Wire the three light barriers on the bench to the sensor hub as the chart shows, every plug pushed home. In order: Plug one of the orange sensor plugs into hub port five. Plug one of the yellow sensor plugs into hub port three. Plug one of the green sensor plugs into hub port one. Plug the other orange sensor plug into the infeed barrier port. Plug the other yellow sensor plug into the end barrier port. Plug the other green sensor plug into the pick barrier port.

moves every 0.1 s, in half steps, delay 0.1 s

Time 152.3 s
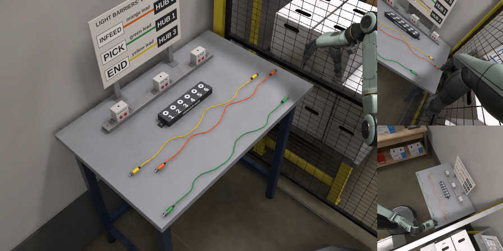C549 R616753548500600500427500569115t519487648i527625649m505626650r484626645e638739457

hold
B505500500
B516500500
B530500500
B540500500
B543500500
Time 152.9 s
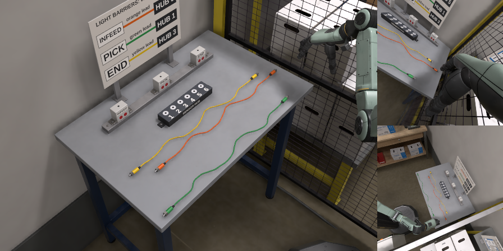C549 R610753554500600500427499569115t519487648i527625649m505626650r484626645e633739462

B540500500
B531500500
B517500500
hold
hold
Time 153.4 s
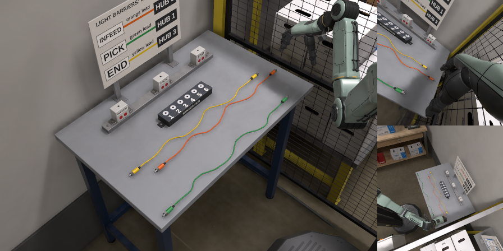C549 R597754566500600500427500569115t519487648i527625649m505626650r484626645e620739474

hold
hold
hold
hold
hold
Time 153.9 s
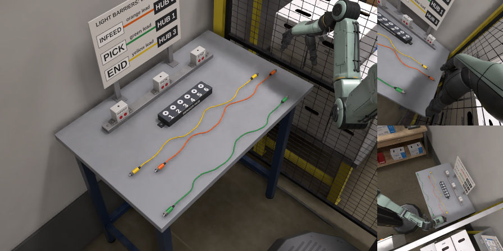C549 R597754566500600500427500569115t519487648i527625649m505626650r484626645e620739474

hold
R500498500
Re500506504
Re500512508
Re500516510
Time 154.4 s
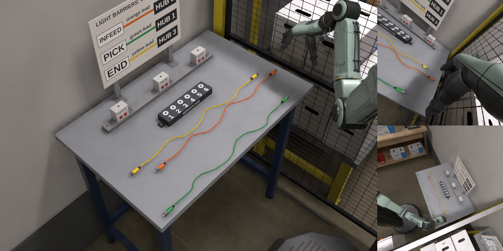C549 R597753566500600500427500569115t519487648i527625649m505626650r484626645e620739475

Re501520514
Re501524518
Re501526520
R500498500e501526522
Re501528522
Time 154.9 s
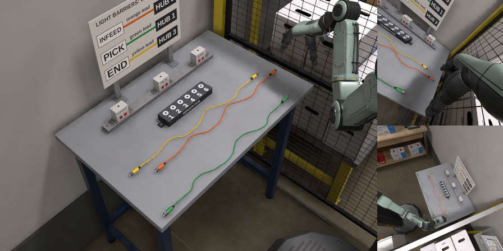C549 R597753566500600500427500568115t519487648i527625649m505626650r484626645e620747479

R500498500e501528524
Re501526522
Re501524522
Re501522520
R500500500e501518518
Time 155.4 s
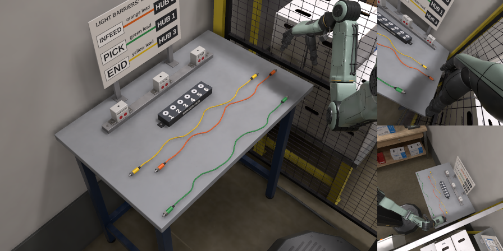C549 R597753566500600500427500569115t519487648i527625649m505626650r484626645e621753484

R500502500e501514512
Re500510508
hold
hold
hold
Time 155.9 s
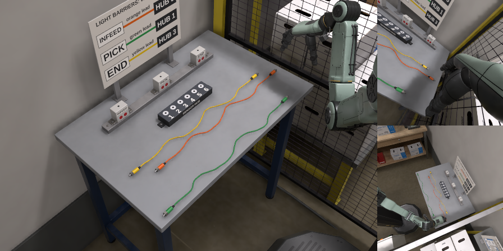C549 R597753566500600500427500569115t519487648i527625649m505626650r484626645e621756487

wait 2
Ri498500500m500485500r500494501
Ri495500500m500453488r500468498
Ri494500499m502434460r501431472
Ri495500499m503449444r503434442
Rm503478457r505466444
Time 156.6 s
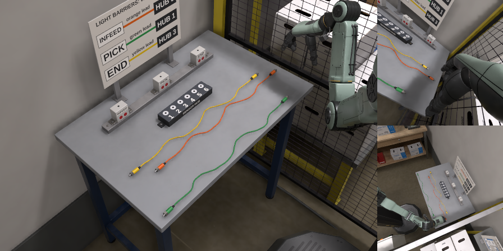C549 R597754566500600500427500569093t519487648i523625649m505574634r481584640e621756487

Rr502492469
Rm500500494r500498490
Rm500500498r500499494
hold
Rr500501498
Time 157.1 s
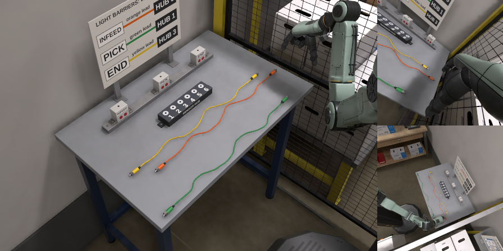C549 R597754566500600500427500569083t520487647i520625648m508553590r487547582e621756487

hold
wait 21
R490502493t500501500i500496501
R477504483498500502500t500504501i500489502
R460508470496500504500t500507501i500487502
R446510459496500504500t500509501i500487501
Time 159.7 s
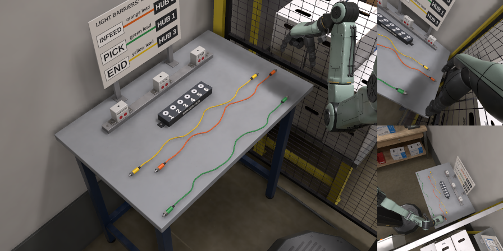C549 R595754564499600499427500569078t520489648i520620649m508553589r487548580e620757486

R431514447496500504500t500510500i500489500
R421516442494500506500t500510500i500490497
R417518438492498506500t500510500i500490491
R417518438492498506500t500510499i501490486
R419518438494500508500t500510495i502491484
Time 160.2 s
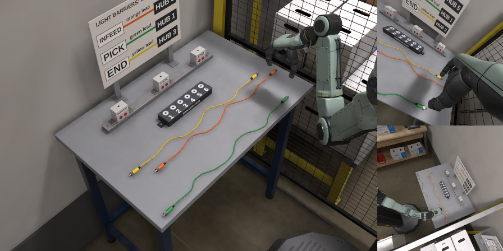C549 R575758549495600495427500568052t520504649i520598646m508553589r487548580e612763476

R419518438494500508500t501511488i502492490
R419518438492500506500t502511482i501492496
R419516440492498506500t501509485i501491499
R419518440494498508500t501508492i501494499
R417516438494500508500t501509498i501495500
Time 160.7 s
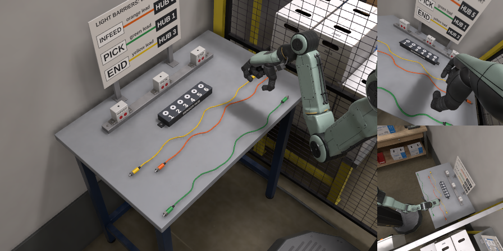C549 R552763532489599489427500568026t522523631i523583631m508553589r487548580e606767464

R419516438494500508500t500508500
R419516438494500508500t500504500
R419516438492500508500
R417514438492500508500t500502500
R417514440494500508500t500499500i500499500
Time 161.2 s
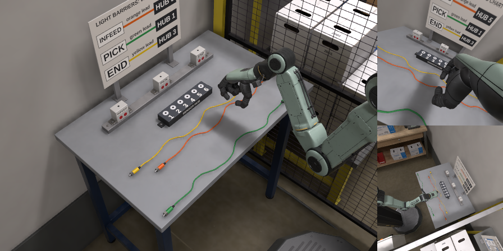C549 R529767514483597483427499568014t522532629i524578631m508553589r487548580e602769454

R419514438494500508500t500501499i500497499m500500499r500500499
R419514438494498508500t500502500i499500500m499500500r499500500
R419514440494498506500t500502499i500499499r500500499
R417514440492500508500t500501500i500501500m500500501r500500501
R417514440492500508500
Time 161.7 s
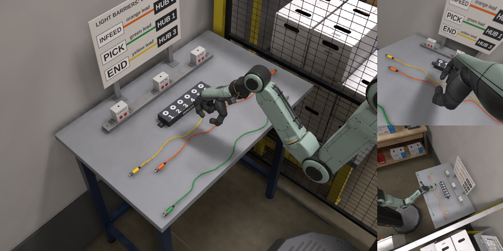C549 R506771496478595478426499568011t522534628i523577630m507553589r486548579e598770448

R417514438494500508500
R419514440494500508500
R421516442494500508500
R425520446494500506500
R440528457496500506500
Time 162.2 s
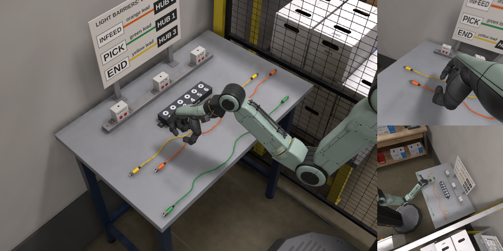C549 R483775479472592472426498568011t522535628i523578630m508553590r487548580e591768445

R456536468496500506500
R475542481
R490542495
R496532500
R500522502
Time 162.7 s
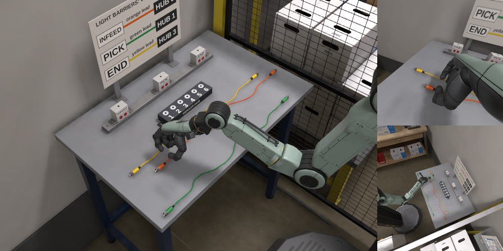C549 R472785471469590469426498567011t522535628i523578630m508553590r487548580e589768442

hold
R500502502
hold
hold
R496506496
R492514490
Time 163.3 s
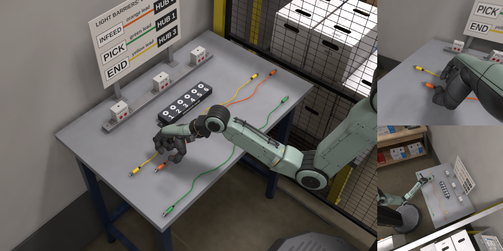C549 R472788471469590469426497568011t522535628i523578630m508553590r487548580e590769442

R485522485
R483528483
R483526483
R487524485
R492516490
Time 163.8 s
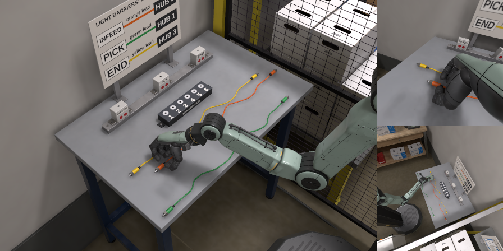C549 R468794467469590469426498567011t522535628i523578630m508553590r487548580e589769441

R496508494
R498506496
hold
Rt500499501
R500504500
Rt500500501i500499500
Rt500504501i500496500
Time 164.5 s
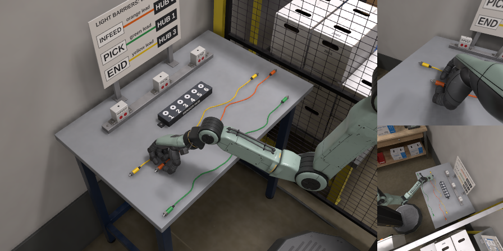C549 R467796466469590469426498568011t522535628i523578630m508553590r487548580e589768440

hold
Ri501495500
Rt499502500i500495500
Ri500495500
Rt499502500i500495500
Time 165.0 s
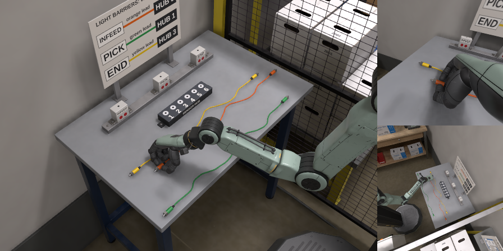C549 R467796466469590469426497568003t523539628i524571630m508553590r487548580e589768440

Rt499503500i500495500
Rt499500500i500499499m500500499r500500499
Rt500503498i501497497m500500497r500500497
Rt500505497i501495496m500499496r500500496
R500504500m500500496r500500496
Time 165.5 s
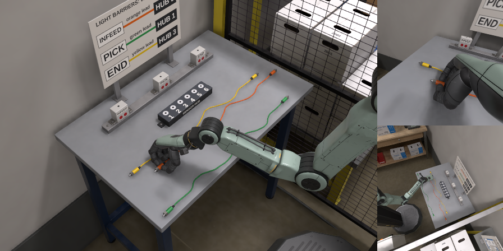C549 R467796466469590469426497568001t523540627i525568629m508552587r487548577e589768440

Rt500506498i501494498m500500496r500500496
Rm500500496r500500497
Rm500500496r500500497
Rt500507498i501494497m500500496r500501497
hold
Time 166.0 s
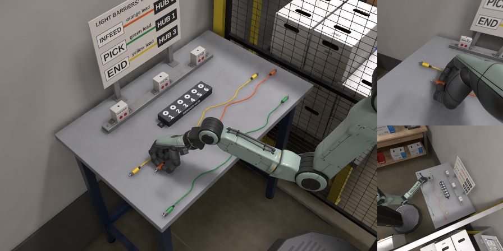C549 R467796466469590469426497568000t523541627i525567630m508552580r487549572e589768440

Rt501509497i502492496m500501497r500501497
R500498500t502516493i503485492r500501498
R500492500t503522488i504480487r500502498
R498480502502500500500t503520489i504481488m500501499
R500468504504500498500t502517492i503484491m500501497r500501498
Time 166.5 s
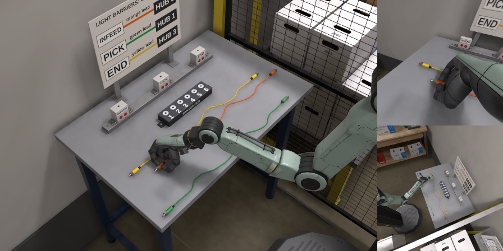C549 R467794466469590470426497568000t523542628i525567630m508554577r487551568e589768440

R498454508506500494500t501513495i502487494r500501497
R497440514511500489500t501510496i502490495r500501498
R493426522517500485500t502513494i503487493
R491418526521500481500t502516492i503485491m500500501r500500501
R489412529523500479500t503518490i502483489
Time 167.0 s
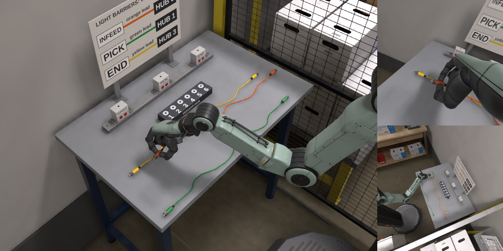C549 R466780470477595480426496568000t522541629i528567631m508554575r487552566e581765442

R490412531525500477500t503521488i501482488
R492412532525500477500t504522487i502480486
R492414534525500477500t504523486i504479485
R496422540527500477500
R502432548527500477500
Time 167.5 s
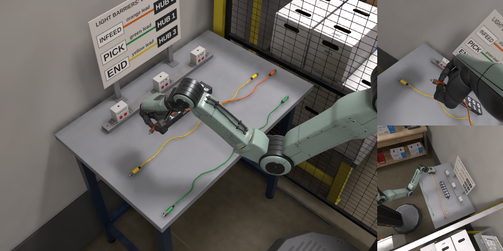C549 R465754482499600505426496567000t522542628i525567631m508554576r487552567e557751446

R511444560525500477500
R517452569525500479500
R522460573525500479500t504521488i504481488
R524464575525500477500t505523487i505479486
R524466577525500479500
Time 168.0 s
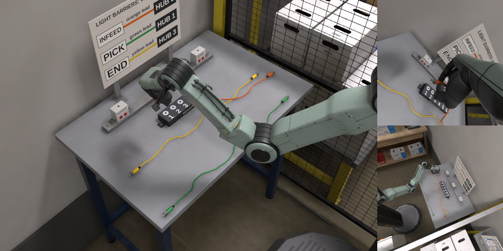C549 R470741501520594528425496566000t522542628i525567631m508554576r487552567e548742451

R524468577527500479500t504523486
R526478575527500479500i505479486
R528492571525500479500
R529512569525500479500
R531532565527500479500
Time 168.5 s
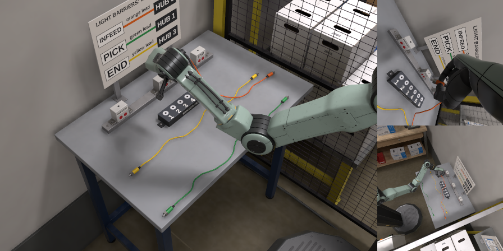C549 R478736521536581547424496565000t523542628i525567631m508554576r487552567e547740455

R535550560527500479500
R537560558527500479500
R537564558527498479500
R537566558525498479500
R537566558525500479500
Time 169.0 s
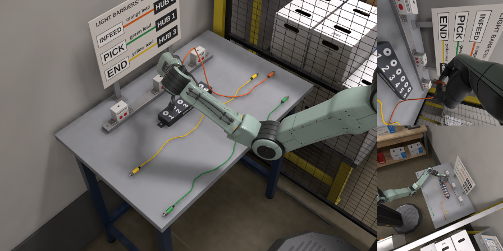C549 R489751541552555565423497564000t523542628i525567631m508554576r487552567e558749456

R535566556525500481500
R532564548521498483500
R526562539517498485500
R517558527514498491500
R511552515508498496500
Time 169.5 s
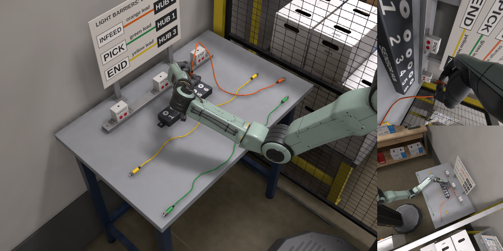C549 R497767554559534573423497564000t523542628i525567631m508554576r487552567e565754456

R504544506t504521487i504481487
R500536502t503518490i503484490m500500499r500500499
R500526500500500500500t503513493i502488493m500500498
R502516500t502511495i501490495
R500506498m501500500
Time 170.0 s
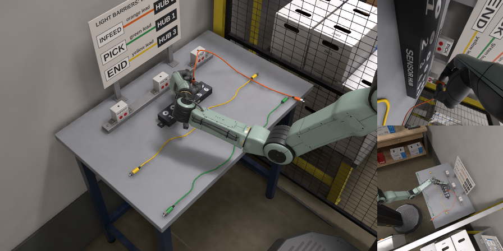C549 R498775554559532574423497563000t523542628i525567631m508554574r487552566e566755456

Rm500500501r500500501
hold
hold
hold
R500504500
R500508500498500502500
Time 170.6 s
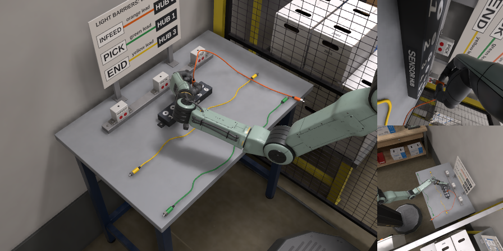C549 R498776554559532574423497563000t523542629i525567631m508555575r487552567e566755456

R500510502
R502512502498500502500
R502512500
R500510500
R500508500
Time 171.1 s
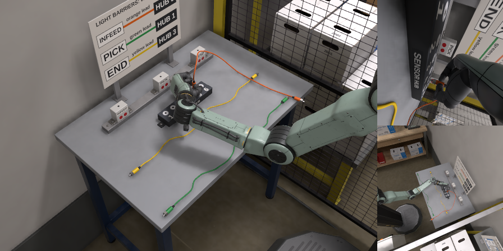C549 R498779554559534573423496563000t523542629i525567631m508555575r487552567e566755456

R500508500
R500510500
Rt503514493i503488493m500500501
Rt503516491i503486491
Rt504518490i503483490
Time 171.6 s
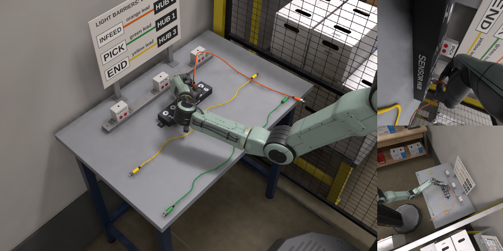C549 R498780554558534574423496563000t523542629i527567631m508554575r487552567e566755456

R502506500t504520488i502481487
Rt504522487i504480487
Rt505523486i505479486
hold
hold
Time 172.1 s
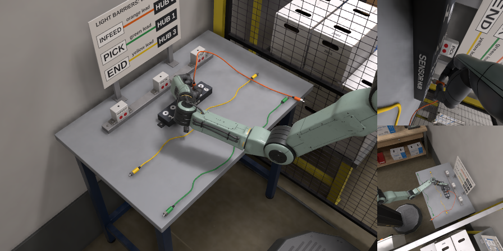C549 R498780554558534574423496563000t523542629i525567631m508555576r487552567e566755456

hold
R500508500
R500510500
R500516500
R502520500
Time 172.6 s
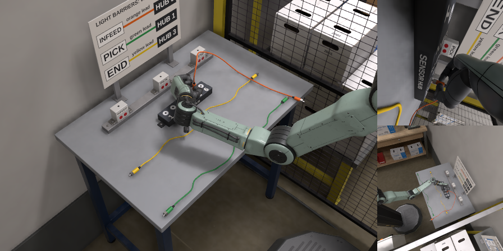C549 R498781554558534574423496563000t523542628i525567631m508555576r487552567e566755456

R502522498
R502526498
R502526500
R502522500
Rt503522487i505478485
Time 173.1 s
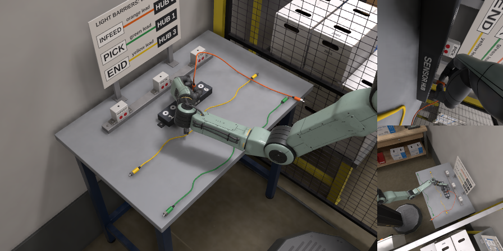C549 R498782554558534574423495563000t522542628i524567631m508555576r487552567e566755456

R504522500
hold
hold
R504516500
R502514500
R502508500
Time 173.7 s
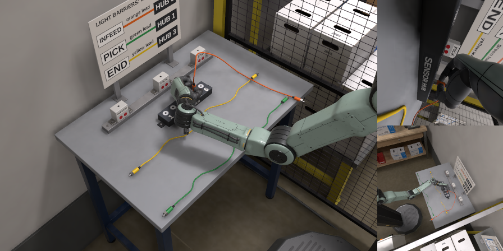C549 R498783554558535574423495563000t521543628i524567631m508555576r487552567e566755456

R502502500
R502498500
R500496500
Rt504521488i505480486
Rt503517491i504483489m500500499r500500499
Rt502515492i503485490
Rt502517491i504483489
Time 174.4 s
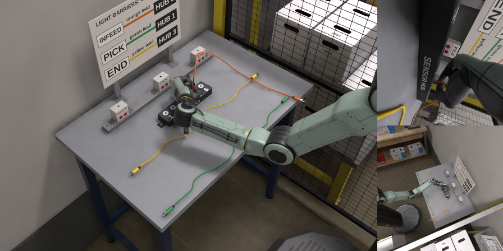C549 R498782554559534573423497563000t522542628i524567631m508555576r487552567e566755456

Rt502514493i503486492r500500501
Rt500505498i500495498
Rt500499500i500501500r500500501
R502498500r500500499
Rt500499500r500500499
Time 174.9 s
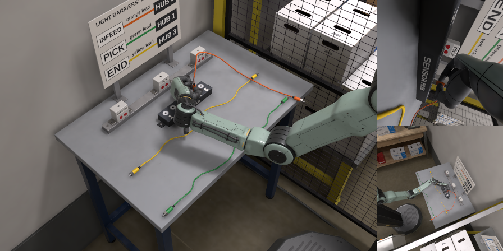C549 R498782554558534574423496563001t522541629i524568632m508555575r487552567e566755456

Ri500501500
Rt500497500i500503500
Rt500493501i499509499m500499504r500498504
Rt500491500i498511499m500499507r500498506
Rt500496499i499506499m500499507r500499506
Rt500500499i500501500m500500507r500499507
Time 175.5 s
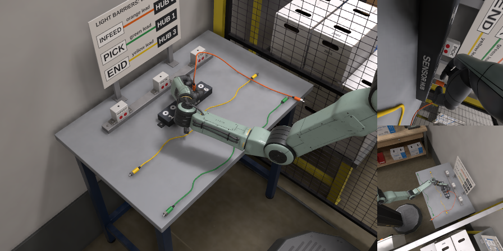C549 R498782554559534574423496563014t522533629i523579631m508553580r487550571e566755456

R496500496t500502500m500500507r500499506
R492496490m500499506r500499505
R485490481r500499503
R479482473
R472470463498500502500
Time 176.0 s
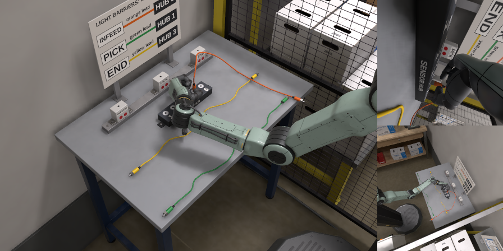C549 R496781551558534574423496563012t522534629i523578631m508552589r487549579e565755455

R468462456494500504500
R465458450490500508500
R467456450485502513500
R469456449479502517500
R471458447475500521500
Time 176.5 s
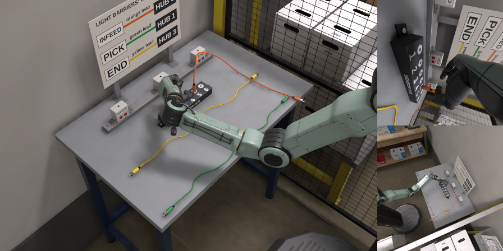C549 R487770538555546570423496564012t522534629i523578631m508552589r487548579e561753452

R473460447475500523500
R475462447473502523500
R475462447471502523500
R473462449473500523500
R473464449473500523500
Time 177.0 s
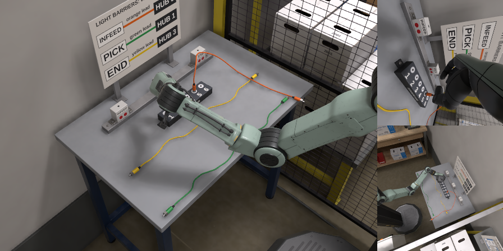C549 R478759521540575553424495564012t522534629i523578631m508552589r487548579e556749450

R475466449473502523500
R475474449473502523500
R475488449471502523500
R475504449471500523500
R473516449473500523500
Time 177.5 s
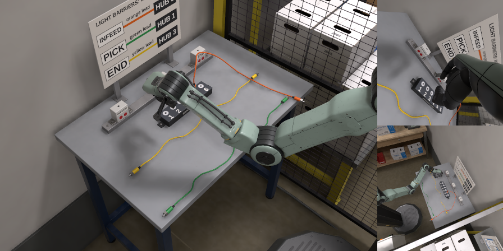C549 R471755507523591534425494566012t522534629i523578631m508552589r487548579e553747450

R475526449473500523500
R475530449471500523500
R475530449471500523500
R475532449473500523500
R475534449473500523500
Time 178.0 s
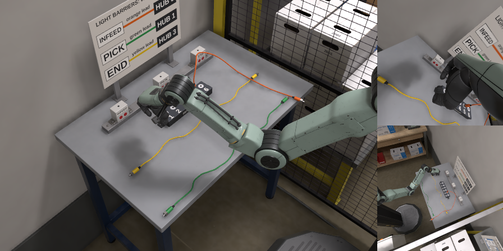C549 R463763491502600509426495567012t522534629i523578631m508552589r487548579e557751449

R475534449473500523500
R475534449471502525500
R476536451471500525500
R478536453475500523500
R480538455477500521500
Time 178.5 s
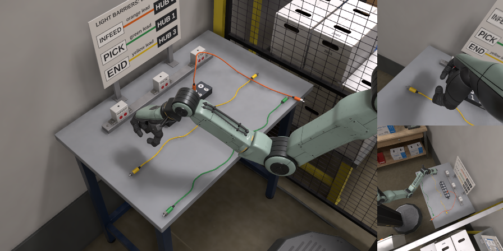C549 R455772476480597483427497568012t522534629i523578631m508552589r487548579e565756447

R482544463481500519500
R487548475485500515500
R493550486490500508500
R498546496
R500534500
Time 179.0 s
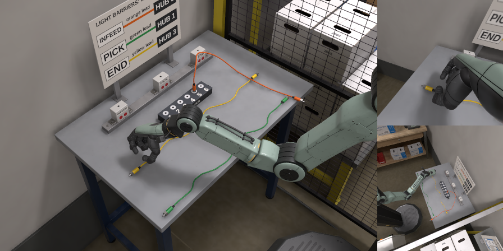C549 R451785467469590470428498569012t522534629i523578631m508552589r487548579e573761444

R500520500
R500510500
hold
hold
R496506496
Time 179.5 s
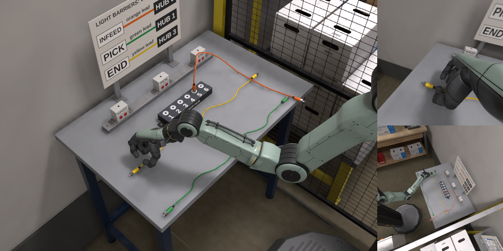C549 R451788467468590470428497569012t522534629i523578631m508552589r487548579e573762444

R492514490
R485522485
R481528481
R483528481
R485522485
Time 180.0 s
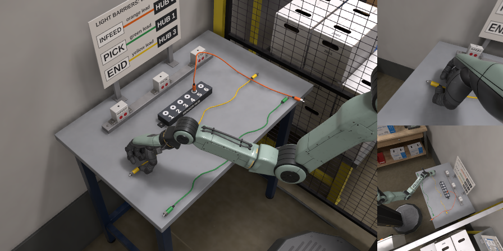C549 R447794463469590470427498569012t522534629i523578631m508552589r487548579e572761442

R490514491
R496508494
R500506498
hold
hold
Rt500502501i500496500
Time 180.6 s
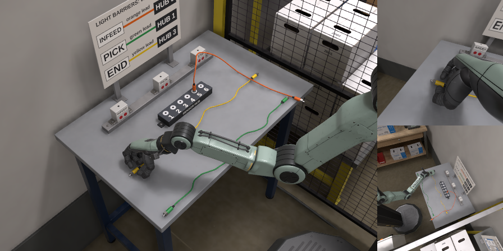C549 R445796462468590470428497569011t522535628i523578631m508552589r487548579e571761442

Rt500504501i501495500
Ri501495500
Ri501495500
Rt499502500i500495500
Ri500495500
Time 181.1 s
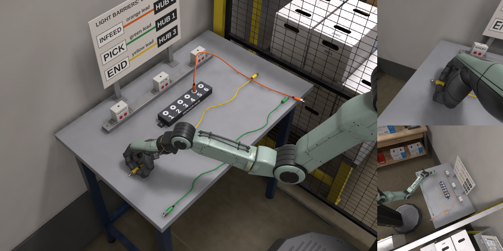C549 R445796462468590470428497569004t523539629i524571631m508552589r487548579e571761442

Rt499502500i500495500
Rt499500500i500499499
Rt500502498i501497497m500500498r500500499
Rt500505497i501495496m500500496r500500496
R500504500t500506497i501494497
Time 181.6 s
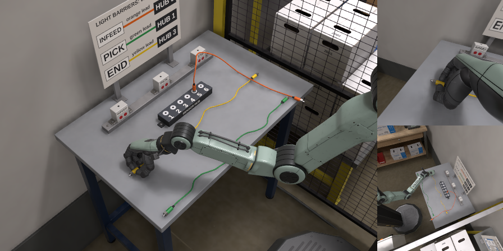C549 R445796462468590470428497569001t523540627i525568630m508552587r487548578e571761442

Rt500507498i501494498m500500496r500500496
Rm500500496r500500497
Ri501494498m500500496r500500497
Rm500500496r500501497
R500500500t501512495i502488494m500500496r500501497
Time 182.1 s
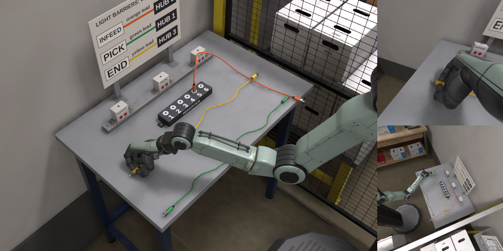C549 R445796462468590470428497569000t523541628i525567630m508552581r487549572e571761442

R500496500t502520490i504482488m500501497
R500488500t503521489i504482488m500501498r500501498
R500474502t502516492i503485491m500501497r500501497
R500458506504500496500t501512495i502489494m500501497r500501497
R498444510510500492500t501509496i501491495r500501498
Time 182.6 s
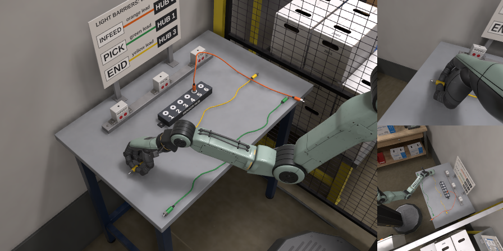C549 R445792462469590471428497569000t523541628i525567630m508554576r487550568e570761442

R497432514515500487500t502511495i502490494r500502499
R497422520521498481500t502514493i503488493
R497416524525498479500t502516492i503486491m500500501
R497412526527500477500t503518490i502483489r500500501
R497412528529500475500t503520489i501481488
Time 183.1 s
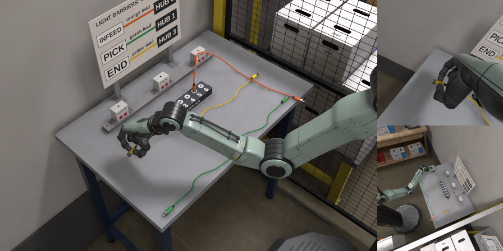C549 R445773468483598488427495568000t522541628i527567630m508554575r487552567e560754443

R499416530529498475500t504522487i504480486
R506424538529498477500
R514436547527498477500
R521446557527500475500
R527456565529500475500
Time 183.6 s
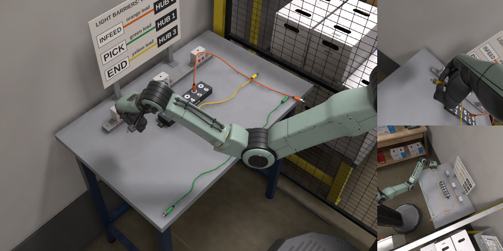C549 R449751482507598516425495566000t523542628i525566630m508554576r487552567e543739443

R531464569529498477500
R534468570527498477500
R534470572527500477500t503520489i504481488
R534476570529500477500t503521488
R535488568529500477500t504522488i505480487
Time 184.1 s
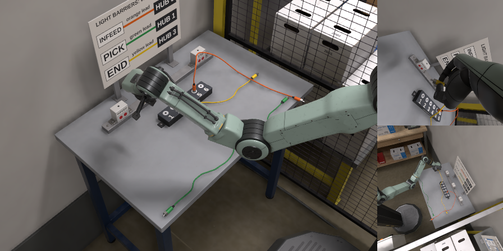C549 R458742500526589539423494564000t523542628i525566630m508554576r487552567e541736447

R537506564527500477500
R539526562527498477500
R541542560529498479500
R541552560529500479500
R541556558529500477500
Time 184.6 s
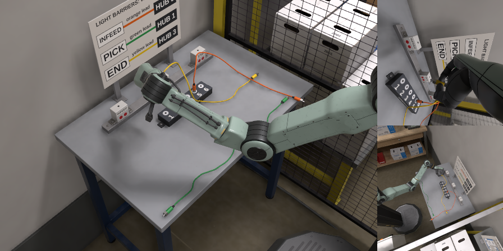C549 R469747519543568560422495562000t523542628i525567630m508554576r487552567e546740449

R541556556529498477500
R543558556527498479500
R541558554525498481500
R534556546521498483500
R524554533515498487500
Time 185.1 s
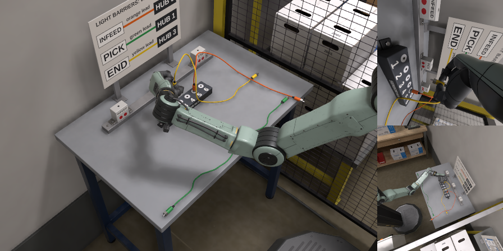C549 R481762535554541574420496560000t523542628i525567630m508554576r487552567e556749450

R515552519512498491500
R506546510506500496500t503520489i504481488
R504540504502500498500t502516491i503485490m500500499r500500499
R500528502t503514493i503487492
R500520500t502510495i501490494
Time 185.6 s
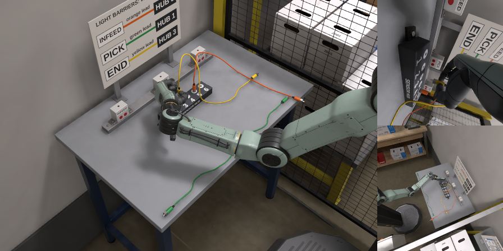C549 R484774540556532577420497560000t523542628i526567630m508554575r487552567e559752451

R500510500i501491495
Rt502510495
hold
hold
R502504500
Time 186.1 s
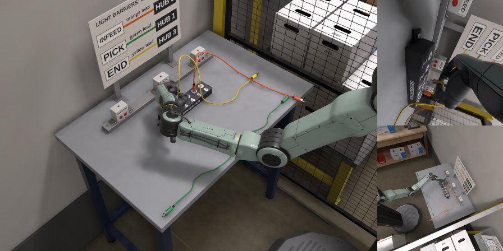C549 R484776540555533577420497560000t523541628i525567630m508554575r487552567e559752451

R502508500500500502500
R502512500
R500512500500500502500
R500512500
R500510500
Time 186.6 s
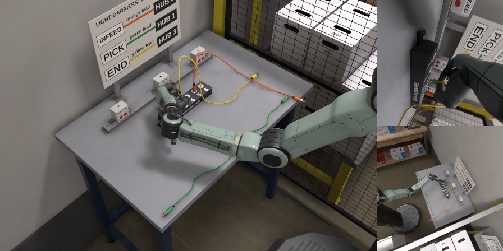C549 R484778540555533577420496560000t523541628i525567630m508554575r487552567e559752451

R500510500
R500508500
R500508500
Rt502512494i502489494m500500501r500500501
R502506502t503514493i503487492
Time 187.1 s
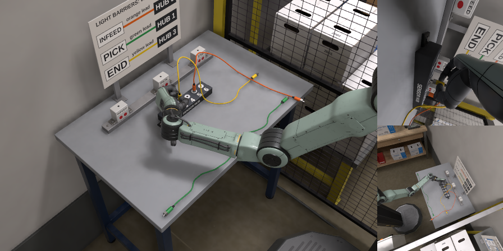C549 R484780540555533577420495560000t523541628i525567630m508554575r487552567e559752451

Rt503517491i503484490
Rt503518490i500481487
Rt504520489i497478484
Rt506521488
Ri504480486
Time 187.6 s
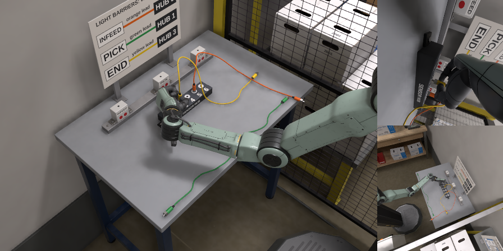C549 R485781540555533577420495560000t521542628i525567630m508554576r487552567e559752451

Rt506518490i504483489m500500499r500500499
Rt505514493i502486492
hold
Rt505516492i501483489
Rt504518490i497479484
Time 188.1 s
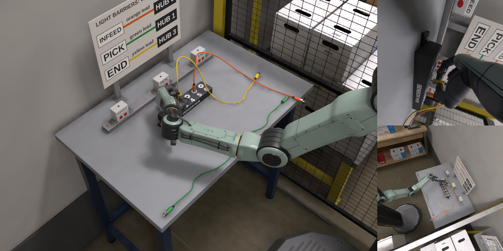C549 R484780540555533577420495559000t524542628i533568632m508554575r487552567e559752451

Rt505520488i498478483m500500501r500500501
Rt506522488i503479485
R498500500i504480486
Rt506520489i504481487
R500502500t507521488i505480486
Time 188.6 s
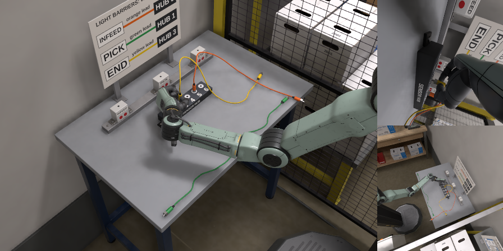C549 R485781540555533577420496560000t522542628i525567631m508554576r487552567e559752451

R502506498
R504510498
R504516498
R504520498
R504522498
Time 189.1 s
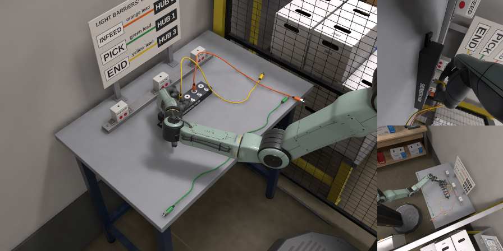C549 R485782539555533577420494559000t523542628i525567631m508554576r487552567e560752451

R504524500
R504526500t503521488i505479485
hold
hold
hold
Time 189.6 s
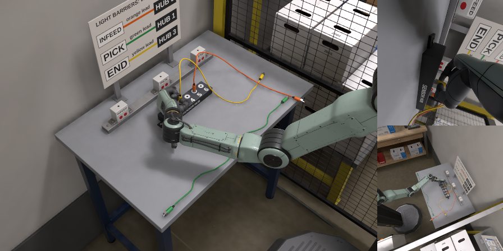C549 R485783539555534577420494559000t522543627i524568631m508554576r487552567e560752451

hold
hold
hold
hold
hold
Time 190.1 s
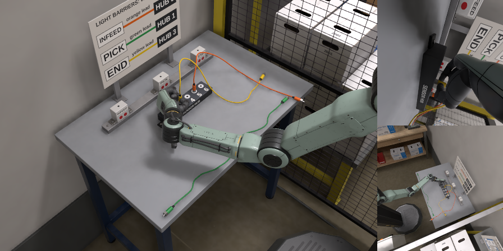C549 R485783539555534577420494560000t522543627i524568631m508554576r487552567e560752451

hold
hold
hold
R504510500
R504506500
R502500500
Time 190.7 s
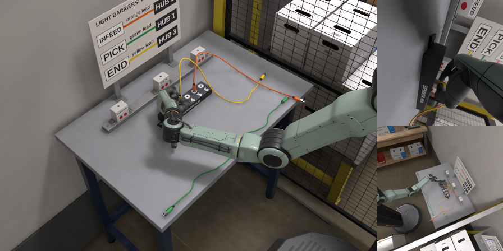C549 R485783539555534577420495560000t522543628i524568631m508554576r487552567e560752451

R502496500
hold
hold
Rt502516491i504483489
Rt500506497i501494497
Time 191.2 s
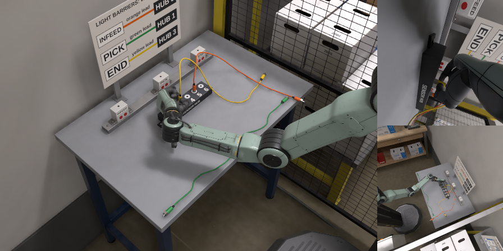C549 R485783539555533577420495560000t523543628i525567631m508554576r487552567e560752451

Rt500499500i500500501
Ri500501500
R502498500t500499500
Rt500499500i500500499
Rt500497500i500502499
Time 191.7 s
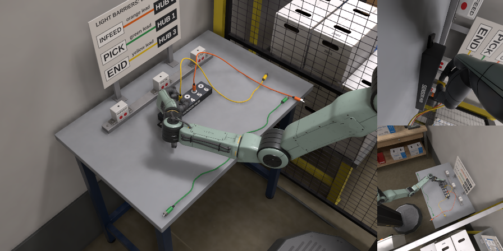C549 R485783539555533577420495560002t522541628i524570631m508554576r487552567e560752451

Rt500493500i499508499m500499504r500498503
Rt500492501i499510499m500499507r500497507
Rt500496501i499507500m500500507r500497508
Rt500500501i500502500m500500507r500499507
R496498496t500501500i500499500m500499506r500499505
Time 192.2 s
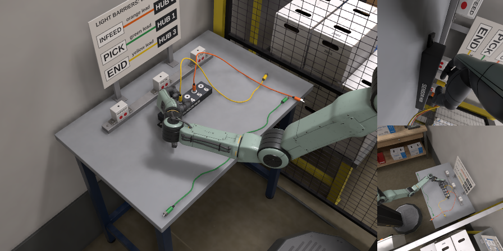C549 R485783539555533577420495560014t522533629i523579630m508553582r487549574e560752451

R492496490m499499505
R485490481r500500502
R481484471
R476472459498500502500
R476462451494500504500
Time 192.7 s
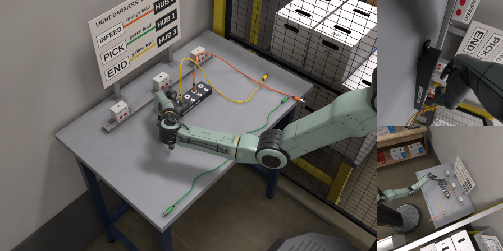C549 R482780535555533577420495559012t522534629i523578630m507552589r487548579e558751449

R479456443490500508500
R487454439485502513500
R495456434479502515500
R501458432475500519500
R505460430473500521500
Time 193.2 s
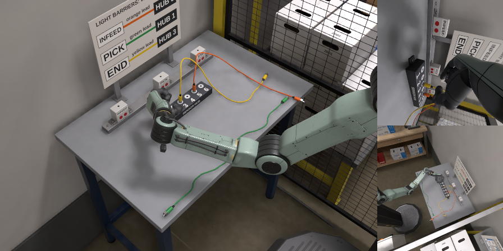C549 R477769519551547572420495560012t522534629i523578630m507552589r487549580e557752444

R507460430471502521500
R507460432471502521500
R505462432471502521500
R505462430471502521500
R507464432471502521500
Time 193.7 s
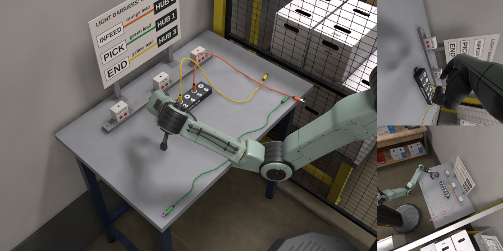C549 R478758497536576554421494561012t522534629i523578630m507552589r487549580e559754439

R507474432471502521500
R507488432471502521500
R507502432471502521500
R507514432471502521500
R507524432471502521500
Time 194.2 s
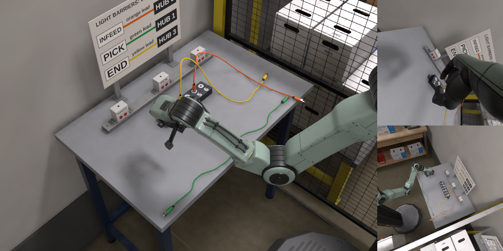C549 R479755478519592533423493563012t522534629i523578630m507552589r487549580e561755436

R507532432471502521500
R507534432471500521500
R507534432471500521500
R507534432469500522500
R507534432469500522500
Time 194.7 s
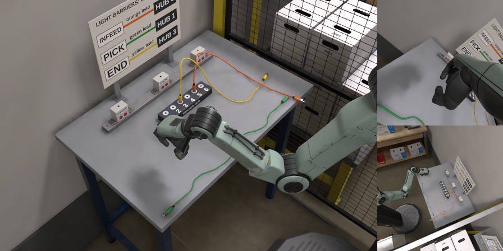C549 R480763458499600508424494565012t522534629i523578630m507552589r487549580e572762433

R507532432471500521500
R509534431471500523500
R507536434473500521500
R507538440475500519500
R504544452479500517500
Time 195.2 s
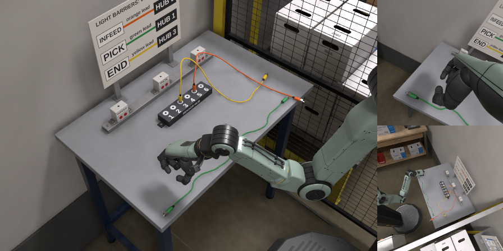C549 R481773435477595479425497566012t522534629i523578630m507552589r487549580e592770431

R502550466485500513500
R503550480490500506500
R502544492494500504500
R500534498
R500522500
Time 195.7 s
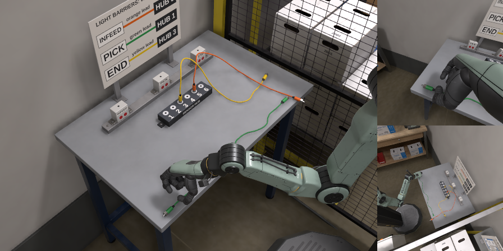C549 R481785428470590469425498566012t522534629i523578630m507552589r487549580e602772430

hold
R500504502
hold
hold
R498506496
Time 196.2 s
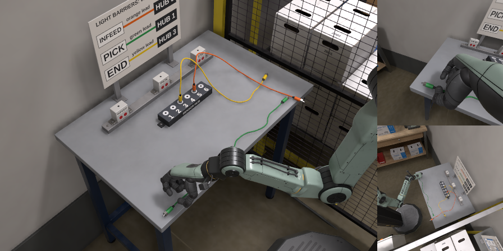C549 R481788428469590469425498566012t522534629i523578630m507552589r487549580e603772431

R492514490
R487522485502502500500
R483528481
R483528481
R485524483
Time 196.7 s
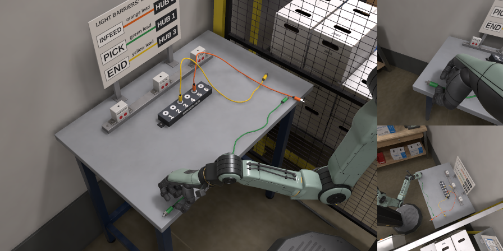C549 R478793425469590470426497567012t522534629i523578630m507552589r487549580e602772430

R491516488
R496508494
R498504498
hold
hold
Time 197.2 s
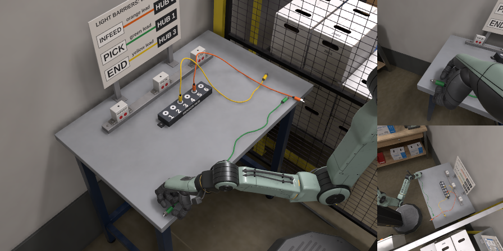C549 R476796422469590470426497567011t522535628i523578630m507552589r487549580e601772429

Rt500502500i500497500
Rt500504500i501495500
hold
Ri500495500
Rt499502501i500495501
Ri500495500
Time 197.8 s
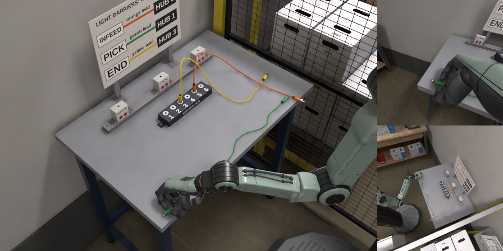C549 R476796422469590470426497567005t523539628i524573631m507552589r487549580e601772429

Rt499502501i500495500
Rt500503500i501494499
Rt499500499i500498499
Rt500503498i501497497m500500498r500500498
Rt500506497i501495496m501500496r500500496
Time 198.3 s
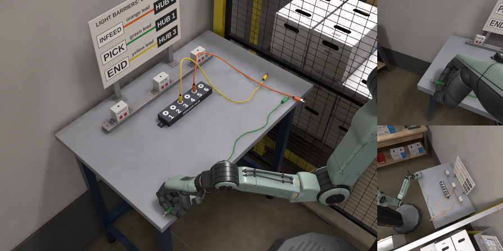C549 R476796422469590470426497567001t523540629i524568631m507552589r487549580e601772429

Ri501494497
Rt500507498i501494498m500500496r500500496
Rm500500496r500500497
Rt500507498i501493497m500500496r500500497
Rm500500496r500501497
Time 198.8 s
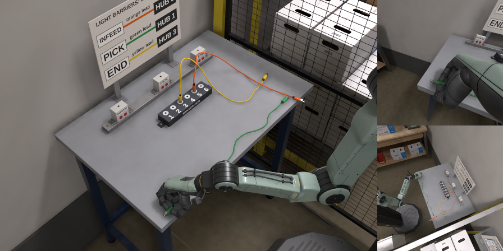C549 R476796422469590470426497567000t523541628i525567630m508552583r487549574e601772429

Rm500500496r500501497
R500500500t501513495i502488494m500501497r500501497
R500496500t503520490i504482489r500501498
R500486502t503523487i504480486m500501499r500501498
R498474504t503520490i504481489m500501498r500501498
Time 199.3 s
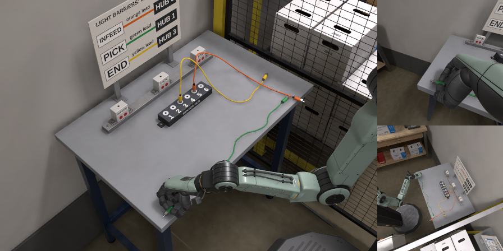C549 R476796422469590470426497567000t522541628i525567630m508553578r487550569e601772429

R493462510506500496500t502515493i503485492m500501497r500501497
R487450519512500491500t501511495i502489494
R479440529515500487500t501512494i502488493r500501499
R474432537521498483500t502515492i503486492
R470428544527498479500t503517491i504484491m500500501r500500501
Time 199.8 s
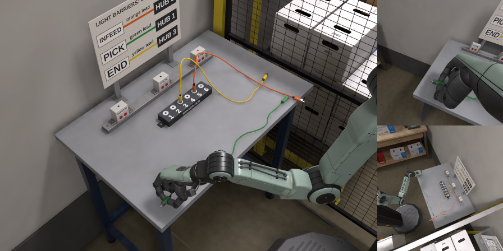C549 R473785427474594477426496567000t522541629i525567631m508554575r487552566e591770429

R468426548529498477500t503520489i504482489
R466426550529500477500t503522488i504480487
R468428550527500479500t504524486i505478485
R471434554527498479500
R475442561529498479500t503522487i504480486
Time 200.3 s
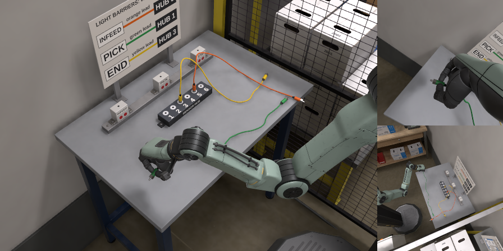C549 R466765441494600501424495565000t523542629i525567631m508554575r487552567e566758428

R481452569529500479500i504479486
R486462577529500479500t504523486i505478485
R488470583529498479500
R490474585529498479500
R490474587529498479500
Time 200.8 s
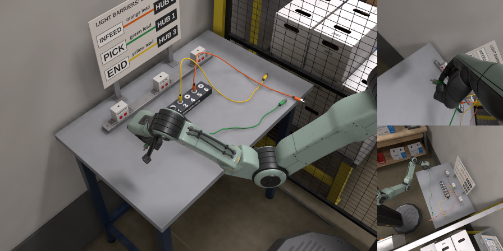C549 R461752462515595528422494562000t523542629i525567631m508554575r487552567e550747431

R490476585529498479500
R494480584529498481500
R498490582529498481500
R504506582529498479500
R510522580529498479500
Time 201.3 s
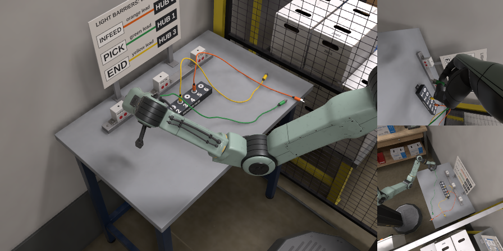C549 R460746487533579552420494560000t523542629i525567631m508554575r487552567e543740437

R516536577529498481500
R522548573529498481500
R524554573529498481500
R524556573529496481500
R523556569527496481500
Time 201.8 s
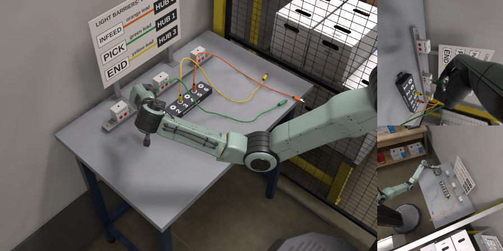C549 R465754510546554570418495558000t523542629i525567631m508554575r487552567e547743441

R521556559523498483500
R516556543517498489500
R509554526510498494500
R507550514506498496500
R502540506t503521487i504480487
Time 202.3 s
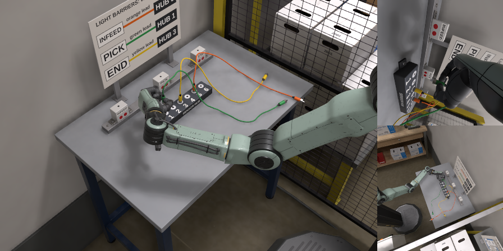C549 R470768524552533579417497556000t523542629i525567631m508554575r487552567e551746445

R502532500t503521488i504481488
R500520500t503517491i503484491m500500499r499501499
R500512500t502513493i502488493m500500498
R500504500t502511494i502489494m500500499
hold
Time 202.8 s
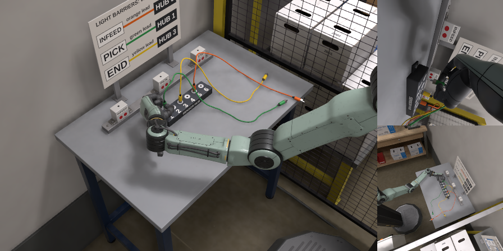C549 R471776525552532580417496555000t523542629i525567631m508554574r486553566e551746445

Rm500500501r500499501
hold
hold
hold
R500504500500500502500
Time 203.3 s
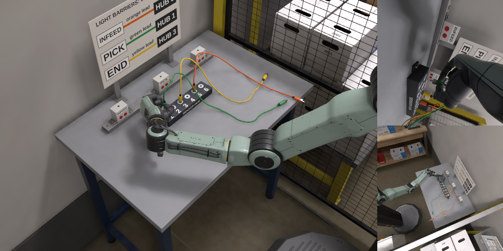C549 R471776525552532580417496555000t523541629i526567631m508554575r486552567e551746445

R500508500500500504500
R500510500500500506500
R500512500500500508500
R500512500
R500510500
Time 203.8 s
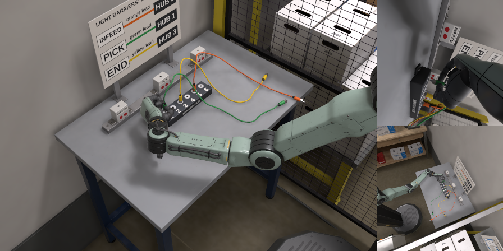C549 R471778525550534580417492555000t523541629i526567631m508554575r486552567e552747445

R500508500
R500508500
R500508500
Rt503513493m500500501
R500506500t503515492i501486492
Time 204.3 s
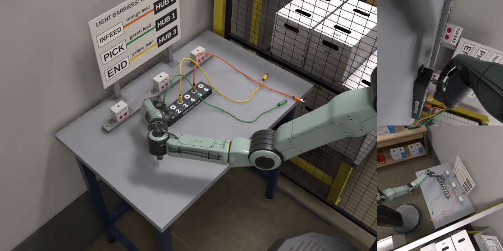C549 R470780525550534580417492555000t523541629i526567631m508554575r486552567e551747445

Rt504518490i502484490
R502506500t504520489i500481487
Rt504522487i498478484
Rt506524486i503478485
hold
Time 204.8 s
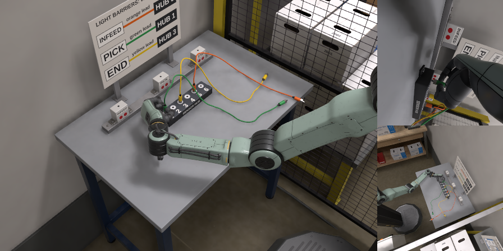C549 R471781525550534580417492555000t522542628i525567631m508554576r486552567e551747445

Rt506520488i504482488m500500499
Rt506519489i503483489
Rt506522488i504481488
Rt506523487i504480487
Rt506524486i504479486m500500501
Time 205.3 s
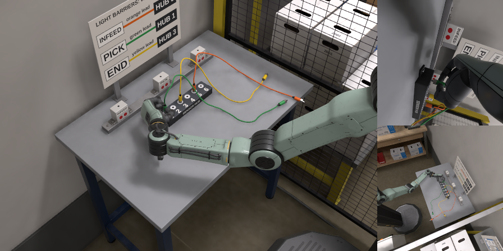C549 R471781525550534580417492555000t522542629i525567631m508554575r486552567e551747445

R498506500
R500510500
R502514500
R502518500
R502522500
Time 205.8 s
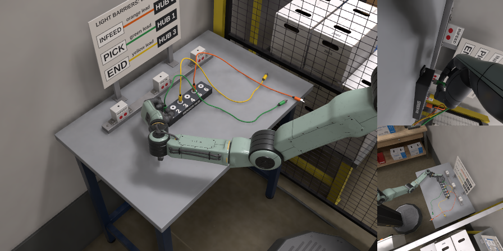C549 R471781525550534580417492555000t521542628i525567631m508554576r486552567e551747445

R502522500
R502524500
hold
R504518500
hold
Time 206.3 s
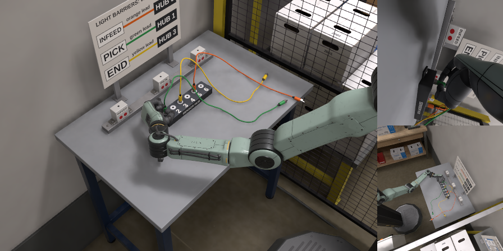C549 R471783525550534580417491555000t521542628i525567631m508554576r486552567e551746446

hold
R502512500
R502506500
R500500500
R500496500
Rt508524486
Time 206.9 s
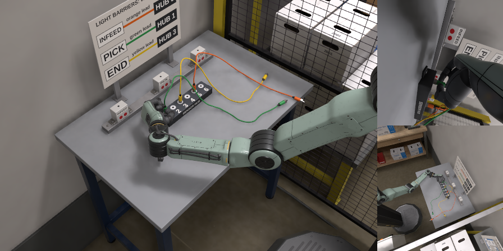C549 R471783525550535580417492555000t522542629i525567631m508554576r486552567e551747445

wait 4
R498498498
hold
hold
Rt504513494i502488494
Rt499500500i500499500
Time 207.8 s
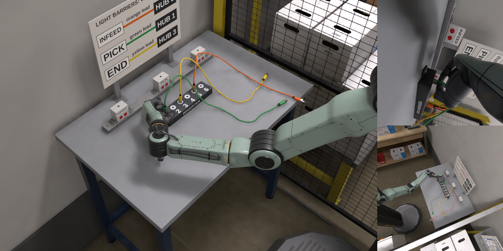C549 R471782525550534580417492555000t523542629i525567631m508554576r486552567e551747445

Rt500499500i500501500
hold
Rt501500499i500501499
Rt500499499
Rt500496499i499505499m500500501r500500501
Rt500491500i498511499m500499506r500498506
Rt500494500m500500507r501497508
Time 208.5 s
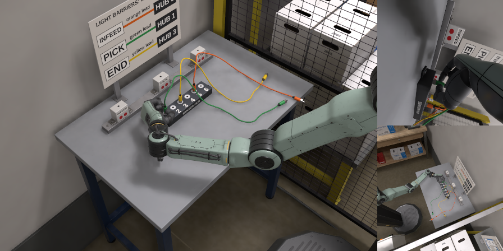C549 R470782525550534580417492555007t523537628i525572631m508554577r486551568e551746445

Rt500498500i499504500m500500507r501497508
R498498498t500502500m500500506r500499506
R496498494m500499505r500500504
R491494484m500499504
R485486475
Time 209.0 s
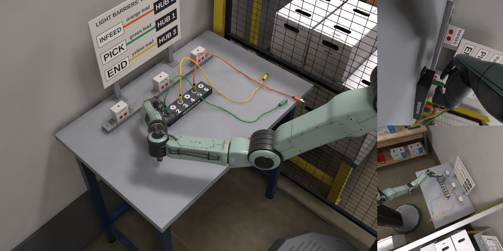C549 R470782524550534580417492555012t522534628i523578631m508553588r486548579e550746445

R480474467
R482462463500502502500
R493444470498506504500
R507428480496510506500
R524418493494514508500
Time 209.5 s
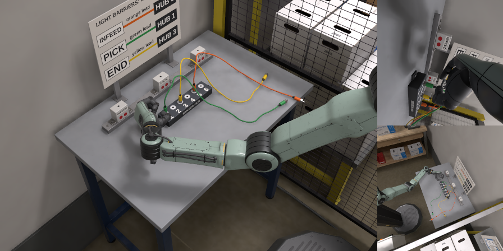C549 R466773516551535579418491557012t523535628i523578631m508553589r487548579e548744442

R538412506495518510500m500500501
R551414513495520512500
R557420517495520512500
R567434519495520512500
R577450522495522512500
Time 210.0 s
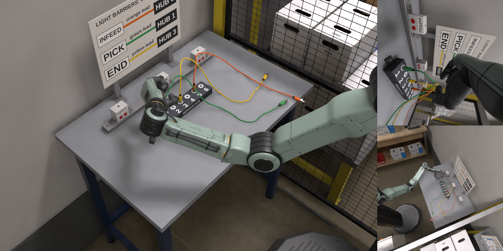C549 R477750516557546568429486569012t522535628i523578631m508553590r487548579e550746443

R587466524495522510500
R595478525495520510500
R601486527495520512500
R603488527493522512500
R603488527493522510500
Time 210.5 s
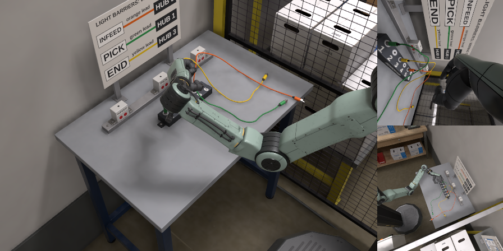C549 R502742522561557554444483581012t522535628i523578631m508553590r487548579e558752447

R602488529495522510500
R604490529495522510500
R603490527495522510500
R603494527495520510500
R601502527493520512500
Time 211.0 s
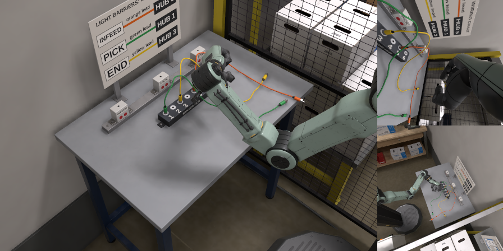C549 R530739529563568538463483591012t523535628i523578631m508553590r487548579e568757453

R597514525493522512500
R595526525495522510500
R593536525495520510500
R591544523493520512500
R589548524493520512500
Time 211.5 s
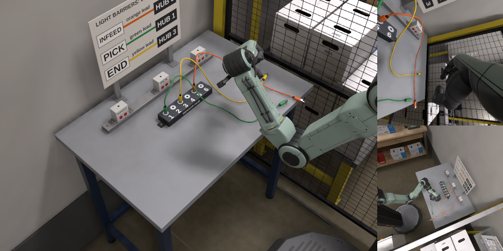C549 R560746536559579520485487598012t523535628i523578631m508553590r487548579e584763458

R589550524495518512500
R589550522495518512500
R589548522495520512500
R589550522495520512500
R585550522495520510500
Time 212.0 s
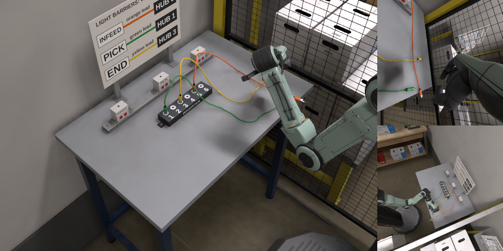C549 R584760541550586504505493600012t523535628i523578631m508553590r487548579e599768458

R573550520496522508500
R557550515496524508500
R539552510498528506500
R520552507500532502500
R506550504500532500500
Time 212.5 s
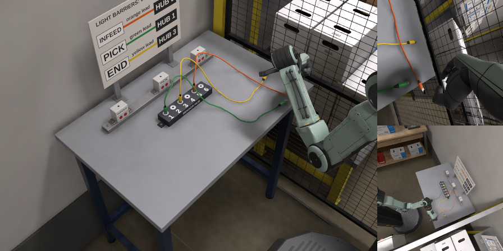C549 R600773545543590491526498597012t523535628i523578631m508553590r487548579e604769457

R500542504502528498500
R500532502502522498500
R500522500500514500500
R500514500500508500500
hold
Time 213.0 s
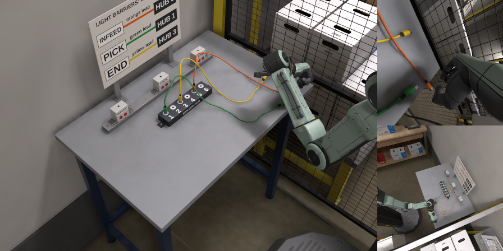C549 R601784545540590481548497588012t523535628i523578631m508553590r487548579e603768459

hold
hold
R500508500500502502500
R500520500500504502500
R500530500500506500500
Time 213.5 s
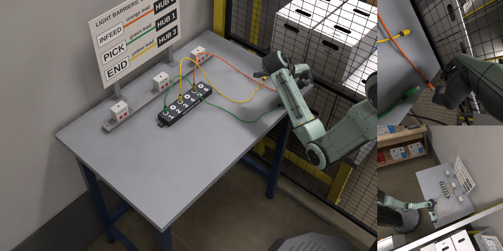C549 R601785545539590480550497586012t523535628i523578631m508553590r487548579e603768459

R500536500500508500500
R500534500500508500500
R502530500500506500500
R500520500
R500512500
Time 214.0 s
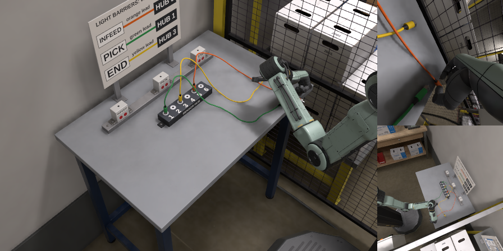C549 R601794545538590478556497583012t523535628i523578631m508553590r487548579e604768459

hold
hold
Rt500501500i500498500
Rt500504500i501495500
hold
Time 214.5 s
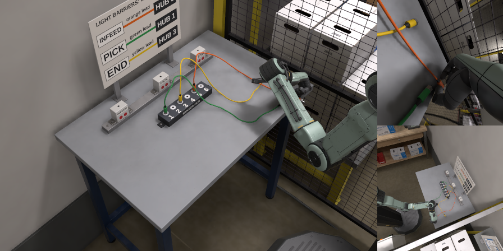C549 R601795545537590478556497583011t522535628i523577630m508553590r487548579e604768458

Rt500503500i501495500
Rt500502500i500496500
Ri500496500
Rt500502500i500496501
Rt500503500i501496501
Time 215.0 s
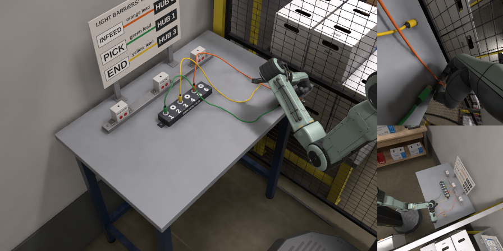C549 R601795545537590478556497583002t522540628i524570630m508553590r487548579e604768458

Rt500499500i500501500
Rt500502499i500499499m500500498r500500499
Rt501505497i501496497m500499496r500500496
R500502500t501506497i501494497
Rm500500496r500500496
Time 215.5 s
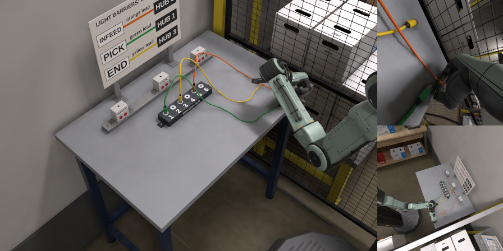C549 R601795545537590478556497583000t523541628i525569629m508552586r487548576e604768458

Rt501506498i501494498m500500496r500500497
Rt500505498m500500496r500500497
Rt500506498m500500496r500501497
Rm500500496r500501497
Rt501509496i501492496m500500496r500501497
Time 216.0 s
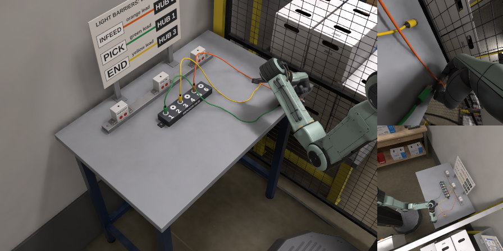C549 R601795545537590478556497583000t522541628i525569630m508552580r487549571e604768458

R500496500t502516492i503485492m500501498r500501498
R500490500500498500500t503522488i504480488m500502499r500502499
R498480500500496500500t503519490i504483490m500501498r500502498
R496472500500492502500t502514493i503487493m500501497r500501498
R488462501502486504500t501510495i502491495r500501498
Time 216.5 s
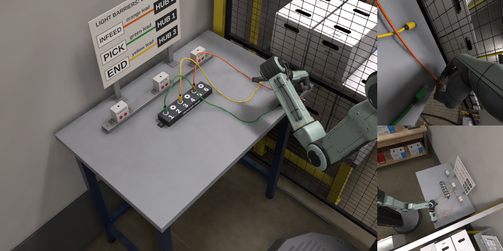C549 R600792545538590479554497584001t522541629i524568630m508554576r486552568e604768458

R482458501502480506500
R476454503504474510500t501511495i500489494
R470452505505470512500m500500501
R466450506505468514500t502513493i503487492r500499501
R466450506507466514500t502516492i503485491
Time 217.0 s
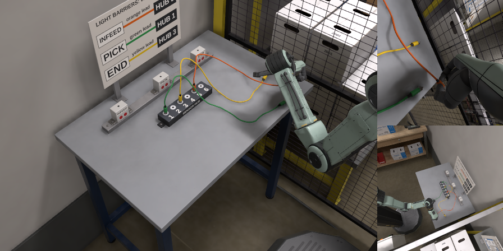C549 R594780547534594490533498594001t522541629i524568631m508554575r486552566e604769457

R466450506507466514500t503518490i504483489
R466452506507468514500t503520489i502481487
R468452506505468514500t504521488i502479485
R468450506505466514500
R468450508507466516500
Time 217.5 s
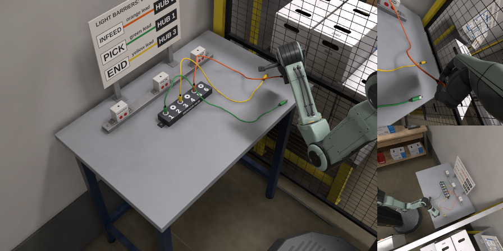C549 R584766549522597505501495600000t521542628i525568631m508554576r487551567e604768458

R468452506507466516500
R468452506505466514500
R466452508505468514500
R466454506505470516500
R462454502505472516500
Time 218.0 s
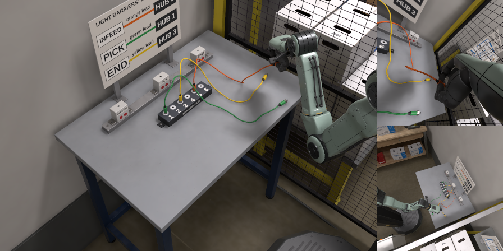C549 R574753551506599515471487595000t521542628i525568631m508554576r487551567e604767464

R452458496503480518500
R439462489501488520500
R429466482499498520500t505520489i504480486
R421470476497506522500t505516492i503484489m500500499r500501499
R415470472495508522500t504511494i502488492m500501498r500501498
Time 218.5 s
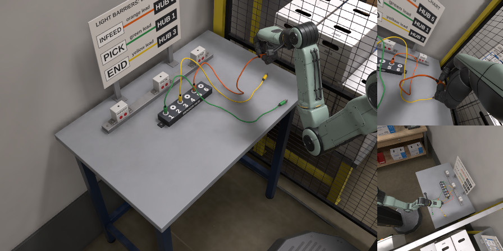C549 R557742548487598517462479590000t521542628i525568631m508554576r487551567e601764470

R415472472495508522500t504512494i502487491m500500499r500501499
R417472472495510522500t504515492i503485490
R414472470495510524500t503517491i503483489m500500501r500500501
R414472470497510524500t503519489i504482488m500500501r500499501
R415472472497510522500t503522488i505480486
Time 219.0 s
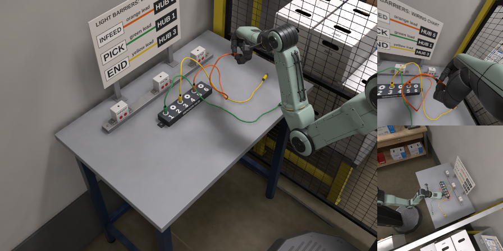C549 R529733539466593515477476595000t524542628i525568630m508555575r486552567e588761468

R415476472495508522500t503521488
R412482470495508524500
R412492470495510522500
R412500470497510522500
R412508468497510524500
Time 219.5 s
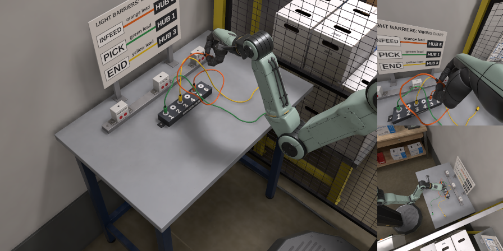C549 R507729532450585515490478597000t524542628i525568630m508554575r486552567e580760465

R412514468495510524500
R410514468495508522500
R410514468497508522500
R410514470497510524500
R410516470495510524500
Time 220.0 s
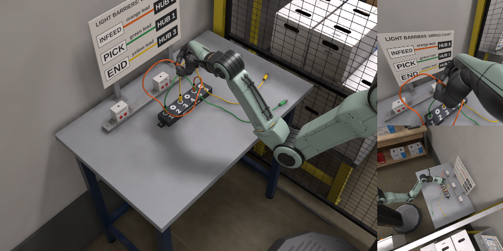C549 R478732523433572517505481598000t524542628i525568630m508554575r486552567e573759455

R412518470495510522500
R413520474497510522500
R413526484497510524500
R416534494495510524500
R420546506495510522500
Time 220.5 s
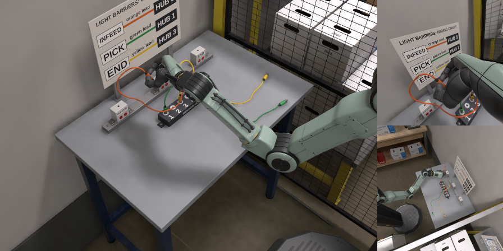C549 R453738517421557521518488598000t524542628i525568630m508554575r486552567e566756450

R423552514497510522500
R427552518497510522500
R429550518495508522500
R437552517497508518500
R447552515497508516500
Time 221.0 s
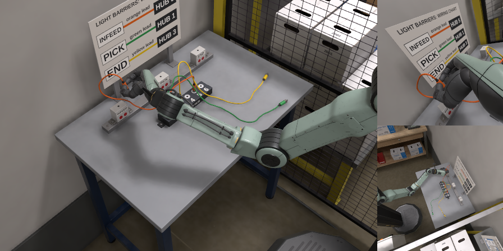C549 R432752521413542526527496596000t524542628i525568630m508554575r486552567e556749451

R461552512497506512500
R474552509498504508500
R486546507
R498540504
R502528504t501521488
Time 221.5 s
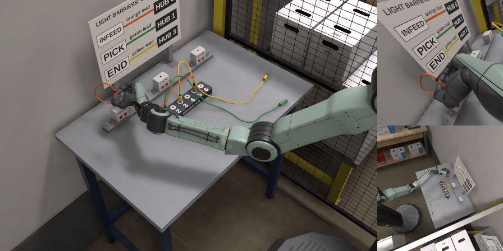C549 R425764523411536528530500595000t524542628i525568630m508554575r486552567e550744452

R502520502t501517491i504484489m500500499
R500508502t500512494i503487492m500500498r500501498
Rt500508496i502491494r500501499
Rm500500501
R502500500r500500501
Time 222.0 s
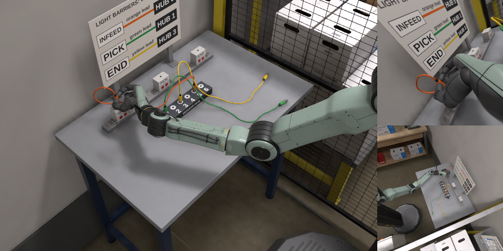C549 R425768523411536528530500595000t523542628i526568630m508554574r486552566e550744452

hold
hold
hold
R496502502500500502500
R494504502502500504500
R494506504504500504500
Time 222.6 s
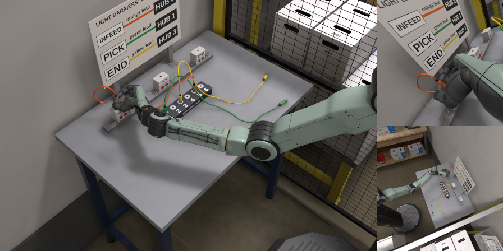C549 R425768523411535529530500595000t523542628i525568630m508554575r486552567e549743452

R494510504504500504500
R496510502t501511495i502490495r500499501
R498508500
R500508500t501513494i502487494
R502510500t502516493i503485492
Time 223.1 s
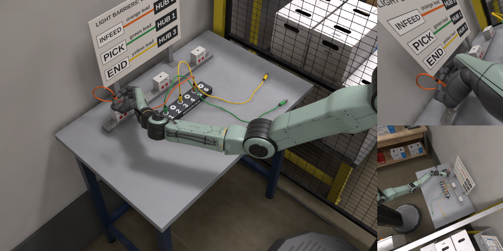C549 R424770524410533529530498595000t523542628i525568630m508554575r486552567e548742453

R504510500t502518491i504483490
R506508498t502521489i504481488
R506508498t503523487i505479486
R506508500t503524486i505477485
R506506500
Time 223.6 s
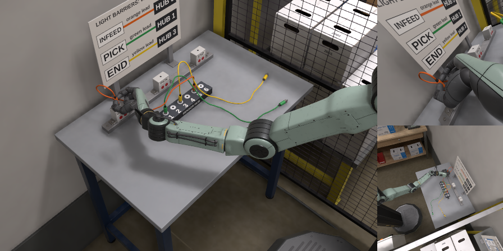C549 R424770524410532529530498595000t523542629i525568631m508554575r486552568e549742452

hold
hold
hold
R506508498t503525485
R510510498
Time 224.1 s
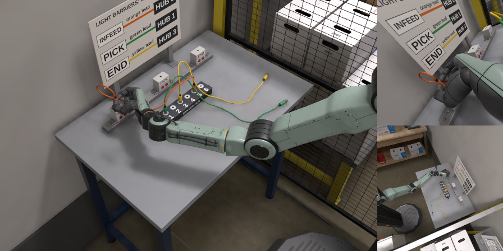C549 R425771524410532529530498595000t523542629i525567631m508554575r486552568e549743452

R510514498
R510520496
R508524496
R506528496
R506530496
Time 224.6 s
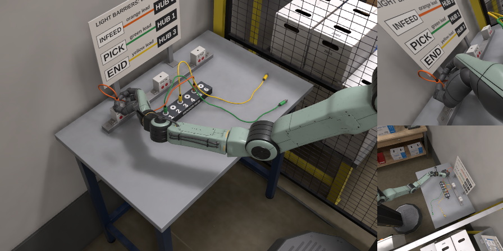C549 R426771523410531529530498595000t525542629i525567631m508554575r486552568e550744452

R506530496
hold
hold
hold
R504518498
R504514498
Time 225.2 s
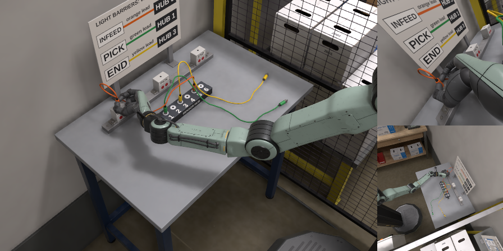C549 R426773523410531530530498595000t525542630i525568632m508554575r486552568e549743452

R502508500
R502502500
R500498500
R500496500
R500494500
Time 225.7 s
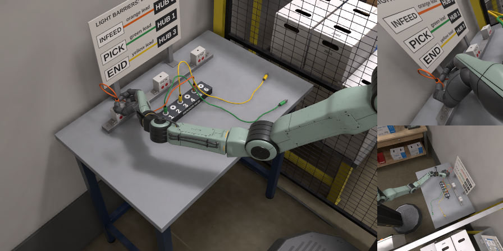C549 R426773523410533529530498595000t525542630i525568632m508554575r486552568e550744452

Rt501523486i505478485
Rt501526484i505476483
hold
Rt502525484
Rt501518489i503484488m500499503r500499502
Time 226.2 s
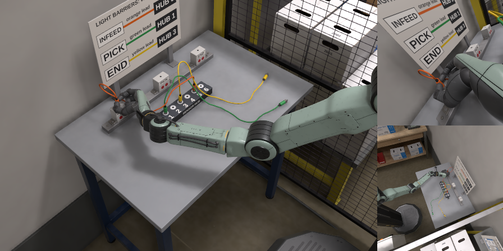C549 R425772523410532529530498595000t524542630i525568632m508554575r486552568e550744452

Rt500504497i501498495m500499507r500499506
Rt499494499i499509498m500499511r500497511
Rt498492499i498511499m500500507r500497509
Rt499491500i498511501m499500507r500499506
Rt500496501i499504501
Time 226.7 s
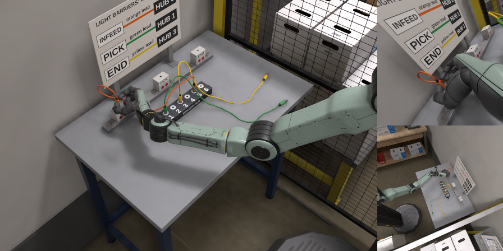C549 R426771523410532529531498595010t522536628i524577630m508553586r487548579e550744452

Ri499500500
Rt500501500
R506500498
R514496495i500499500
R524490493
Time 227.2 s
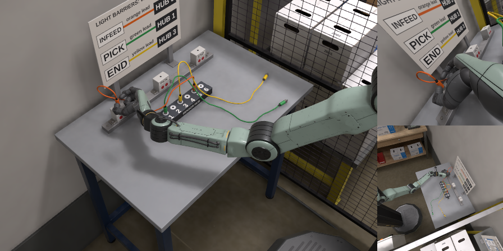C549 R426772523410533529530498595013t522534629i523579630m507553589r486548580e550744452

R534482490
R544470490500500498500
R550458492502498496500
R554444499506494492500
R556436507507490486500
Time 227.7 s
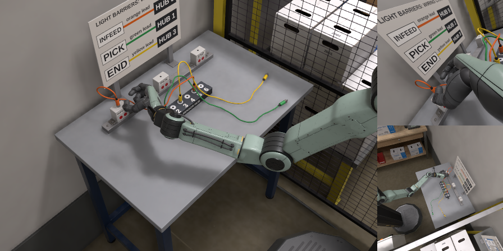C549 R439762521411536528528496596012t522534629i523579630m507553589r486548580e564756449

R553434515507488482500
R551436523509486478500
R553440527511486475500
R562448531511486475500
R570456535511484473500
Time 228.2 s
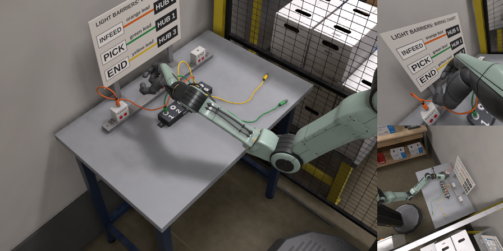C549 R453747526417551522516484597012t522534629i523579630m507553589r486548580e571759451

R578468538513482471500
R582478542513482471500
R584486544513482471500
R586488542512482469500
R586488542510484469500
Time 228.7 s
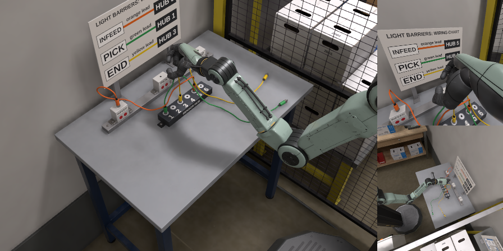C549 R479741538432571515490471595012t522534629i523579630m507553589r486548580e580761459

R586488542510484469500
R586488542512482469500
R586488542513482471500
R586488542511484471500
R586492542510484469500
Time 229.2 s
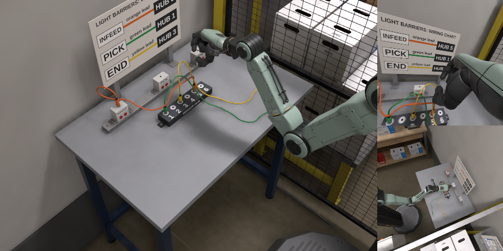C549 R502738548449585515469466589012t522534629i523579630m507553589r486548580e585761467

R584500540510482469500
R582508540510482469500
R580520538510484469500
R578532536511484471500
R576542534513484471500
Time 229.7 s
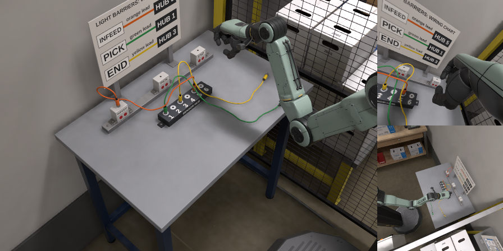C549 R528742560475595519443470577012t522534629i523579630m507553589r486548580e593759477

R574546534512484469500
R574548534510482469500
R576548534510484469500
R576548534513484471500
R574548534513482471500
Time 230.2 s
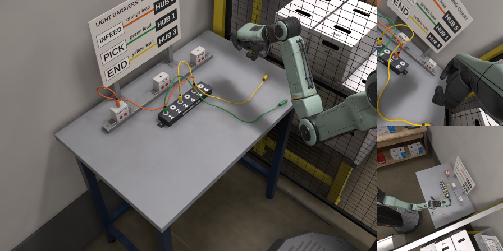C549 R548755569496596526426479564012t522534629i523579630m507553589r486548580e599760477

R574548534510484469500
R572550532511486471500
R563552527511486475500
R549554522509488480500
R533556514505494486500
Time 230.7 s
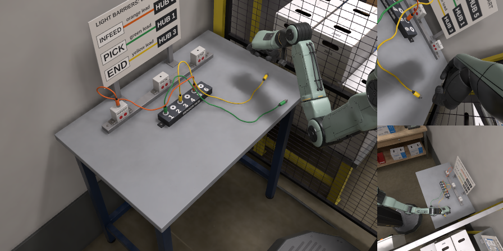C549 R568768579515592537414494550012t522534629i523579630m507553589r486548580e606762476

R520558507504498492500
R508552502502498498500
R500544500
R500530500
R500516500
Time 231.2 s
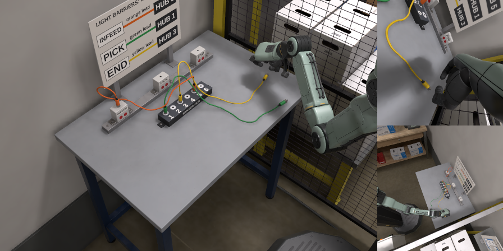C549 R571783580519590539412497548012t522534629i523579630m507553589r486548580e608764471

R500508498
hold
hold
R500508500
R500520500500500498500
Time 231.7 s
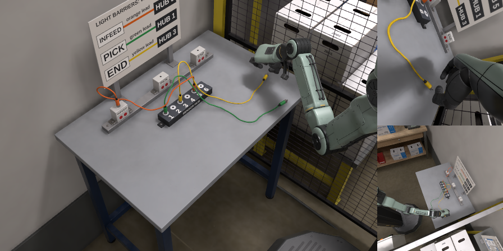C549 R571784580519590540412497548012t522534629i523579630m507553589r486548580e609765470

R500532498
R498538496
R498536498
R500532500
R500522500
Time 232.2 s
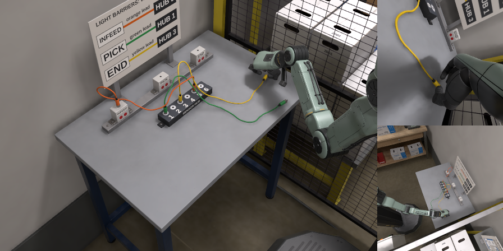C549 R571794580519590539412498548012t522534629i523579630m507553589r486548580e609766467

R500512500
hold
R500504498
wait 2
Rt500502500i500497500
Rt500504500i500495500
hold
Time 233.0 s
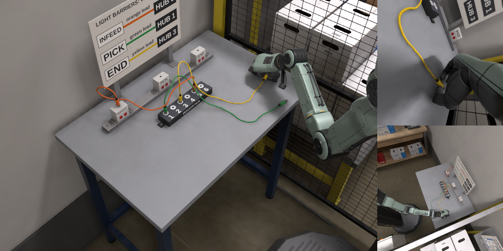C549 R571795580519590540412497548011t522535629i523578630m507553589r486548580e609766467

Rt500503500i500496500
Ri500496500
Ri500496501
Rt500502500i500496501
Rt500503500i500496500
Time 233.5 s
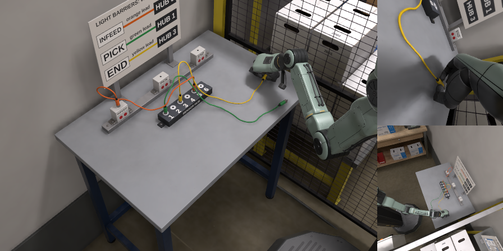C549 R571795580519590540412497548004t522539629i524572630m507553589r486548580e609766467

R502504500t500504500i500495500
Rt500499500i500499500
Rt501501499i501498499m500500499r500500499
Rt501505497i501496497m501500496r500500496
Rt501507496i501494497
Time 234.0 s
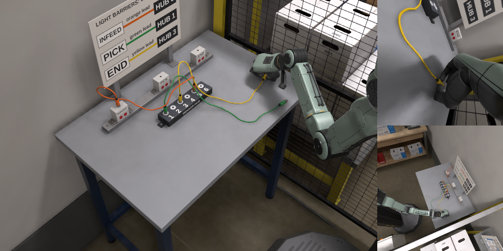C549 R571795580519590540412497548002t522540629i524570630m507553589r486548580e609766467

Rm500500496r500500496
Rt501507497i501494498m500500496r500500497
Rm500500496r500500497
Rm500500496r500500497
Rm500500496r500501497
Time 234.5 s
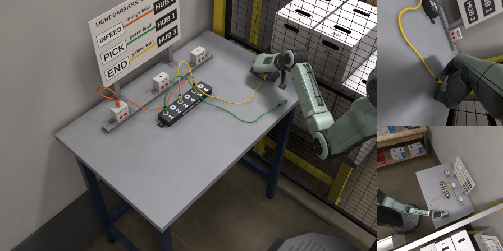C549 R571795580519590540412497548001t522541628i525569630m508553582r487549574e609766467

hold
R502500500t502512494i502489494m500501498r500501498
R502496500t503520490i504482490r500501498
R500488500t503521489i504481489m500501498r500501498
R498476502500500502500t502516492i503485492m500500497r500501497
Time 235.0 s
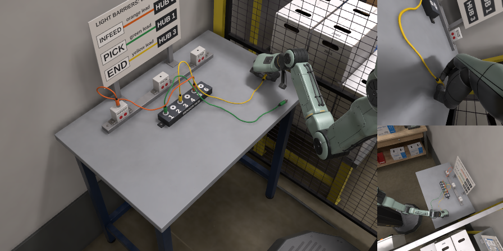C549 R572795580519590539412498548000t522542628i524569630m508554578r486550570e609766467

R494466504498502506500t501512494i502489494m500501497r500501497
R488460509495506510500t501510495i502491495m500500498r500501498
R483458515491510516500
R477454521489514523500m500500501
R475454523489516525500
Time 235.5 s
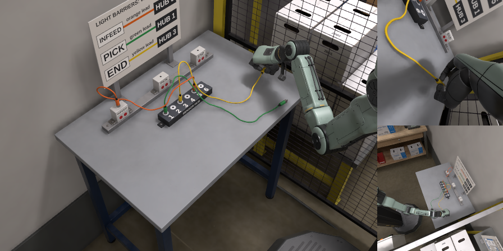C549 R568785582512593534416491553000t522542628i525569631m508554574r486552566e608763474

R475452523487516529500
R475452523487516529500
R473452523487518529500
R471454523487518529500
R473454523487516529500
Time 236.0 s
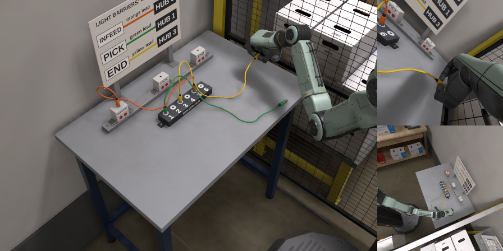C549 R561773587493597523428479567001t521542628i525569631m508555575r486552566e607759481

R473454521487516529500t502509496r500500501
R471458521487518529500
R467462522487518529500
R463468520487516529500
R457472520489516529500t503512494i502488493
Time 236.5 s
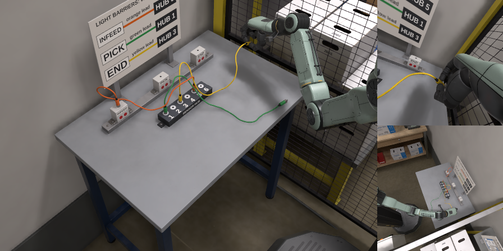C549 R551761593470594513448472580001t522542628i525569631m508555575r486552567e605754489

R455478520487518529500t503511495i502489494
R453480518487518529500t503513493i502487492
R453480518489516529500t503515492i503485491
R451482518489516529500t503518491i504483490
R451482518487518529500t503520489i504481488
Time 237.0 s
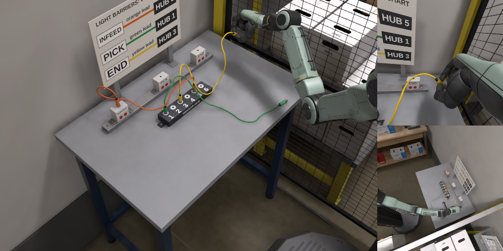C549 R538754599447584509469471591001t522542628i524569630m508555575r486552567e602751492

R451482516487518529500t504522487i505479486
R453484516487518529500
R453490514487518529500t504524487i505478486
R450496510489518529500
R448506507489518529500
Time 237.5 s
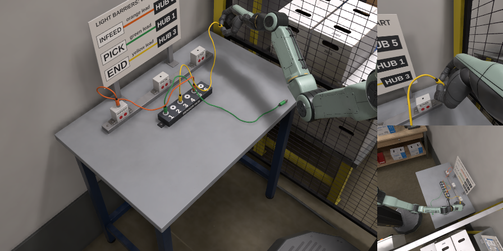C549 R522749604426566510494479598000t521542629i524569631m508555575r486552567e596749493

R448514501487518529500
R448522497487518529500i505477484
R448526495487518529500
R452530494489516527500
R460532496491514522500
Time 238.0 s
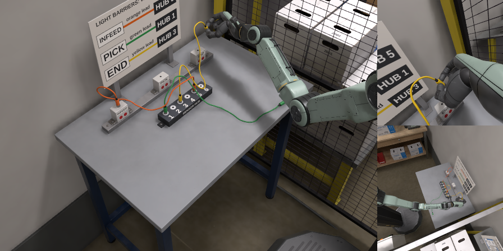C549 R508753604413547515513492599000t521543629i525569632m508555575r486552567e591750489

R470536497493510516500
R480540497495506510500t505520489i504479485
R490540498498504504500t505516491i503482488m500500499r500500499
R496536500500502502500t504512494i502485491m500500498r500501498
R500528500t504509495i502488492m500500499r500501499
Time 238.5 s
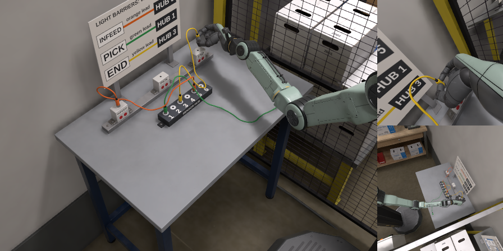C549 R500763604409536520522500598000t521543628i525569632m508555575r486552567e588751487

R500520500i503488493
R500512500t503510495m500500501r500500501
hold
hold
hold
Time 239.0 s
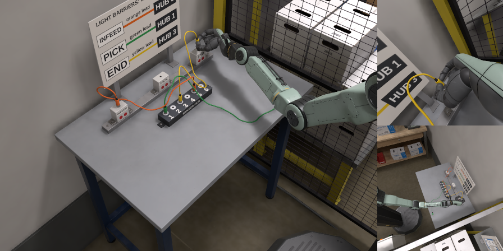C549 R500767604409536520522500598000t523542629i526568631m508555575r486553567e588751487

R500502498498502500500
R498506498496502500500
R496510500496500500500
R494512500496500500500
R496512500496500500500
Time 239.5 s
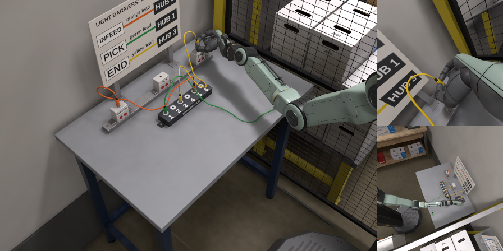C549 R499769604409536520522503597000t523542629i526568631m508555575r486553567e588751487

R498510500
R500508500
R502508500t502512495i501488492r500499501
R504508500t502514494i502485491m500499501
R506508498t503516492i503483489
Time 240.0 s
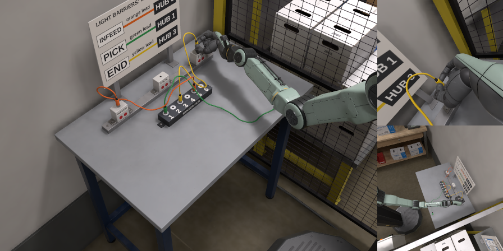C549 R499771604409536520522504597000t523542629i524568631m508554575r486552568e587750487

R506508496t503519490i504481488
R506508496t503521488i505479486
Rt503523487i504477484
R504506498
hold
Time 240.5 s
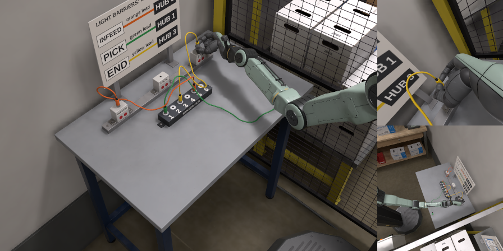C549 R500771604409536520522503597000t524543629i525569631m508554576r486552568e588751487

hold
hold
hold
hold
R506508498
R506510496
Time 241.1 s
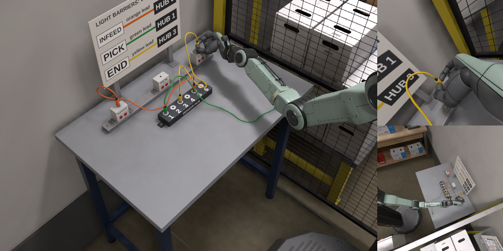C549 R500772604409536520522504597000t524543629i525568631m508554576r486552568e588751487

R506514494
R508520494
R506524494
R506528494
R504528494
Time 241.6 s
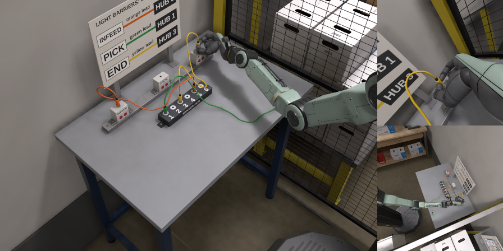C549 R500772603409535520522503597000t524543629i525568631m508554576r486552568e588751487

R504530494
hold
R504520494
hold
hold
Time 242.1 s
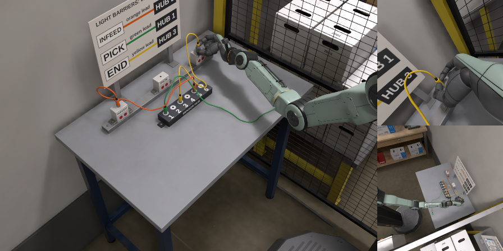C549 R500774603409535520522503597000t525543629i525569632m508554576r486552568e588751487

R504516494
R504512494
R502506496
R502500498
R502498498
R500494498t501522487i505477483
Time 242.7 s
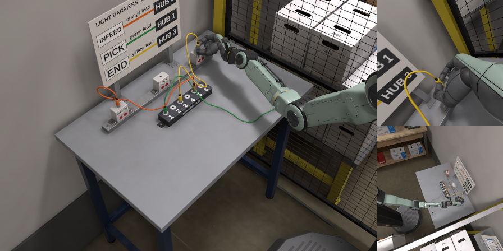C549 R500774603409536520522504597000t525543629i525569632m508554576r486552568e588751487

hold
hold
hold
R502496498t501512494i503487492
Rt501500500i500499500
Rt500499500i500501500
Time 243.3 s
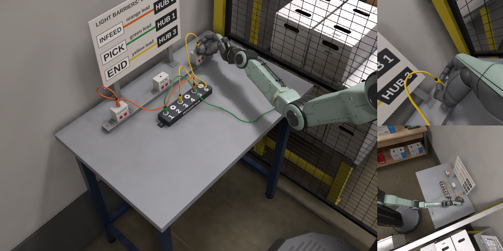C549 R500773603409536519522504597000t523543629i525569632m508554576r486552568e588751487

hold
Rt501499500i500501500
Rt500499500
Rt500495500i499505499m500500501r500500501
Rt499491499i498509498m500499506r500498505
Rt499493499i499507498m500500507r500499506
Rt499498499m500500507r500499506
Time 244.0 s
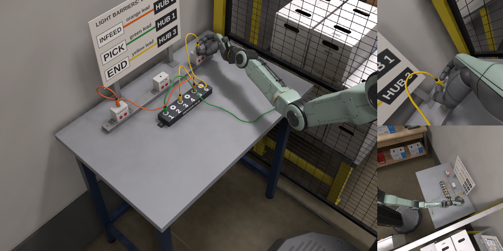C549 R500773603409536519522504597009t523536629i523576631m508553578r486551570e588751486

R504500500t499501500i500499500m500500507r500499506
R508498498i500499500m500499506r500498505
R518492495r500499504
R530486493
R542478490
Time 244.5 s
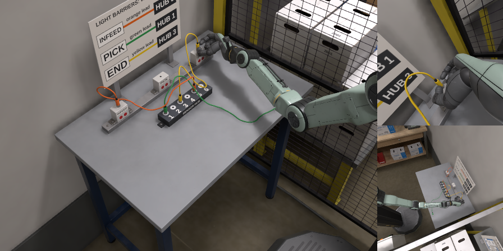C549 R502772603409537519522504597012t522534629i523578630m508552589r487548579e589752485

R549468488502498498500
R551464481502494492500m500500501
R553464475503492486500
R551466469505490478500
R548472464507488472500
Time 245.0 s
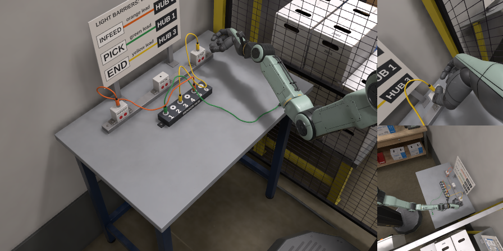C549 R516764598411542518520501598011t522535629i523578630m508552590r486549580e597758480

R546474462508486470500
R546478462508486468500
R544478462508486468500
R544478460506484468500
R544478460506484466500
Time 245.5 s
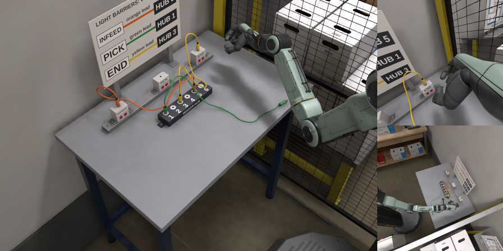C549 R531758586427567512506488599011t522535629i523578630m508552590r486549580e602761476

R544478460508484466500
R544482460508486468500
R542486460506486468500
R542494460506484466500
R542504462506484466500
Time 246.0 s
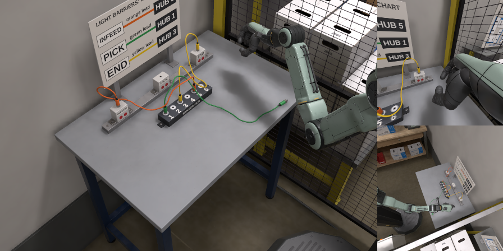C549 R543754576447584511491482598011t522535629i523578630m508552590r486549580e604762474

R542512462506486466500
R542518460506486468500
R542524460506486468500
R542526460506486466500
R540526460506486466500
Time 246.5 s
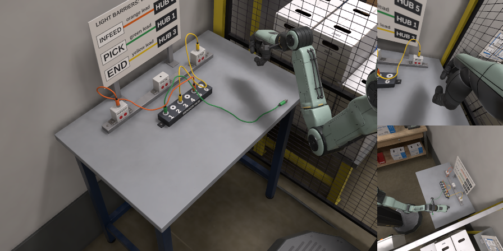C549 R558758564476596512470481594011t522535629i523578630m508552590r486549580e606766467

R540526462506486466500
R540526460506486466500
R540526460508486468500
R542526460508486468500
R542526460506486468500
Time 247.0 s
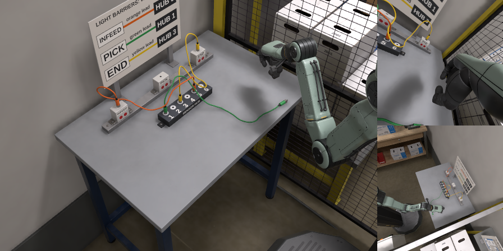C549 R569765554502598518455485588011t522535629i523578630m508552590r486549580e608769458

R540528460506488468500
R540530462506488468500
R534534466505490474500
R527542475505492480500
R517546483503496486500
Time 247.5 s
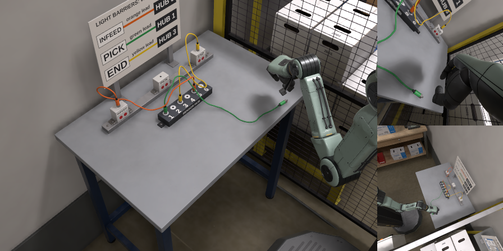C549 R582774543529592527441495580011t522535629i523578630m508552590r486549580e614773441

R508546492502498492500
R502538496
R500528498
R500516500
hold
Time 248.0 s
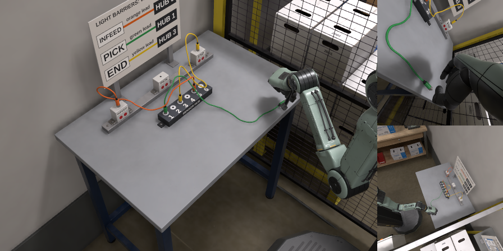C549 R584784542534590529439497579011t522535629i523578630m508552590r486549580e617773435

hold
R500500500
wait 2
R500510500
R500520500
R502530498498500500500
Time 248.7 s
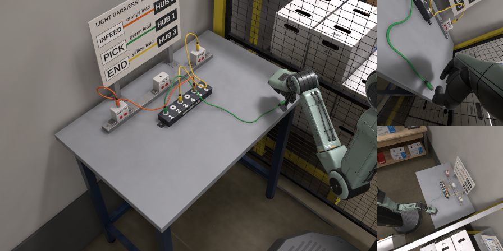C549 R584785542533590529439497579011t522535629i523578630m508552590r486549580e617773434

R502536498498498500500
R500536500
R500530500
R500522500
R500512500
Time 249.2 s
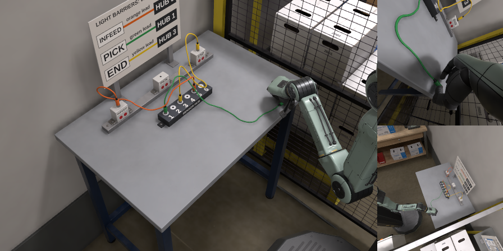C549 R585794542533590528439498579011t522535629i523578630m508552590r486549580e618773431

R500506500
hold
hold
Rt500503500i500497500
Rt500504500i500496500
Ri500496501
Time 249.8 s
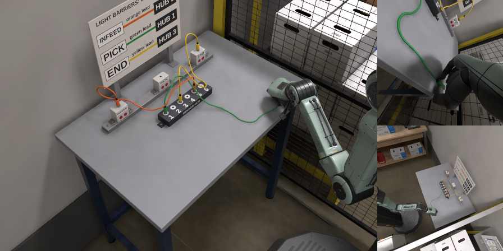C549 R584795542533590529439497579010t522535628i523578630m508552590r486549580e619773430

Ri500496501
Rt500502501i500496501
Rt500502500i500495500
Rt500502500i500495500
Rt500503500i500495501
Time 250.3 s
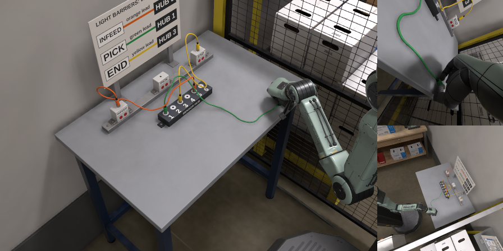C549 R584795542533590529439497579003t522539629i524571630m508552590r486549580e619773430

Rt500499500i500500501
Rt501502498i501499499m500500498r500500499
Rt501505497i501496497m500499496r500500496
Rt501507497i501494497
Rm500500496r500500496
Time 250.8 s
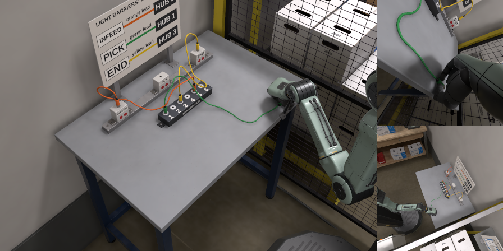C549 R584795542533590529439497579001t522541628i525569629m508552588r486549578e619773430

Ri501494498m500500496r500500497
Rt501507498m500500496r500500497
Rm500500496r500501497
Rm500500496r500501497
R500502500t501512494i502488494m500501497r500501497
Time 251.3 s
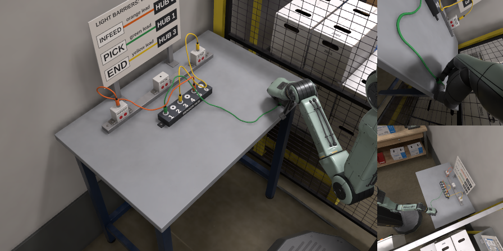C549 R584795542533590529439497579000t522541628i525569630m508552581r486549572e619773430

R500496500t503520489i504481489r500501498
R500488500t503522487i504479487m500501498r500501498
R498476502500500502500t503520489i504481489m500501498r500501498
R490464506498502504500t502516492i503485492m500501497r500501497
R481454513494502508500t502511494i502489494
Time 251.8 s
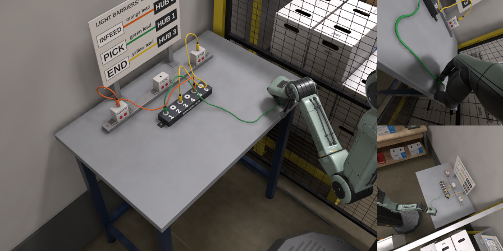C549 R584793542532590529439497579000t522541629i525568631m508553577r486551569e618773431

R467444524491502514500m500501498r500501499
R457438530487504521500t502511495m500501500
R452434534487504525500t502514494i502487493
R448434537485504527500t502512494i501488493
R446432537485506527500t502511495i501489494
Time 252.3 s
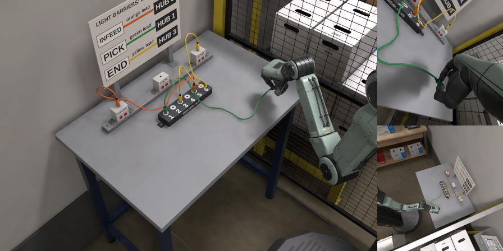C549 R574777548519596520441495581001t522542629i526568631m508555575r486552567e611771449

R448432537485506527500t503512494i502488493r500500501
R446434537485504527500t503511495i502489494
R446436535487504527500t502512494i501488493
R442442533487504527500t503511495i501489493
R435450529487504529500
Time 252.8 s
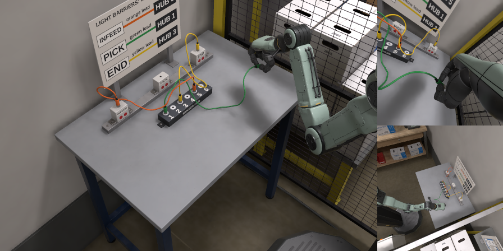C549 R558759557494600506447492584001t521541629i524568631m508555575r486552567e603763472

R429460526487504529500t503513493i503487492
R423468524485504527500t503516492i503485491
R419472520485506527500t503518490i503483489
R415476518487506529500t503520489i502481487
R415478518487504529500t504521488i502479485
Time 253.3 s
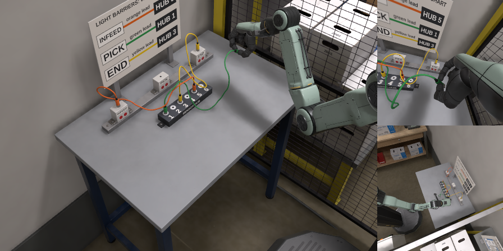C549 R534747564467594491454492588000t521542628i527568631m508555575r486552567e595754486

R415476518487504529500t505522487i503478484
R415478518487506529500i505478484
R417480518489506527500
R417484514489506527500
R416492510487506529500
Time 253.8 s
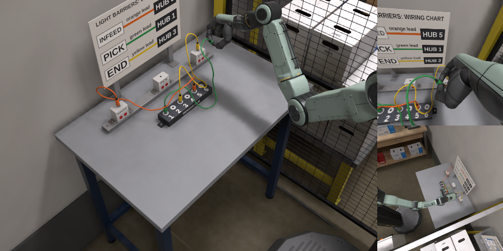C549 R512741569446583482459493591000t520542629i524568632m508555575r486552567e589749490

R416506504487506529500
R420522496487506529500
R419534488487506529500
R421544484487506527500
R421548480487506527500
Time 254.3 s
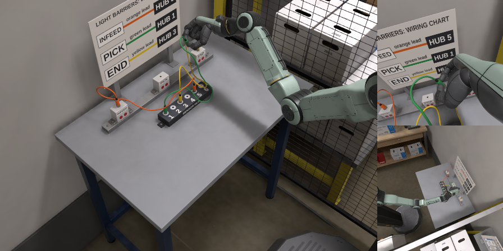C549 R488743569427563475464495593000t520542629i524569632m508555575r486552567e584747489

R421552480487508529500
R429552482489508527500
R439550483491506520500
R455550488493504514500t507523487
R472550493495504510500
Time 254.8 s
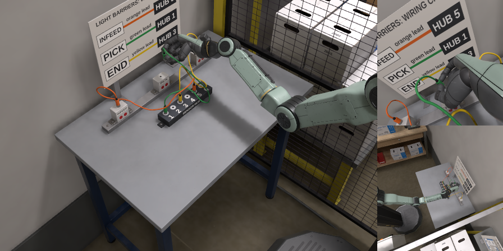C549 R467755564413541472469499595000t520542629i524569632m508555575r486552567e579749484

R486548495498502506500t505524486i505477484
R496542496
R500532500
R500522500500502500500t506523487i505478485
R500512500t506517491i504481488r500500499
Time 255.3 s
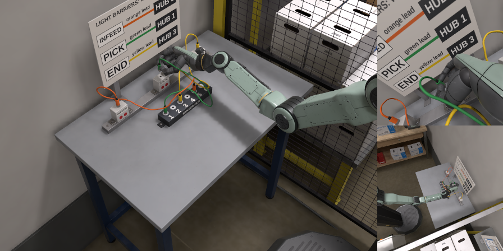C549 R462766563411536472470500595000t519544628i525568632m508555575r486552567e577749483

Rt505514494i503485491m500500499
Rt505511496i503488493
hold
Rt504511495m500500501
hold
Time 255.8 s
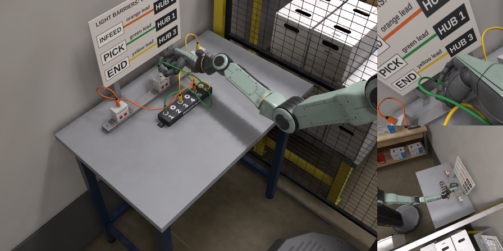C549 R462767563411536472470500596000t520544628i526568632m508555574r486552567e577749483

hold
R500502500494500498500
R500504498486500497500
R500506498480500497500
R500508498476500497500
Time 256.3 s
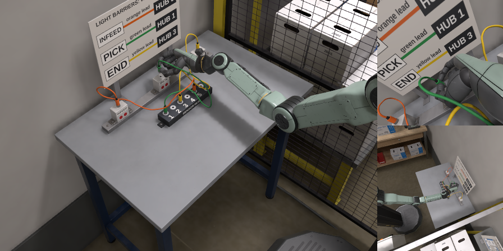C549 R462768562411535471470505595000t520544628i527568632m508555575r486552567e577748483

R500510500478500497500
R500510500486500497500
R498510498494500498500
R498508498
R500508500
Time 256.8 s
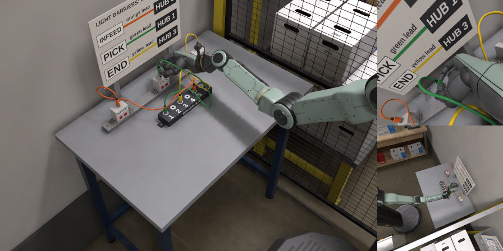C549 R462771562412532465471521593000t520544628i527568632m508555575r486552567e576746485

R502508500
R504506502t503512494i500486492r500500501
R504506502t504515493i501484490
Rt504517491i502481488
Rt505520490i505479486
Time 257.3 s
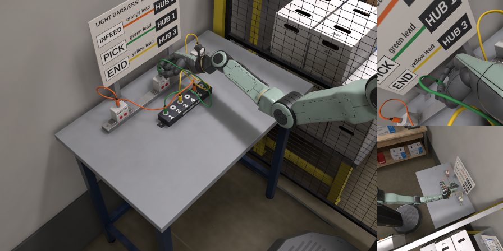C549 R462771562412531465471521593000t520543628i524569633m508555575r486552567e576746486

Rt505522488i505477484
Rt505524486i504475482
hold
Ri505475482
R504508498
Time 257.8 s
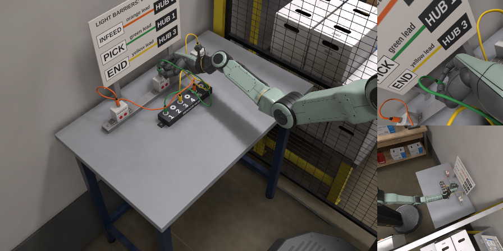C549 R463771562412531465471521593000t520544628i525568633m508555575r486552567e576746485

R506512498
R506516498
R506522496
R506524496
R506528496
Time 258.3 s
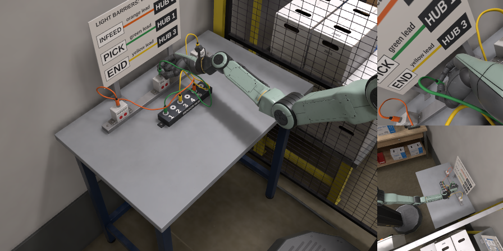C549 R463772562411531466471520593000t519544628i525568633m508555575r486552567e576747485

R506530496
R506528498
hold
hold
R504522496
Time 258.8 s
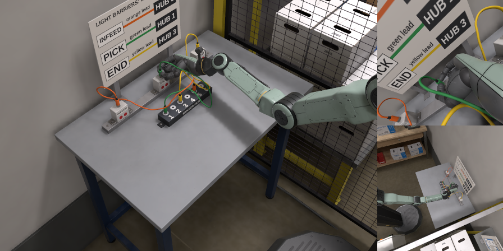C549 R463773562411531466471520594000t519544628i525568633m508555575r486552567e576746485

R504516498
R504510498
R502502498
R502498498
R502496500
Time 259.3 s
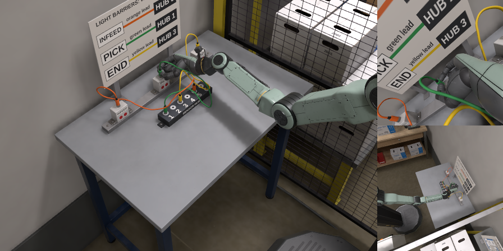C549 R463773562412532465471521593000t519544628i525569633m508555575r486552567e576747485

R502496500
hold
R502496500
hold
Rm500499500
Rt506516491i503482487m500499503r500499503
Rt504502498i500497494m500499507r500497508
Rt504491502i499508497m500497510r500499508
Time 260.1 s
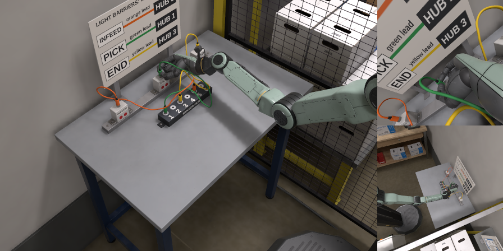C549 R463773562412532465471521593000t519544628i525568633m508554576r486552568e576747485

Rt504489503i499510498m500498509r500498508
Rt503489502i499509499m500500507r500499505
Rt501496499i499503500
Rt499500499i499500501
R500500500t499502499
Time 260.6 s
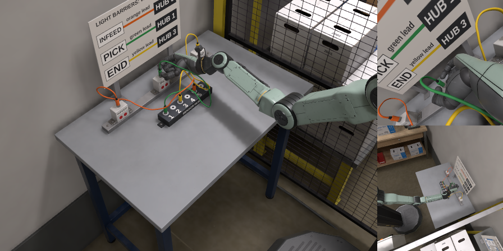C549 R463772562412532465471521593014t523533629i523579630m508552589r486549579e576747485

R506498502
R512498503
R520498507
R529496513
R537488518
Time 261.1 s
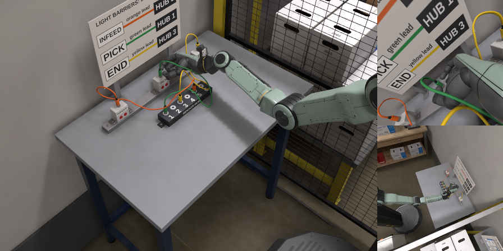C549 R465772563412532465471521593012t522534628i523579631m508552589r486549579e578748485

R543480522
R545466524
R543454524
R535440520
R529430515
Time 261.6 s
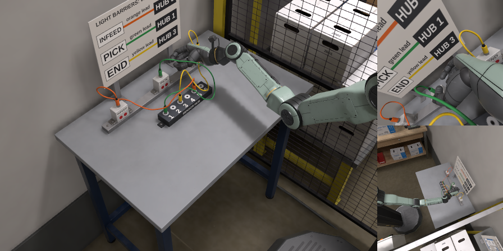C549 R477764569412532466471521593012t522535628i523579631m508552589r486549579e583749487

R523430511
R518438509
R512456505
R506472504
R502488502
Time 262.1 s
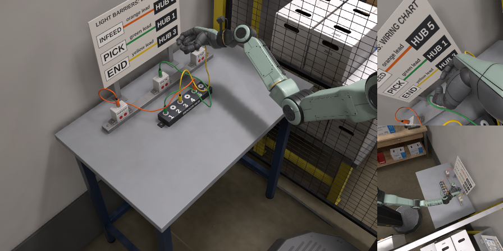C549 R483747572412532466471521593012t522535628i523579631m508552589r486549579e585747490

hold
R500500500
hold
R502500498t500498500i500502499
R508498492t500494500i499505499
R517496483t500491501i499508500
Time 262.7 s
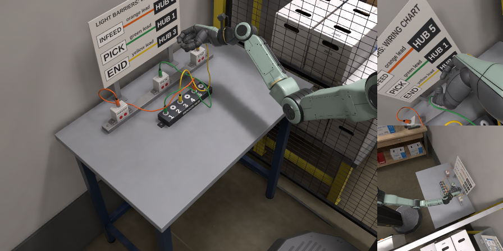C549 R483746572412532465471521593012t522534628i523579631m508552589r486549579e585747490

R529494471t499489502i498510502
R540490460t498489507i498510507
R551488447t497489512i497510512
R559486439t498490515i498510516
R563486437t502490512i499509511
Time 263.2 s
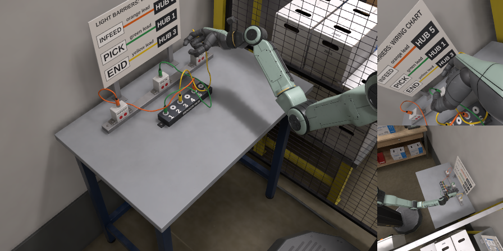C549 R494743561412532466472521594039t520516639i519597641m508552590r486549579e593757480

R563486437t502491506i500509505
R561486437t502492502i501509501
R561486437t501490501i500510501
R561486437t501488500i500511500
R563486437t498489500i500510499
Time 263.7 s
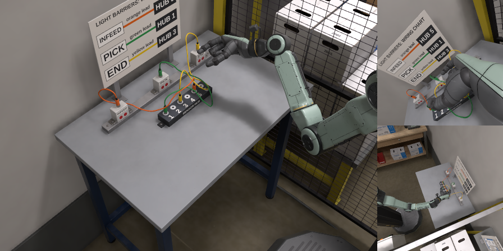C549 R510740545411532467472521594061t522502649i519612650m508552590r486549579e601764469

R563486439t498489498i501509498
R561486439t498493499
R553486445
R544488454i500501500
R532492466
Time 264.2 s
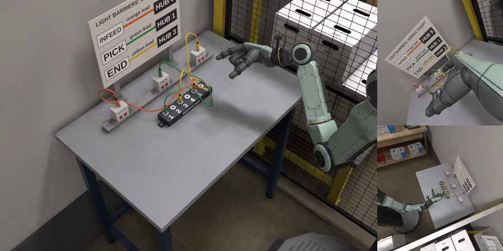C549 R527736529411532467472521594082t520487647i520624648m508552590r486549579e610770456

R521496479
R509498490
hold
hold
hold
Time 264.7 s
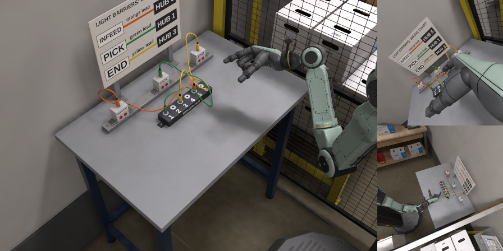C549 R532735524412532466471521593083t520487647i520625648m508552590r486549579e612771452

hold
hold
hold
hold
hold
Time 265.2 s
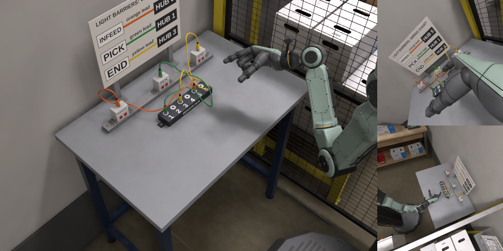C549 R532735524412532465471521593083t520487647i520625648m508552590r486549579e612771453

hold
hold
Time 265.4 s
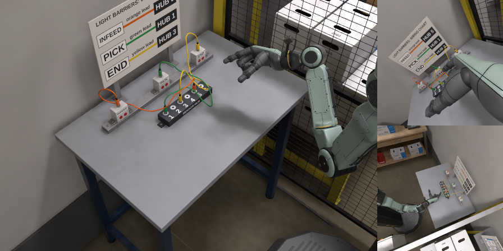C549 R532735524412532465471521593083t520487647i520625648m508552590r486549579e612771453

hold
hold
hold
hold
hold
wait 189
done
